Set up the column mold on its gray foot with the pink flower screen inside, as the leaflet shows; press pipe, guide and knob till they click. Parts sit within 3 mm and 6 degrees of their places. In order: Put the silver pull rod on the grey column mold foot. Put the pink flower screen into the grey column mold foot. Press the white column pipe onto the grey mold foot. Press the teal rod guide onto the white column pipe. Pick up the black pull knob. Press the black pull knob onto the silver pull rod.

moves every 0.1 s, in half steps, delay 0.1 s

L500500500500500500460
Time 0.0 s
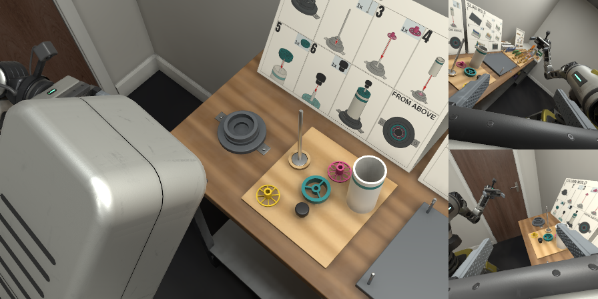C559 R550654282441518579580500560110e544692201 L441660356587511452460460418110e363700335

L518502505502496504500
L544508510506490508500
L567512515509486514500
L581514519513480521500
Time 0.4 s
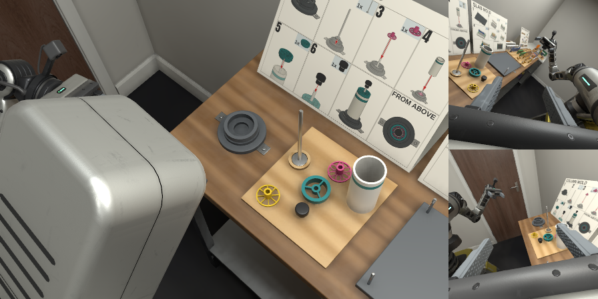C559 R550654282441518579580500560110e544692201 L445661357588515455464460416070e363699337

L587514522515478523500
L583512522515476523500
L577508519513476523500
L571506517513478521500
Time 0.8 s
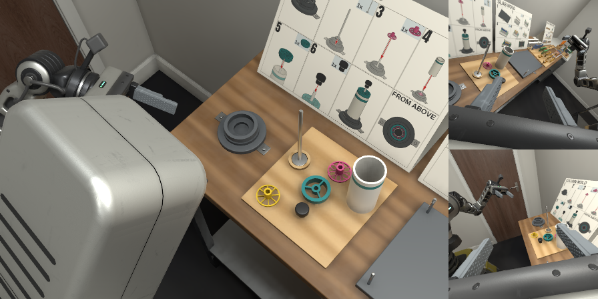C559 R550654282441518579580500560110e544692201 L465664362590535473485465407070e362688349

L565506519513478519500e526436559
L561506521513478519500e556476554
L561504519513478519500e578498553
L565504519513478521500e598504552
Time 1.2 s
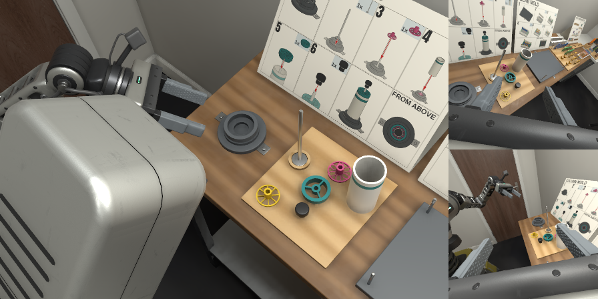C559 R550654282441519579580500560110e544691201 L477666365587548488502472404070e368675362

L569504519513476523500e612498551
L575502521513476523500e618486545
L577504521515476523500e617476537
L579512521515476523500
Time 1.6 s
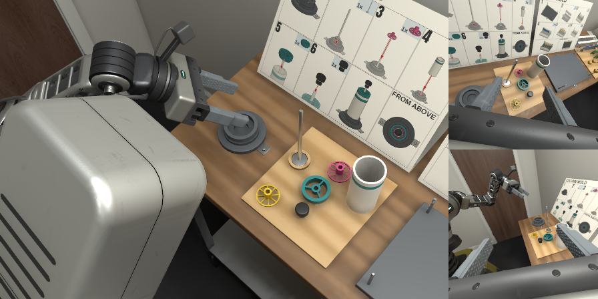C559 R550654282441519579580500560110e544692201 L494667370577564509524485404070e391675373

L579520521515478521500
L565530519511482516500
L545536514507488512500
L524528509504494506500
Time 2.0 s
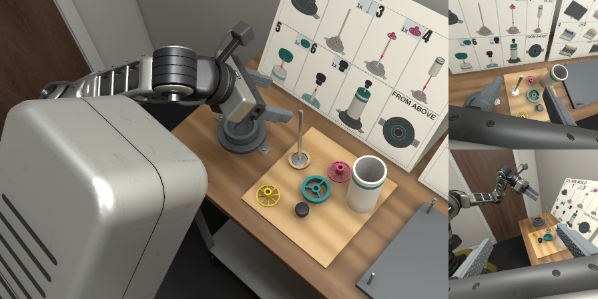C559 R550654282441518579580500560110e544692201 L509672374564572525538498408070e413670376

L510516504
L504508502
hold
hold
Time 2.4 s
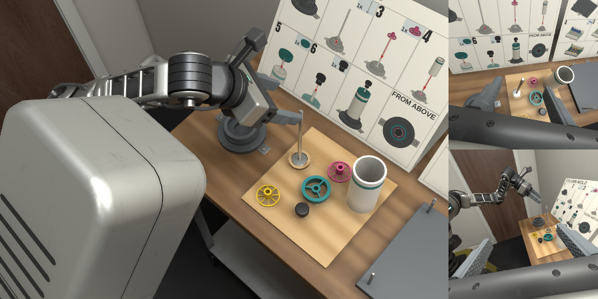C559 R550654282441518579580500560110e544692201 L511675375563573527540500408070e417671375

hold
L506524502500500500474
L514550505
L520566507
L524566509
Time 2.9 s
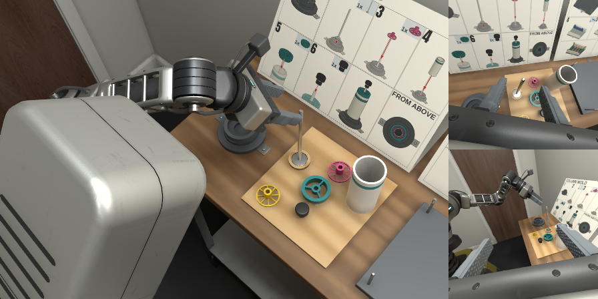C559 R550654282441518579580500560110e544692201 L513680376562573527540500408044e416674375

L526562509
L526554509
L518536507
L510518504
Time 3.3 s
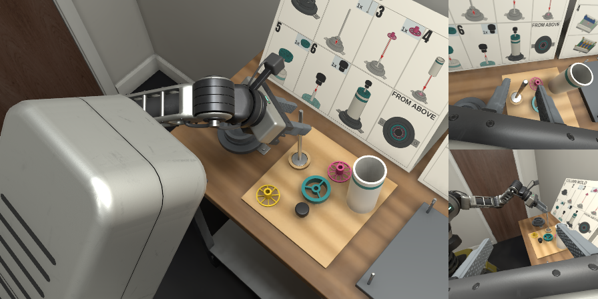C559 R550654282441518579580500560110e544692201 L518694378563573527540500408044e417679372

L504506502
hold
hold
hold
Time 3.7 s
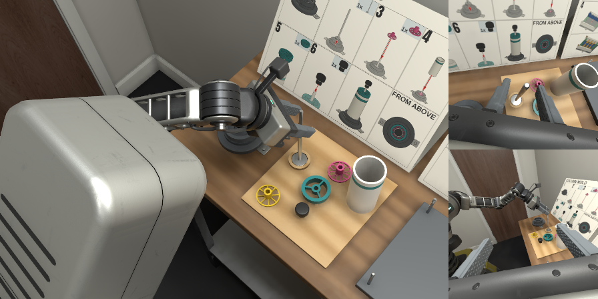C559 R550654282441518579580500560110e544692201 L519696379563573527540500408044e418680372

L500500500498498500460
L500500500498500500460
L500500498500500500460
L500500500
hold
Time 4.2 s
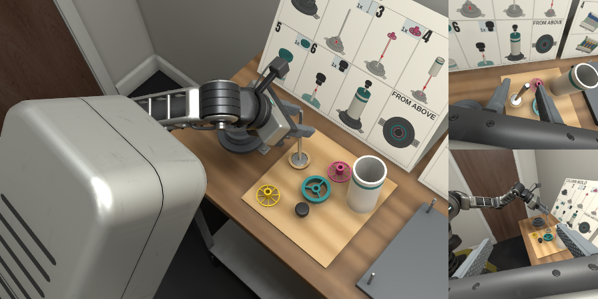C559 R550654282441518579580500560110e544692201 L519696379563573527540500408044e418680372

hold
L500500500500500500482
hold
L498486502
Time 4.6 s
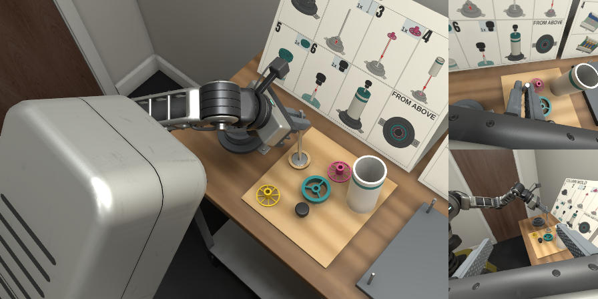C559 R550654282441518579580500560110e544692201 L519696379562573527540500409007e418681371

L494460506500498500500
L479438515498494500500
L461430530498486504500
L444436546498480506500
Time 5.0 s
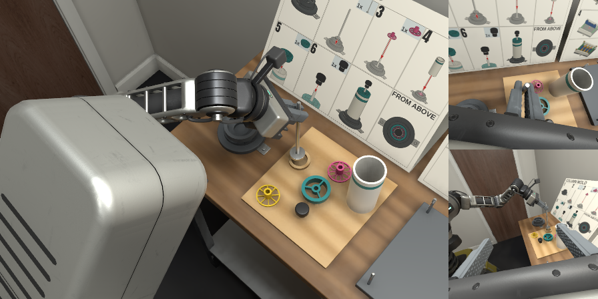C559 R550654282441518579580500560110e544692201 L517689380562574528542499409007e418677373

L432450555496476506500
L425472563496476506500
L423494567496478506500
L431514559498482506500
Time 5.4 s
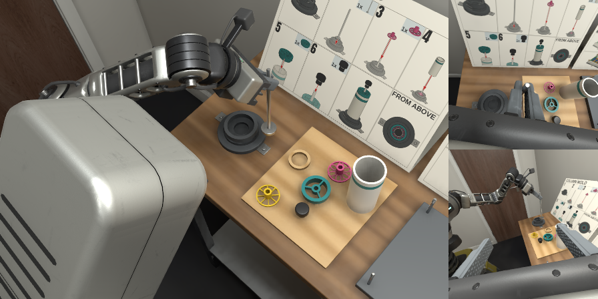C559 R550654282441518579580500560110e544692201 L503678391553577535556499417007e411671376

L448526542498488504500
L469524527500494502500
L483516515
L492508508
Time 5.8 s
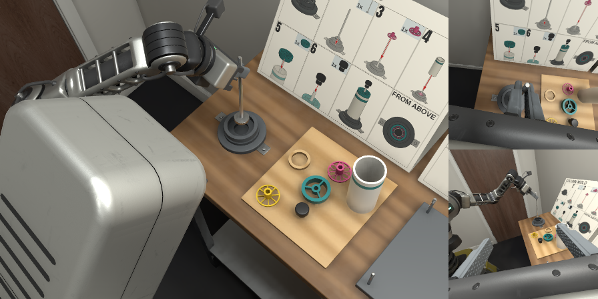C559 R550654282441518579580500560110e544692201 L492682401548579539564499423007e401671376

hold
hold
hold
L500520498
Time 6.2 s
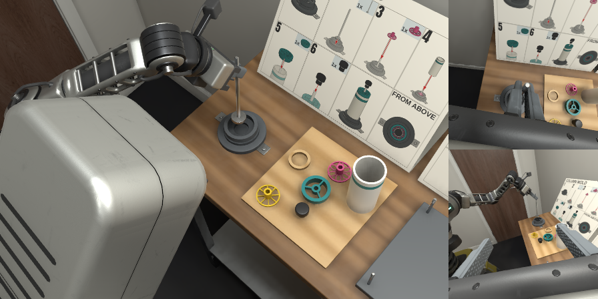C559 R550654282441518579580500560110e544692201 L491684402547579539564500423007e400671376

L500538498
L500544500
L500534500
L500524500
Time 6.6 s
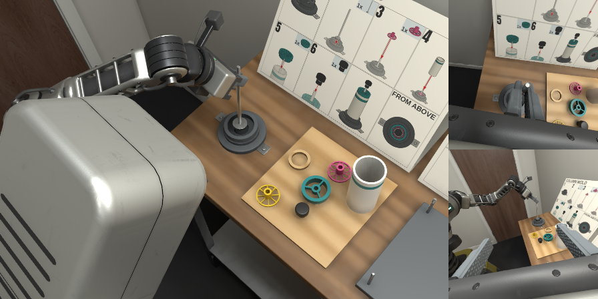C559 R550654282441518579580500560110e544692201 L491690402547579539564500423007e398674374

L500514500
L502506502
L504502502
L502502500502500498500
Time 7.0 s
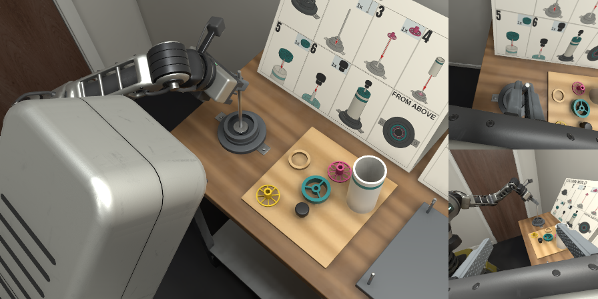C559 R550654282441518579580500560110e544692201 L491694402547579539564500423007e398675374

L498504498504500496500
L490506494506500492500
L488504491508500490500
L490504492506500492500
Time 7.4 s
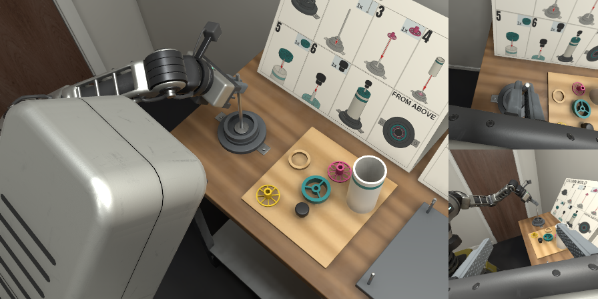C559 R550654282441518579580500560110e544692201 L490695401550577541564500423007e395676373

L494504494504500494500
hold
L498502500
hold
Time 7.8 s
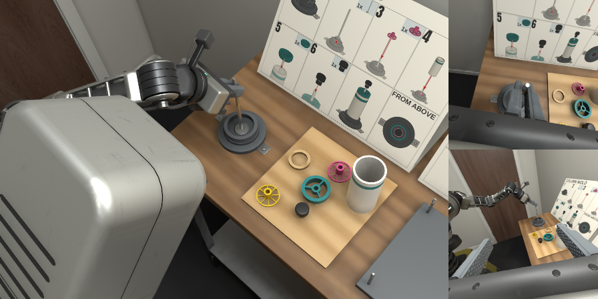C559 R550654282441518579580500560110e544692201 L489695400553573544564500423007e391677372

hold
L500502500500500500535
hold
hold
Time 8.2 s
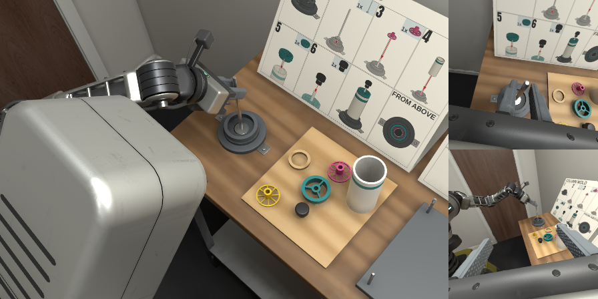C559 R550654282441518579580500560110e544692201 L489695400553573544564499423036e391677372

hold
L496500498
L481500481
L464502460
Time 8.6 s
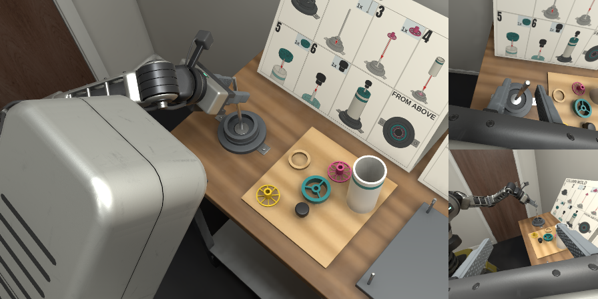C559 R550654282441518579580500560110e544692201 L488696399553573544564499423042e391677372

L457504436500504500500
L467508419500510500500
L508516416500516500500
L549522426500520498500
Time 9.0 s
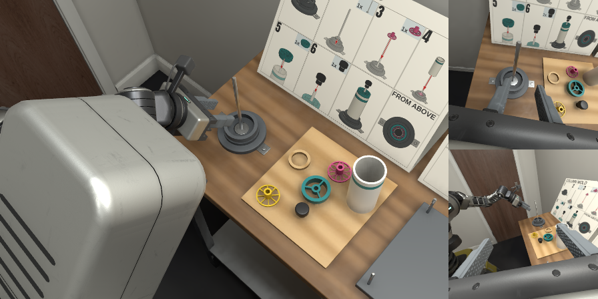C559 R550654282441518579580500560110e544692201 L481697385555572541560500420042e382676369

L580524443500524498500
L592524458502524498500
L597524468502524498500
L599526474500526496500
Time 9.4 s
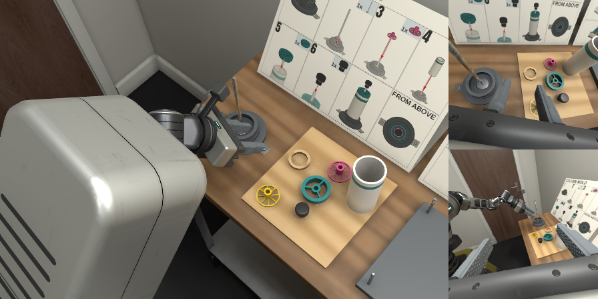C559 R550654282441518579580500560110e544692201 L498702373562571532546500411042e394684369

L601528482500526496500e572512497
L599532486502524496500e572506495
L597534488502524498500e570508491
L592538492500522498500e569508485
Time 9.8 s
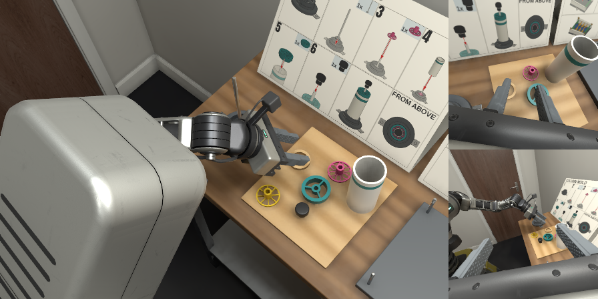C559 R550654282441519579580500560110e544692201 L520708370569570521529500404042e411687368

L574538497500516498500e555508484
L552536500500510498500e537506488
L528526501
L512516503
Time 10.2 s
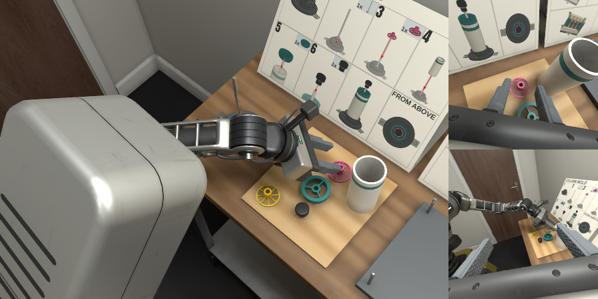C559 R550654282441518579580500560110e544692201 L534716369571569513519499402042e423689366

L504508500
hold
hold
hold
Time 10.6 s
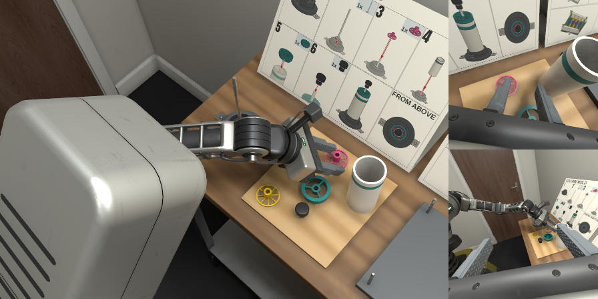C559 R550654282441518579580500560110e544692201 L535718369571569513519499402042e424689365

L503510518500496500500
L507522534500490500500
L508528538500482500500
L511530532500478498500
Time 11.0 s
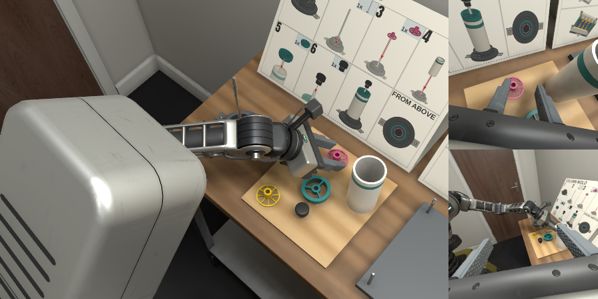C559 R550654282441518579580500560110e544692201 L536721374570569517524499403042e425690364

L511530520502484498500
L510530510502492500500
L508522504
L506512502
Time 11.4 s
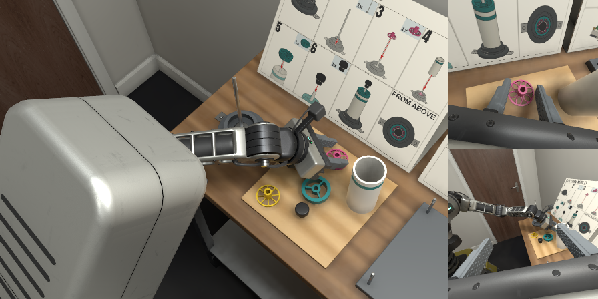C559 R550654282441518579580500560110e544692201 L538727377569569524533500406042e428692361

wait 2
L500500500
hold
L500502500500500500460
L500500500500500500460
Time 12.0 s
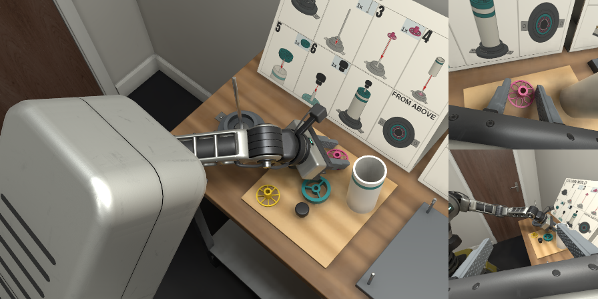C559 R550654282441518579580500560110e544692201 L538728378569569524533500406042e429693361

L500500500500500500460
hold
L500496500
L496472502
L492444504500498500500
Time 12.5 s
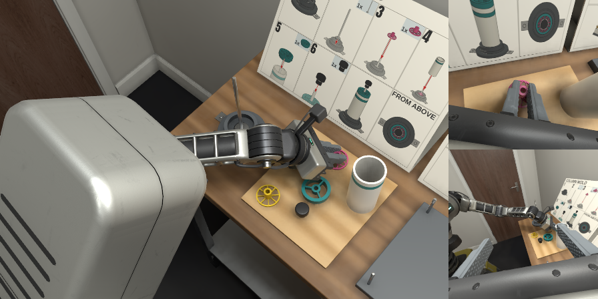C559 R550654282441518579580500560110e544692201 L538728378569569524533500406014e429693361

L480422511500494500500
L463414518498488500500
L451412524498486500500
L445416526500486500500
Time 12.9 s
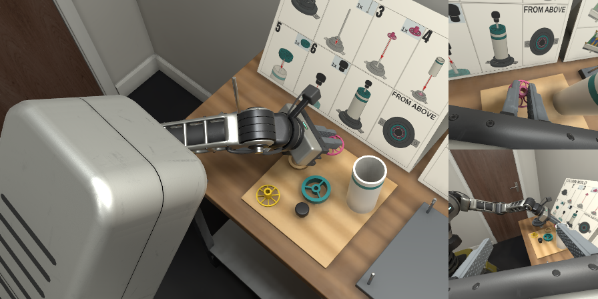C559 R550654282441518579580500560110e544692201 L534713380568568527537500407014e426688365

L439420529500484500500
L435426531500482502500
L431428533500484500500
L427432533500484500500
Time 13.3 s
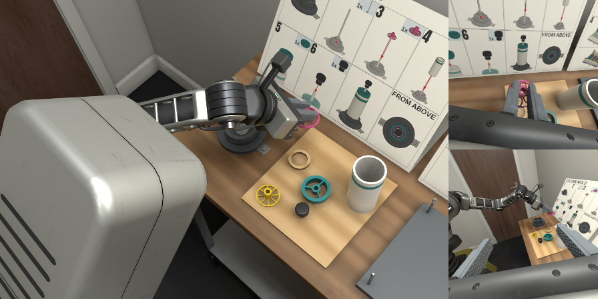C559 R550654282441518579580500560110e544692201 L521696386564569535548500412014e418683370

L424436535500484500500
L422440537500484500500
L418448539500484502500
L416460538500486502500
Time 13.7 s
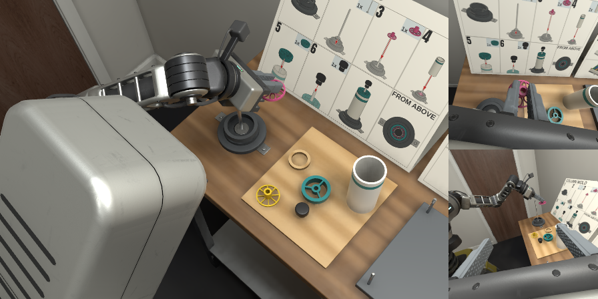C559 R550654282441518579580500560110e544692201 L505681393560568542558500418014e408677374

L431484531500490500500
L451510522
L475520513
L492516506
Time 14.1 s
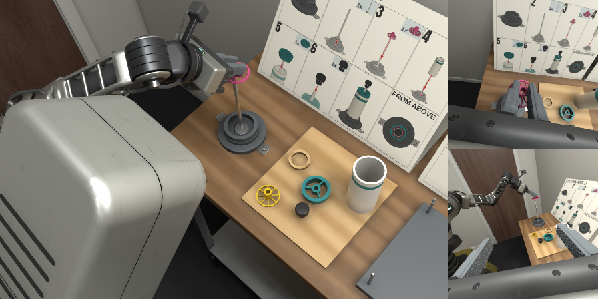C559 R550654282441518579580500560110e544692201 L490677399556568546564500423014e395674374

hold
hold
hold
L500506498498498500500
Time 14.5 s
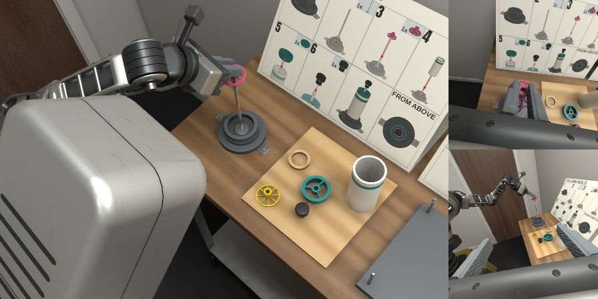C559 R550654282441518579580500560110e544692201 L489679400556568546564500423014e394674373

L502512498498498502500
L502512498
L500508500
L500508500
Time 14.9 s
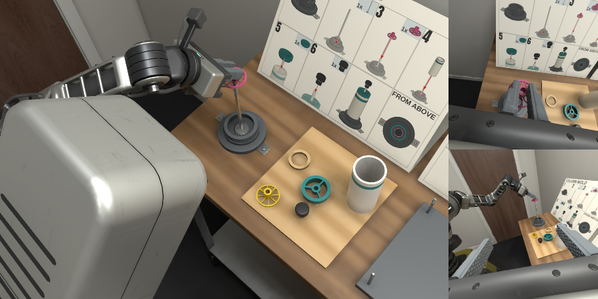C559 R550654282441518579580500560110e544692201 L489681400555569546564500423014e394675373

L500512500
L500524500
L500540500
L500562500
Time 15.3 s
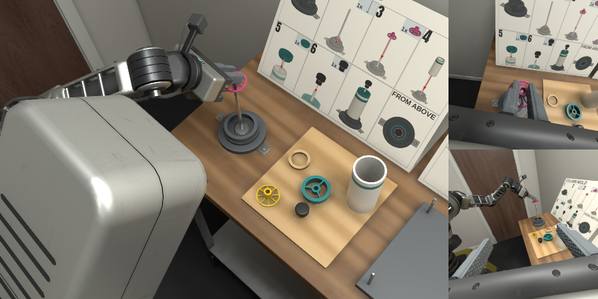C559 R550654282441518579580500560110e544692201 L489684400555569546564500423014e393676373

L500578500e477522485
L498588500
L498590500
L500590500
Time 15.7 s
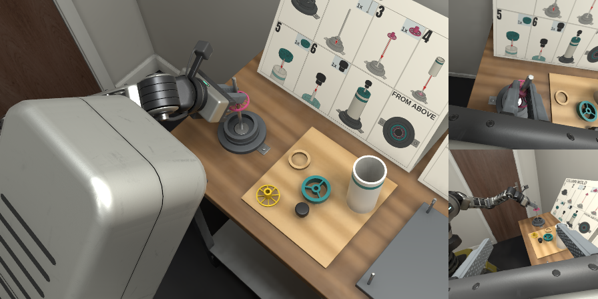C559 R550654282441518579580500560110e544692201 L489700400555569546564500423014e389681369

L502584500
L500574500
L500560500
L500542500
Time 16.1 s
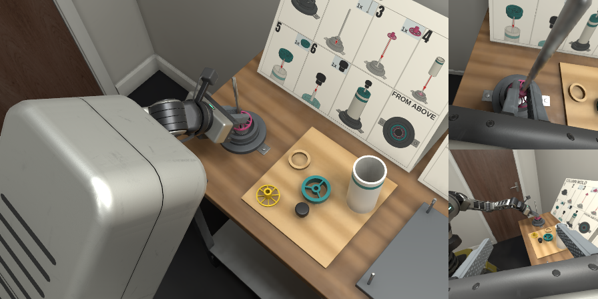C559 R550654282441518579580500560110e544692201 L489720400555569546564500423014e387687365

L500528498
L498518500
L500510500
hold
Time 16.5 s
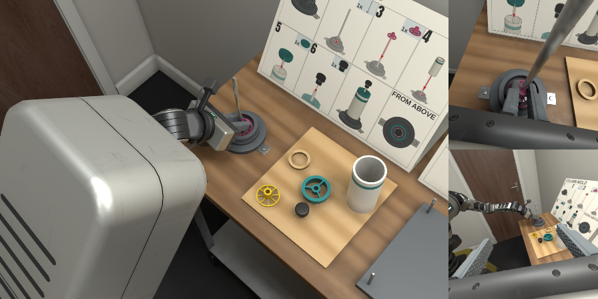C559 R550654282441518579580500560110e544692201 L489725400556569546564500423014e387690363

L500504500500500500500
hold
hold
L500502500498500500514
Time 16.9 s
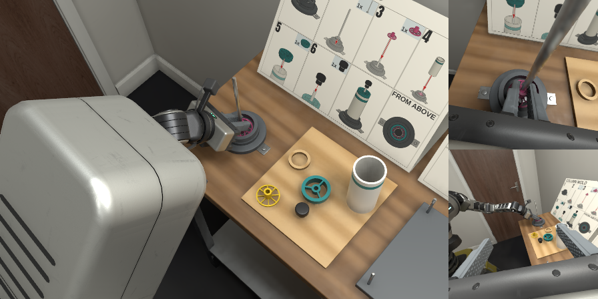C559 R550654282441518579580500560110e544692201 L489725400556569547564500423014e387690363

hold
L500502500500500500500
L500500500
L494486494
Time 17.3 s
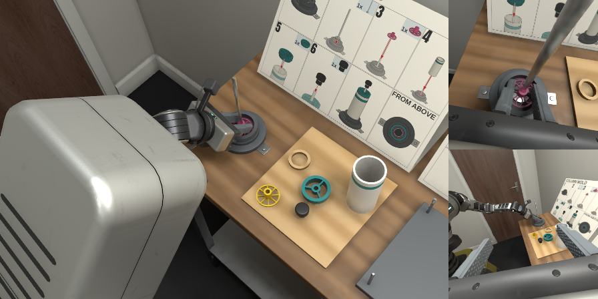C559 R550654282441518579580500560110e544692201 L489726400556569546564500423028e387690363

L483464485
L471446467500502500500
L462436440500508500500
L473434423500514502500e464462508
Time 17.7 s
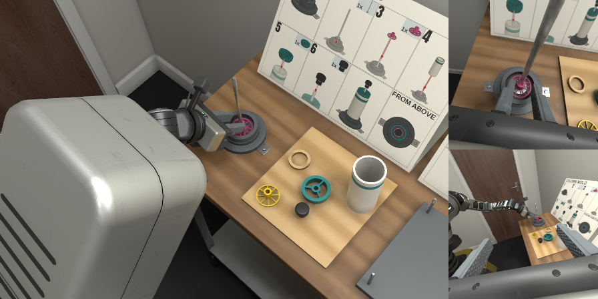C559 R550654282441518579580500560110e544692201 L485717394556569546563500423028e383687364

L496434414500520502500
L526438413498522502500
L550444416498524502500
L569450423498526502500
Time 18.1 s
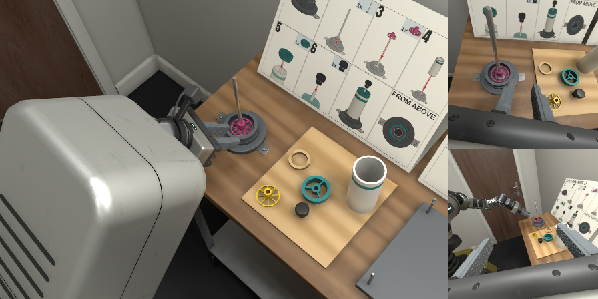C559 R550654282441518579580500560110e544692201 L486703376562569537552500414028e381682366

L581456429500526502500
L591464436500526500500
L597472440498526500500
L600478446498524500500
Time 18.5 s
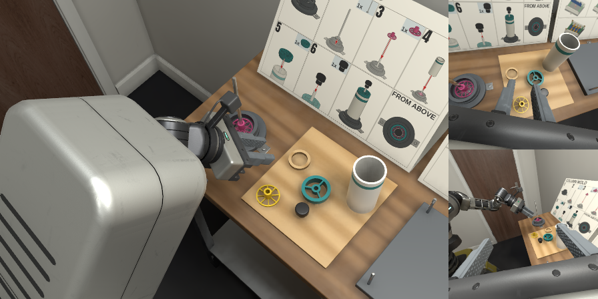C559 R550654282441518579580500560110e544692201 L504695362567570524534500406028e402685369

L602482452500522502500
L596490460500518502500
L583498470500514500500
L561504483500510498500
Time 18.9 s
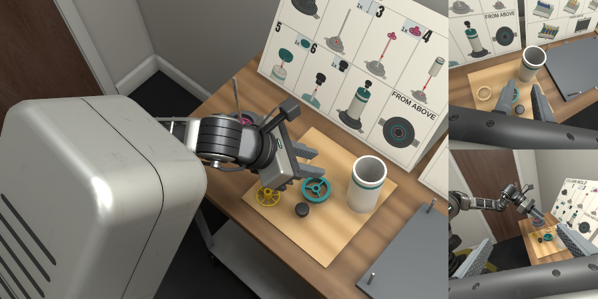C559 R550654282441518579580500560110e544691201 L525692352569571514520500402028e425684368

L536508494
L516508501
hold
hold
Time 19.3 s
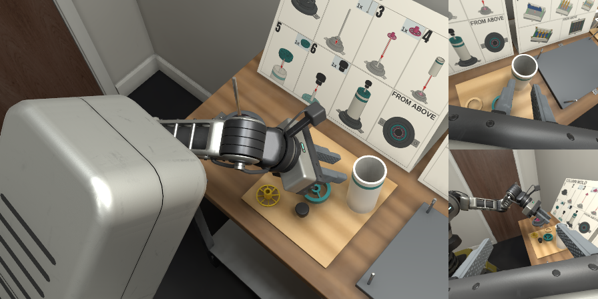C559 R550654282441519579580500560110e544691201 L532693351570571512516500401028e432684366

hold
L510510502500500500540
L522520505500500500540
L532530505500500500540
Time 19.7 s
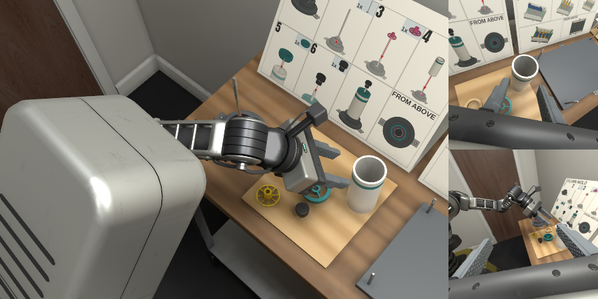C559 R550654282441518579580500560110e544692201 L533694351570571512516500401064e432684366

L538534506
L544540506
L548544506
L544542508
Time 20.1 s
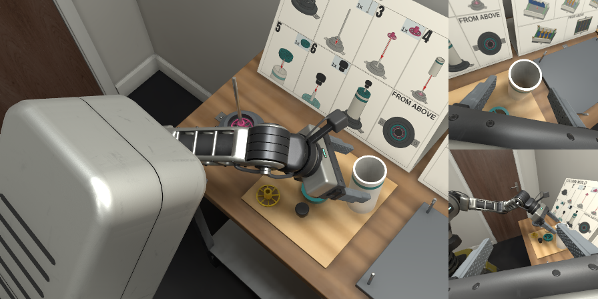C559 R550654282441518579580500560110e544692201 L541701352570571511516500401089e437686363

L536534506
L524522503500500500500
L514512503
L506504502
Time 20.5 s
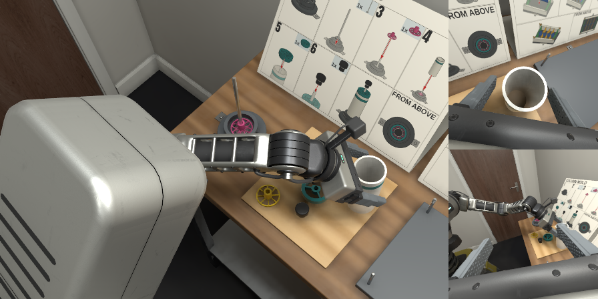C559 R550654282441518579580500560110e544692201 L549709354569571511516500401089e441687359

hold
hold
L500500500500500500460
L500500500498500500460
L500500500498500500460
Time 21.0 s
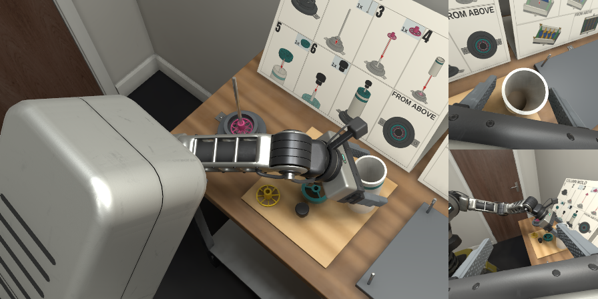C559 R550654282441518579580500560110e544692201 L549709354570571511516500401089e442687359

L500500500500500500460
L500494500500500500490
L498470502500500500490
L494438506500496500490
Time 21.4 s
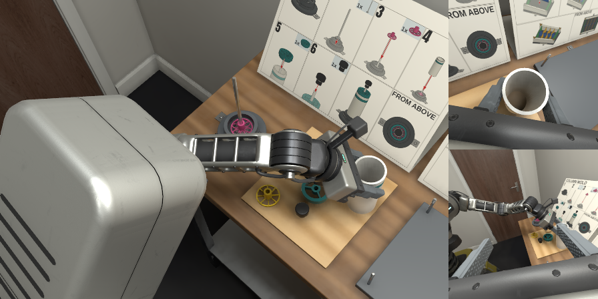C559 R550654282441518579580500560110e544692201 L549709354569571511516499401057e442687359

L479416517500492500500
L463408528500486500500
L450412542500484500500
L444416546500482500500
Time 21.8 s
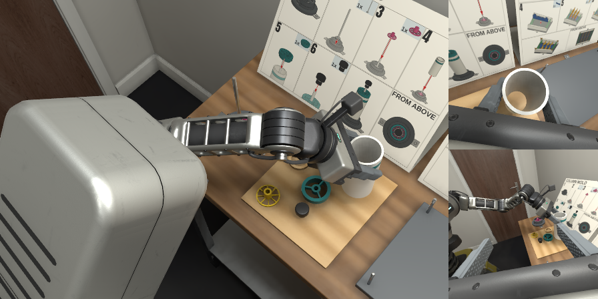C559 R550654282441518579580500560110e544692201 L545693357569571515522499402057e442680363

L438422551500480500500
L434428553500480500500
L432434557500480500500
L429436559500478500500
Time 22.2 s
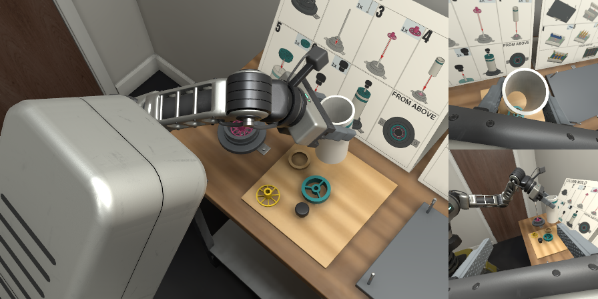C559 R550654282441518579580500560110e544692201 L532676368566571524535499406057e435673370

L425440561500478502500
L423442561500478502500
L423446563500480500500
L421452563500480500500
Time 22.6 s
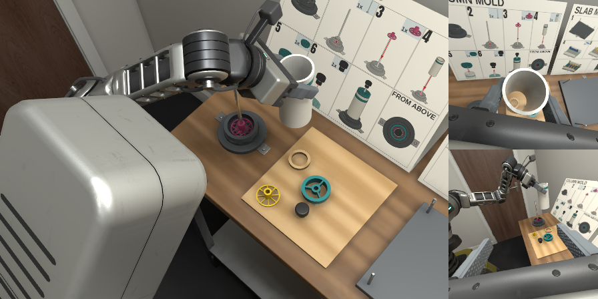C559 R550654282441518579580500560110e544692201 L516663380561571534550499413057e426667375

L417462565500482500500
L419470565500484500500
L430488557500488500500
L444502546500492500500
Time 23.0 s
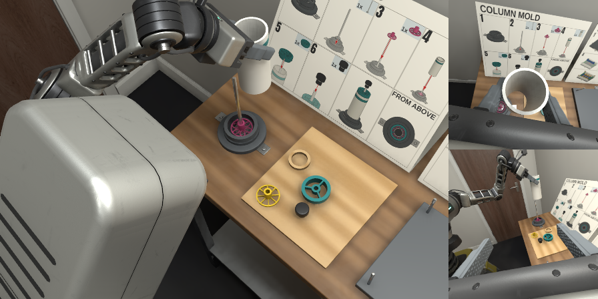C559 R550654282441518579580500560110e544692201 L498654394556571542561499421057e414663378

L465510529
L481510513500498502500
L494506504
hold
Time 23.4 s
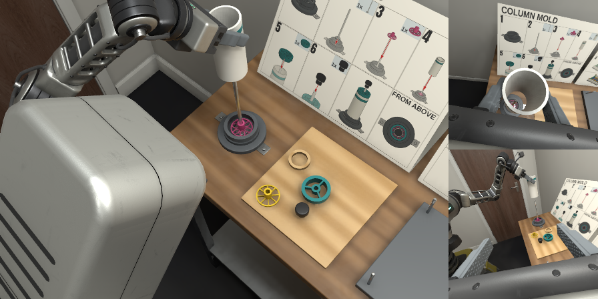C559 R550654282441518579580500560110e544692201 L490656401554571544564499423057e406664378

hold
L500526500502500500500
L502556502
L502582502
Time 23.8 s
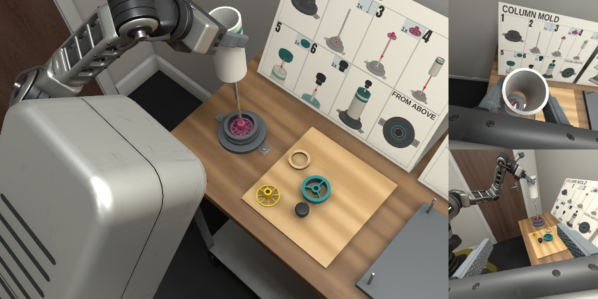C559 R550654282441518579580500560110e544692201 L490658401554572545564500423057e405665378

L502596502498500502500
L502606502496500504500
L502606502496500506500
L504602502496500506500
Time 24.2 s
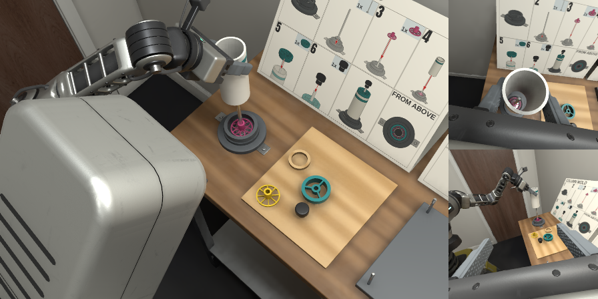C559 R550654282441518579580500560110e544692201 L490678401553573544564500423057e399674375

L504594502496500506500
L502576502496500504500
L502554500498500504500
L500534500
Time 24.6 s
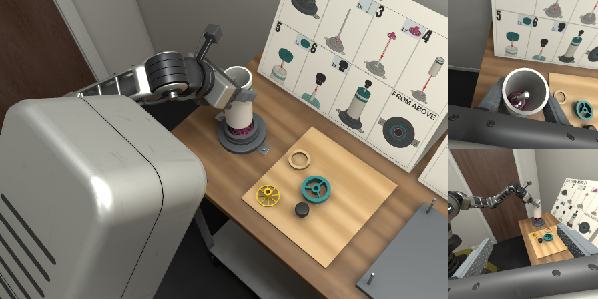C559 R550654282441518579580500560110e544692201 L491698402550576541564500423057e396681371

L500520500
L502508502
L504502504
L504502502500500498500
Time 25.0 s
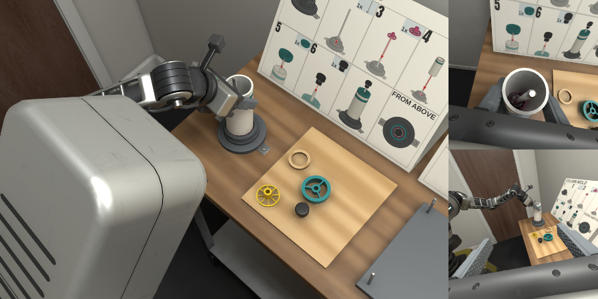C559 R550654282441518579580500560110e544692201 L491703402549577541564500423057e396682370

L500504500502500496500
L496504498506500494500
L494504498506500492500
L494504496506500492500
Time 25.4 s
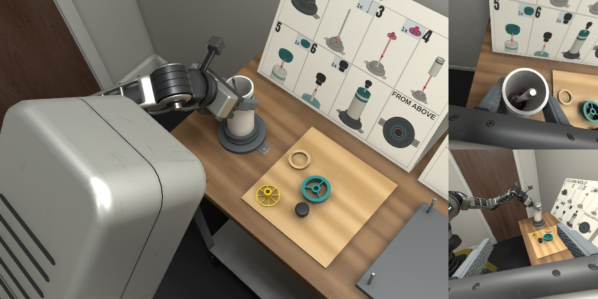C559 R550654282441518579580500560110e544692201 L491704402551575542564500423057e395683370

L496504496506500492500
L498506496
L500508500
L500508500
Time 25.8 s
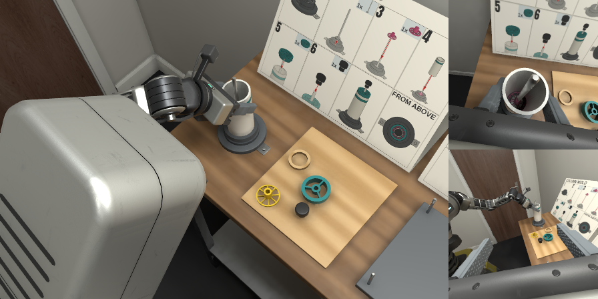C559 R550654282441518579580500560110e544692201 L490705401554571545564500423057e391684368

L500506500
hold
hold
L500512502
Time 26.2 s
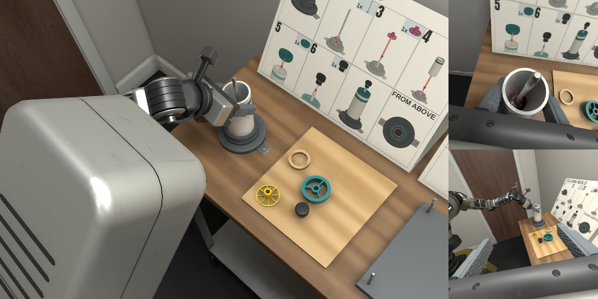C559 R550654282441518579580500560110e544692201 L490706401554571545564500423057e391685368

L500522502
L500530502500500502500
L502538502
L502538504
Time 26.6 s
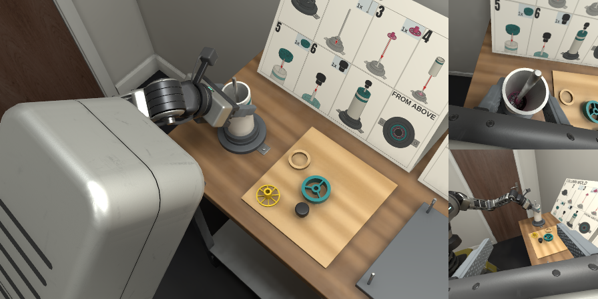C559 R550653281441518579580500560110e544691201 L490706401555570545564500423057e391685368

L500536502
L500526502
L500516502498500504500
L500510500
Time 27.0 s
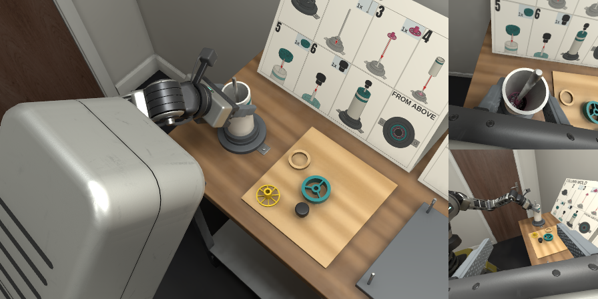C559 R550654281441518579580500560110e544692201 L490706401555570546564500423057e390685367

L500504500
L500500500
L500496500
hold
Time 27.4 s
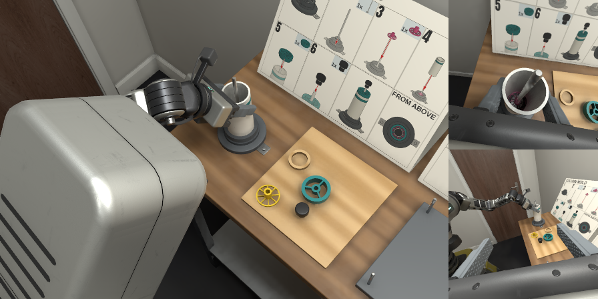C559 R550654282441518579580500560110e544692201 L490706401555570546564500423057e390685367

hold
L500496500500500500525
hold
hold
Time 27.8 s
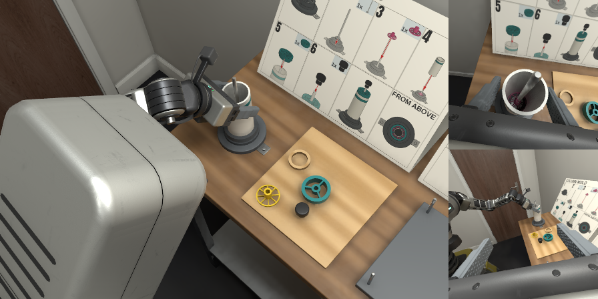C559 R550654282441518579580500560110e544691201 L490705401555570546564500423082e391685368

hold
L486502489
L465502470
L442502449
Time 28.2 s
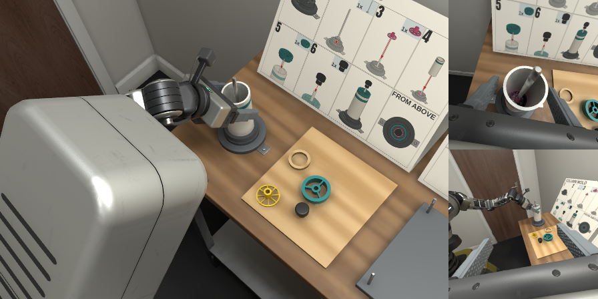C559 R550654282441518579580500560110e544691201 L489706400554571545564500423082e390685367

L429500433500498502500
L441500421498496502500
L472500411
L512504408498496500500
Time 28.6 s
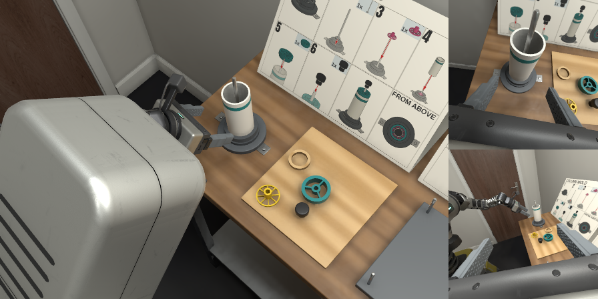C559 R550654282441518579580500560110e544692201 L475705384553571546565500424082e377682364

L550504414498494502500
L575504423498492502500
L587504430498494502500e634544498
L591508440498494502500e630508508
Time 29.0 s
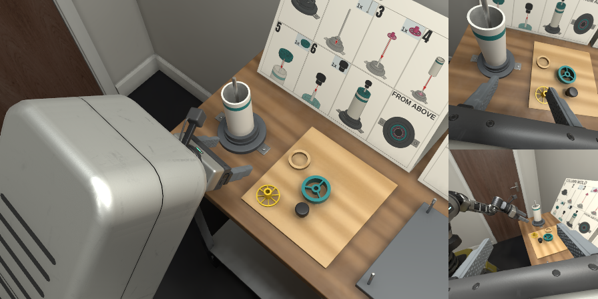C559 R550654282441518579580500560110e544692201 L487706366550572547569500427082e393693363

L596512450498494502500e623480515
L602518462498494500500e614466513
L603524474498496500500e604458508
L593530486498498500500e584456504
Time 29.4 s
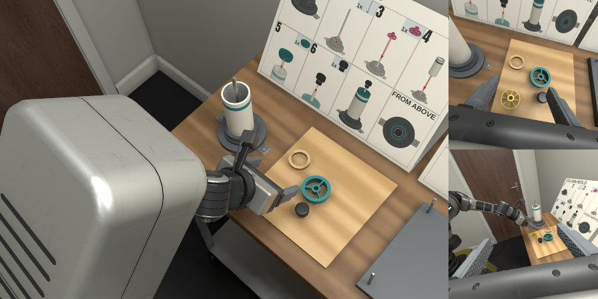C559 R550654282441519579580500560110e544691201 L508710357547573549572500430082e420691365

L574536499500498500500e562460503
L550534506e538470502
L524526505498500500500e518482503
L508514502e504490504
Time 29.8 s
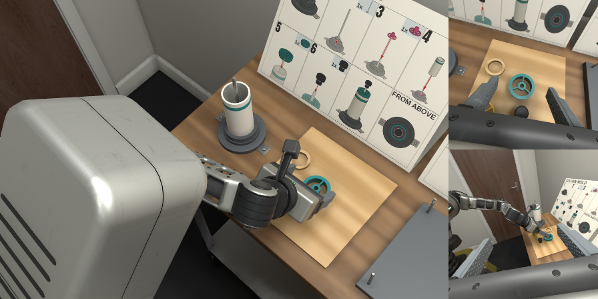C559 R550654282441518579580500560110e544692201 L522716357546573550573501432082e434683365

L502506502
L500502502
hold
hold
L506520506e502494502
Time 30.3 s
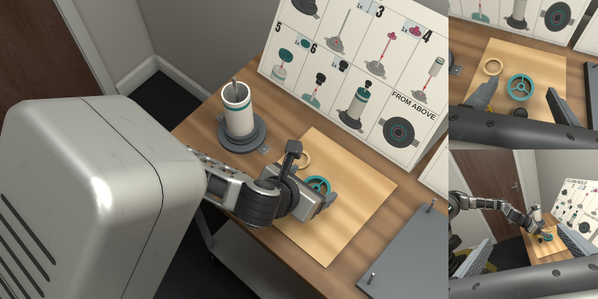C559 R550654282441518579580500560110e544692201 L523718357546574550573500432082e435681366

L509540512e502492504
L511546514e502498500
L511540512
L508528506
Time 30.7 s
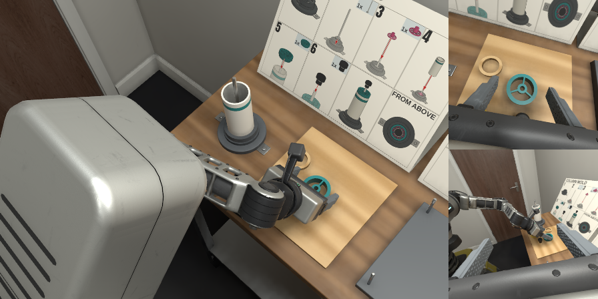C559 R550654282441518579580500560110e544692201 L524724359546574550573500432082e435681366

L504516504
hold
hold
hold
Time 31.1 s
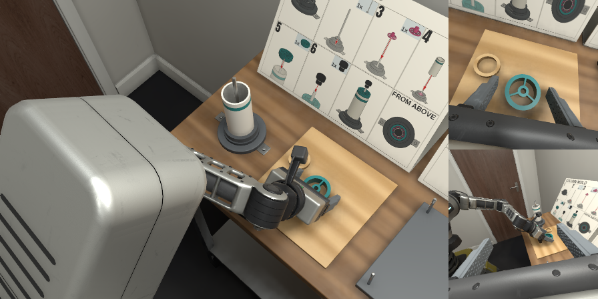C559 R550654282441518579580500560110e544692201 L525728360546574549573500432082e436682365

L500500500500500500460
L500500500500500500460
L500500500500500500460
L500500500500500500460
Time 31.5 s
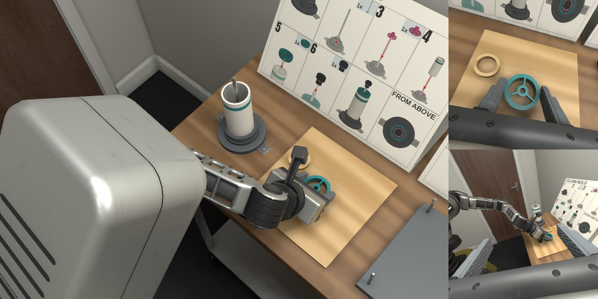C559 R550654282441518579580500560110e544692201 L525728360546574549573500432057e436682365

L500500500500500500490
L500500500500500500490
L500486504500500500490
L502460510
L495434522500502500500
L484418535500504500500
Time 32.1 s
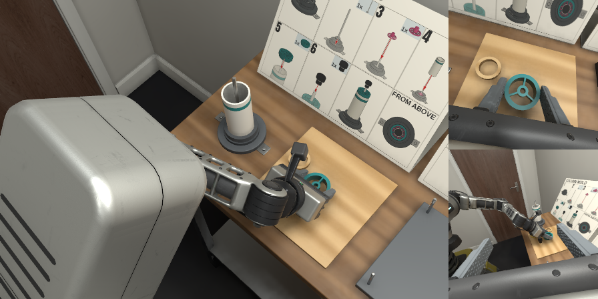C559 R550654282441518579580500560110e544692201 L525725361546574549573500432057e435680366

L474414545500504500500
L466416549500504500500
L460422550500506500500
L454426552500506502500
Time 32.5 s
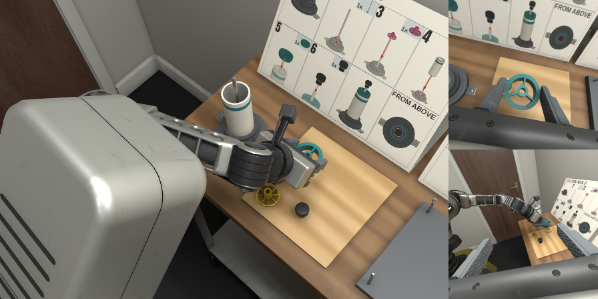C559 R550654282441518579580500560110e544692201 L520707370548573548571500429057e428672373

L450428554500506502500e437452525
L448430554500506500500
L446434556500506500500
L442438558500504500500
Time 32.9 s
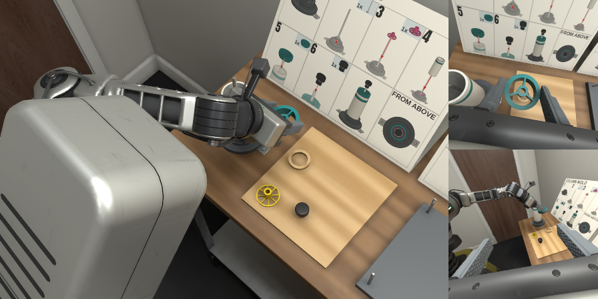C559 R550654282441518579580500560110e544692201 L511693380550574546568500427057e414662378

L438444557500504500500
L433452559500504500500
L438470555500504500500
L452496544
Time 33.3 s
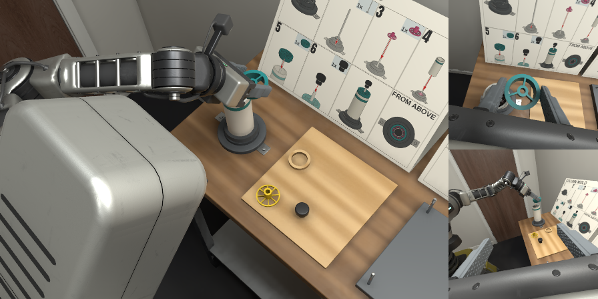C559 R550654282441518579580500560110e544692201 L496679394552574544565500424057e398656379

L471514527
L488518511
L496512502
L500506500
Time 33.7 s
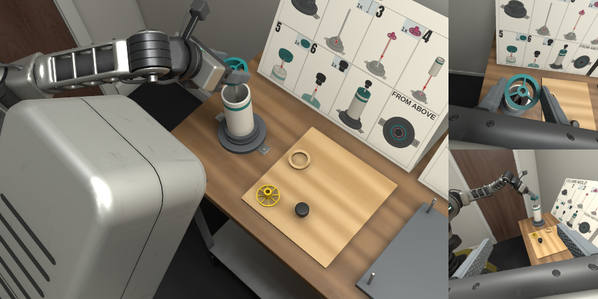C559 R550654282441518579580500560110e544692201 L489680400552573543564499423057e390656377

hold
hold
hold
L500506500500502500500
L502512498
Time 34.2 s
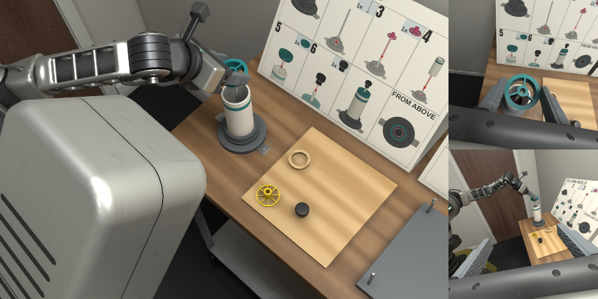C559 R550654282441518579580500560110e544692201 L489680400552573543564500423057e390657377

L500514500
L500510500
L500510500
L500512500
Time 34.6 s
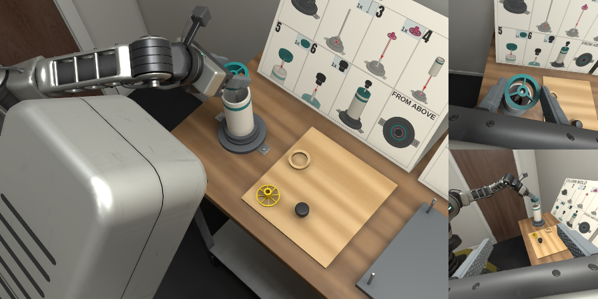C559 R550654282441518579580500560110e544692201 L489683400553574543563500423057e389658377

L500522500498500502500
L498530500496500506500
L498534500496500508500
L500532500494500508500
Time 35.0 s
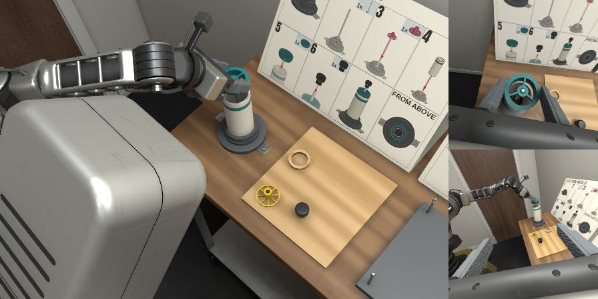C559 R550654282441518579580500560110e544692201 L489687400551575542563500423057e390659377

L500524500e504500500
L500514500e500498500
L500506502e500500500
L502504502e502502500
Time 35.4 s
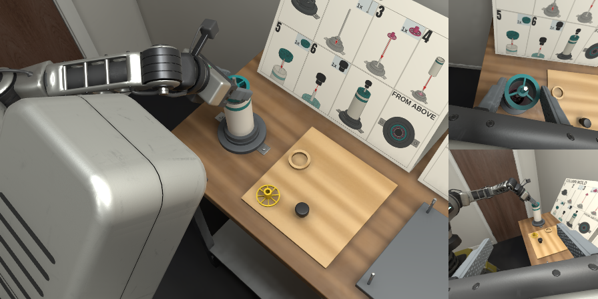C559 R550654282441518579580500560110e544691201 L489693400549578540563500423057e391659377

L502502500e502502500
L500504500502500498500e498498500
L500506500506500494500e490502498
L500502500508500492500
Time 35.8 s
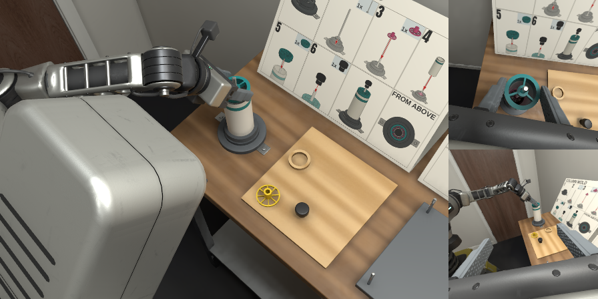C559 R550654282441518579580500560110e544692201 L489694400549578540564500423057e391660377

L500504498504500492500
L498506498502500496500
hold
hold
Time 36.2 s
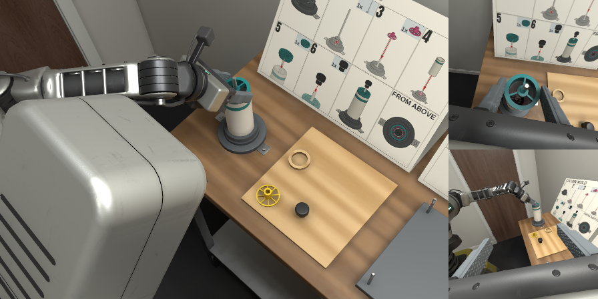C559 R550654282441518579580500560110e544692201 L489694400552573543564500423057e388661376

hold
L500510500
L500516500
L500522500
L500526502
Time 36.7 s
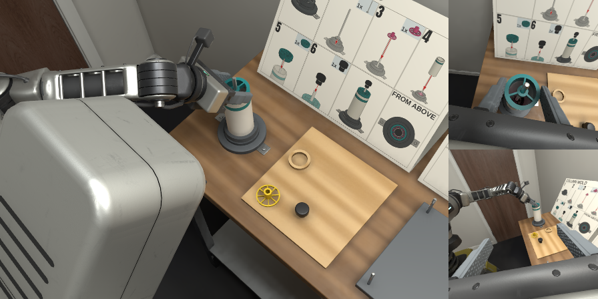C559 R550654281441518579580500560110e544692201 L489694400553573544564500423057e388661376

hold
hold
L500514500
L500506500
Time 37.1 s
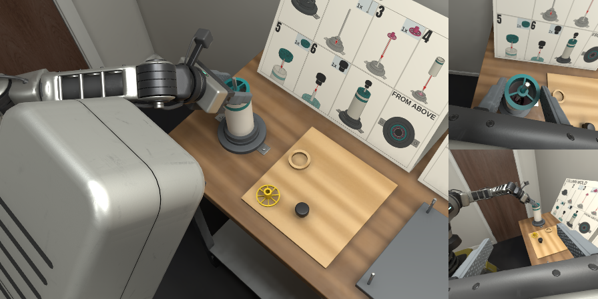C559 R550654281441518579580500560110e544692201 L489694400554572544564500423057e387661376

L500500500
L500498500
hold
hold
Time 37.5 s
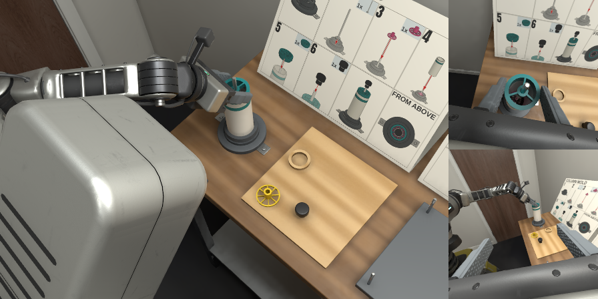C559 R550654282441518579580500560110e544692201 L489694400552573543564500423057e388661376

hold
L500498500500500500515
hold
L500498500
hold
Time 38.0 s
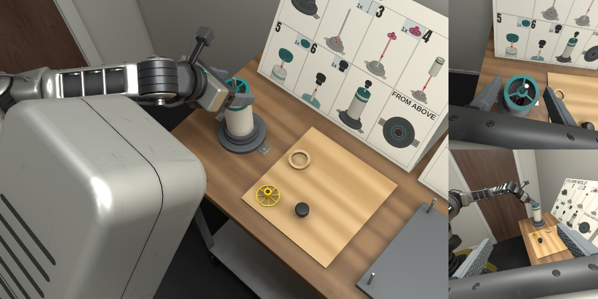C559 R550654282441518579580500560110e544691201 L489694400552573543564500423072e388661376

L498498498
L481486481
L464472462
L457462440500506500500
L459464420500512500500
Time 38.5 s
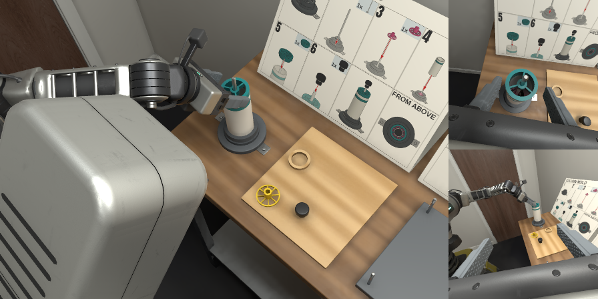C559 R550654282441518579580500560110e544692201 L485691396552573543564500423072e385659375

L480476405500518500500
L504494396500524502500
L532514399498526502500
L550532408498528502500e557518516
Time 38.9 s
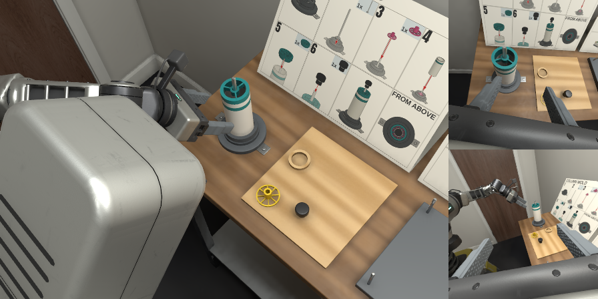C559 R550654282441518579580500560110e544692201 L481686376557573536553500415072e380657374

L561546421498530502500
L567552431500530502500
L571558439500528502500
L572564447500528500500
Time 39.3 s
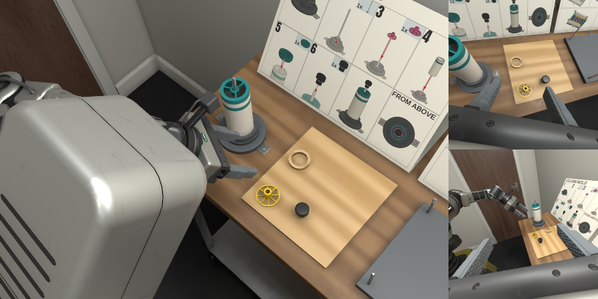C559 R550654282441518579580500560110e544692201 L493694359563575523534500406072e394663377

L572570455498528500500
L566572463498524500500e554534490
L553568476500518500500
L539558488500514500500
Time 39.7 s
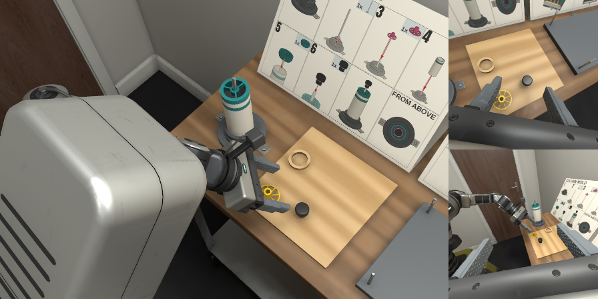C559 R550654282441519579580500560110e544692201 L508709349565575510515500401072e408672376

L522538495
L510520500
L504508500
hold
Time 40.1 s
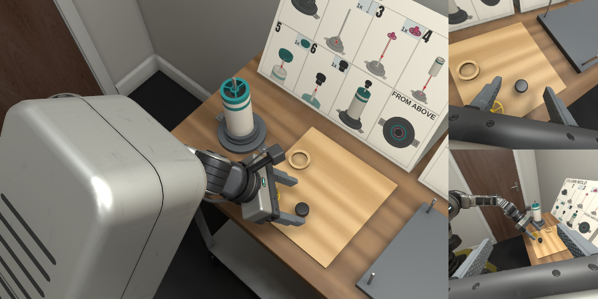C559 R550654282441519579580500560110e544692201 L514718347566575506509500400072e412676374

hold
L500500502
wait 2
L508520500500500500480
L516540501
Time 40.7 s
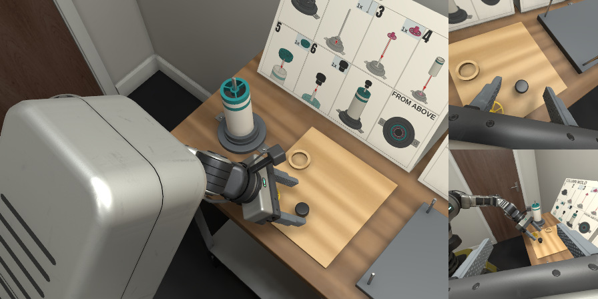C559 R550654282441518579580500560110e544692201 L514718347566575506509500400072e412676374

L518546501
L516538503
L512526501
L506516500
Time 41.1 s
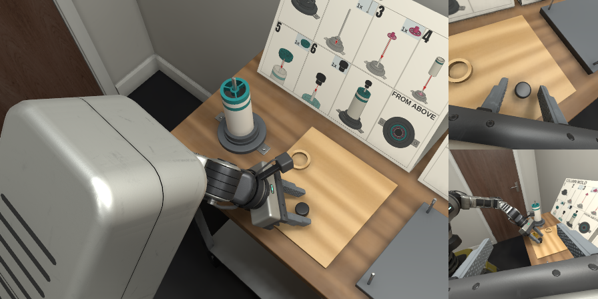C559 R550654282441518579580500560110e544692201 L518727348566575506509500400052e415681372

L502506500
hold
hold
L500500500500500500460
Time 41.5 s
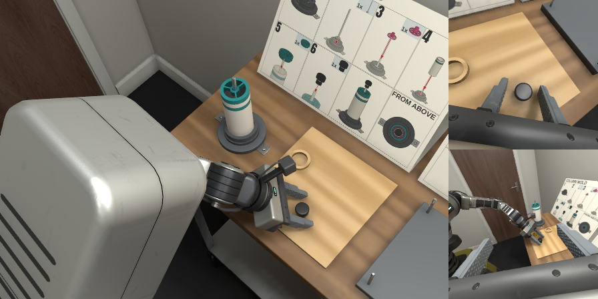C559 R550654282441518579580500560110e544692201 L519729348566575506509500400052e416682371

L500500500500500500460
L500500500500500500463
hold
L498484504500498500500
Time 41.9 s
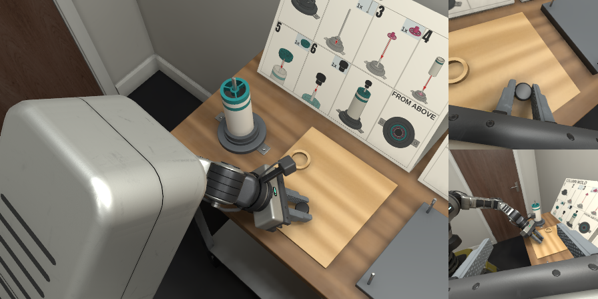C559 R550654282441518579580500560110e544692201 L519729348566575506509500400026e416682371

L496458508e499474512
L489434522500492500500
L480422539500486500500
L472418555500480500500
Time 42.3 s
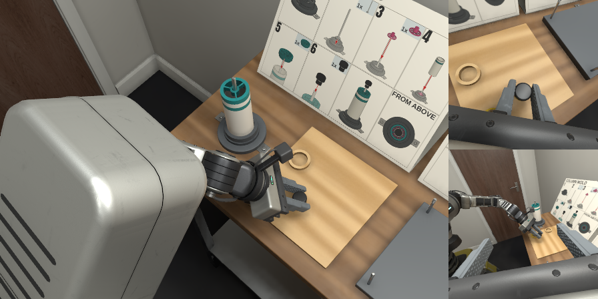C559 R550654282441518579580500560110e544691201 L517719351566575509514500401026e415677373

L467418563500476500500
L465422567500474500500
L463426568500474500500e469454513
L461430570500472502500
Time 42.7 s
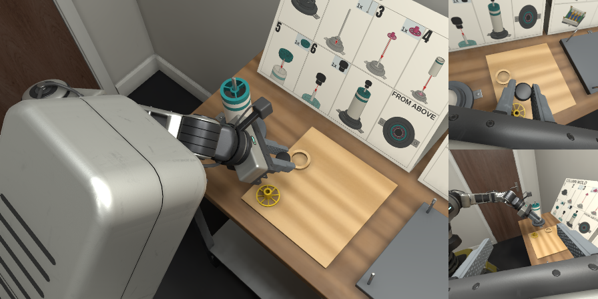C559 R550654282441518579580500560110e544692201 L510701365563575520531500405026e408669377

L459432574502472502500
L459434576502472500500
L459438578500474500500
L457442580500476500500
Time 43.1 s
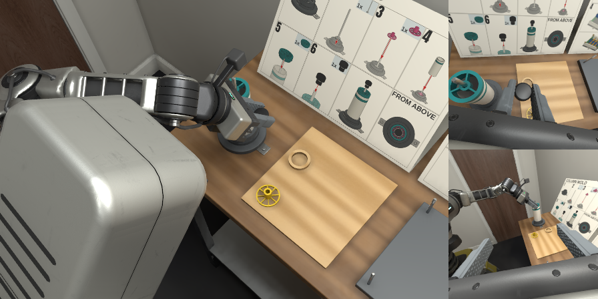C559 R550654282441518579580500560110e544692201 L502688378558575532547500412026e401660378

L454448582500476500500
L457466574500480500500
L465492561500486500500
L478510539
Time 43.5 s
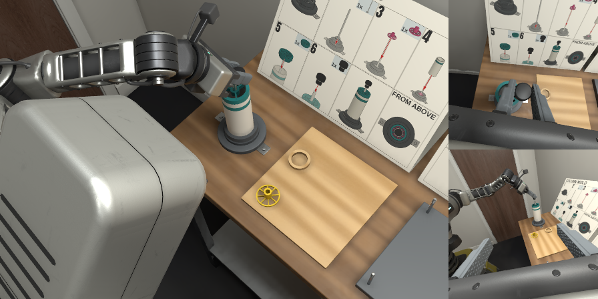C559 R550654282441518579580500560110e544692201 L492678395552575540562500421026e394656378

L491516518
L498512504
hold
hold
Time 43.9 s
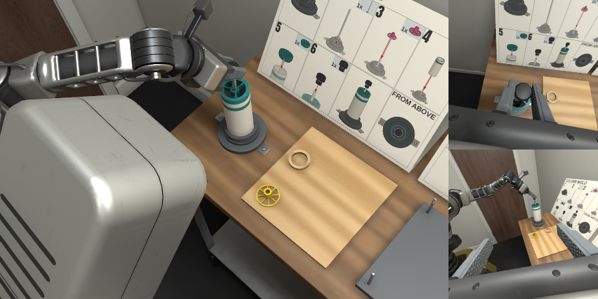C559 R550654282441518579580500560110e544692201 L489680400551575542564500423026e391656377

hold
L500504498
L500506498500498500500
L500508498
L500508498
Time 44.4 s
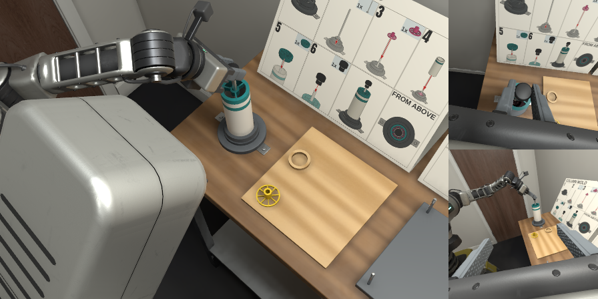C559 R550654282441518579580500560110e544692201 L489681400551575542564500423026e391657377

L500510498
L500512500
L500516500
L502510500
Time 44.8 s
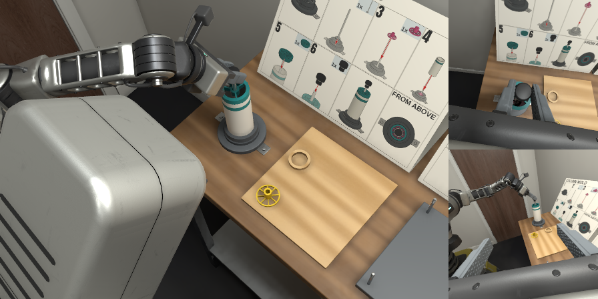C559 R550654282441518579580500560110e544692201 L489684400550575542564500423026e391658377

L500504500
L500502500
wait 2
L500508500e500496500
L500514500e498496500
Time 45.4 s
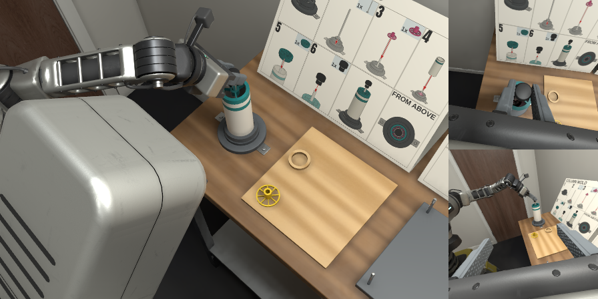C559 R550654282441518579580500560110e544692201 L489684400551575543564500423026e391658377

L500518500
L500522500
hold
hold
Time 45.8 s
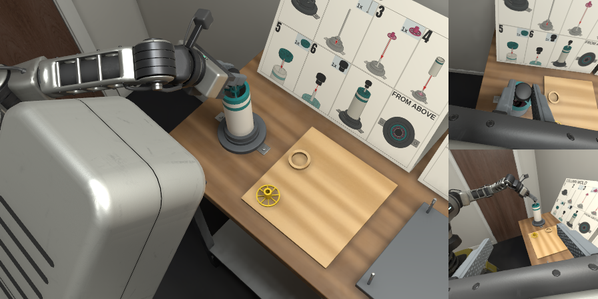C559 R550654281441518579580500560110e544692201 L489685400551574543564500424026e390657377

L500512500
L500504500
L500498500
L500494500
L500496500
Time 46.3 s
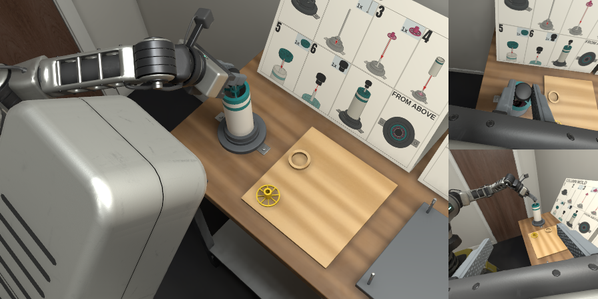C559 R550654282441518579580500560110e544692201 L489685400551575543564500423026e390657377

hold
L500502500
L500504500
hold
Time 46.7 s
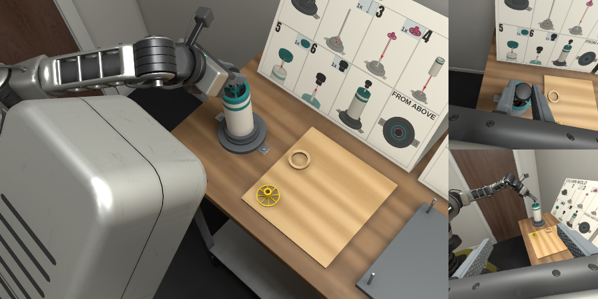C559 R550654282441518579580500560110e544692201 L489684400550575542564500423026e391657377

L500502500
hold
hold
L500502500500500500540
L500502500500500500540
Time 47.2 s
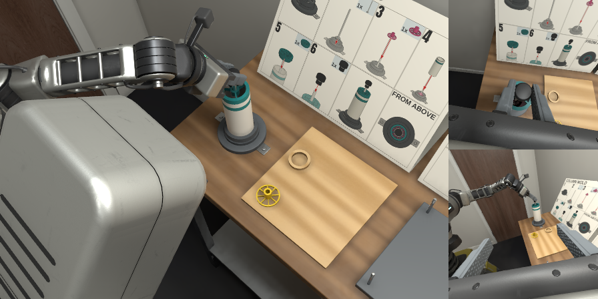C559 R550654282441518579580500560110e544692201 L489685400551575542564500423026e391657377

L500500500500500500530
hold
L488494491
L467484475
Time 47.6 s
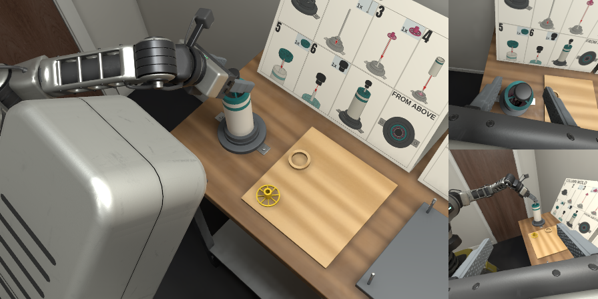C559 R550654282441518579580500560110e544692201 L489685400550575542564500423071e391657377

L446470456
L434456445
L434452447
L444456456
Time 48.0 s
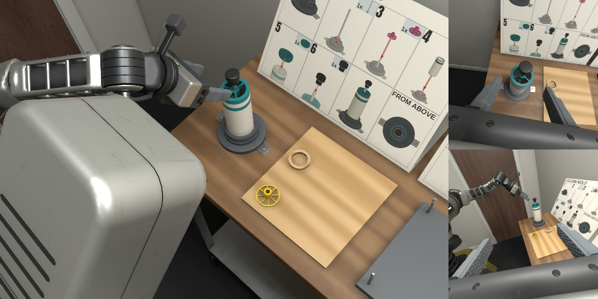C559 R550654282441518579580500560110e544692201 L477677390551575543564500423071e381654375

L461468468
L479480483
L490490492
hold
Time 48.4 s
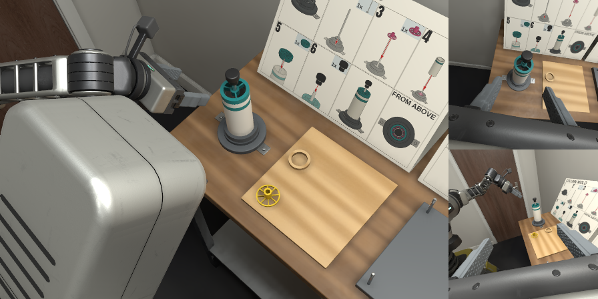C559 R550654282441518579580500560110e544692201 L470671384551575542564500423071e374651372

hold
hold
hold
hold
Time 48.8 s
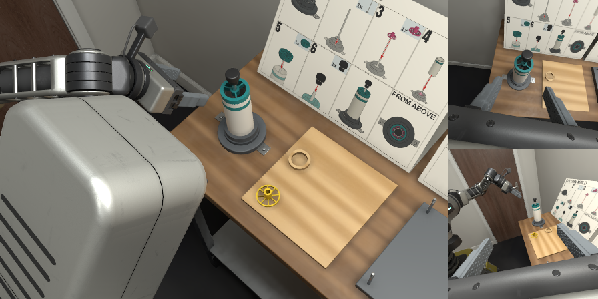C559 R550654282441518579580500560110e544692201 L470671384551575542564500423071e374651372

hold
hold
hold
hold
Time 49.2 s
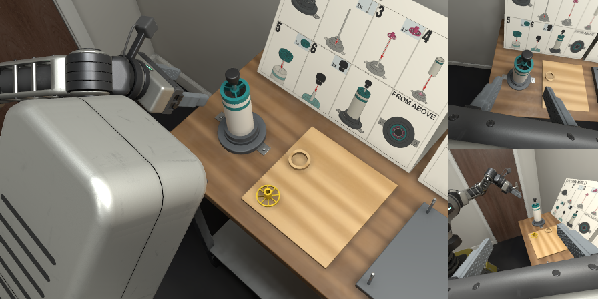C559 R550654282441518579580500560110e544692201 L470671384551575542564500423071e374651372

done
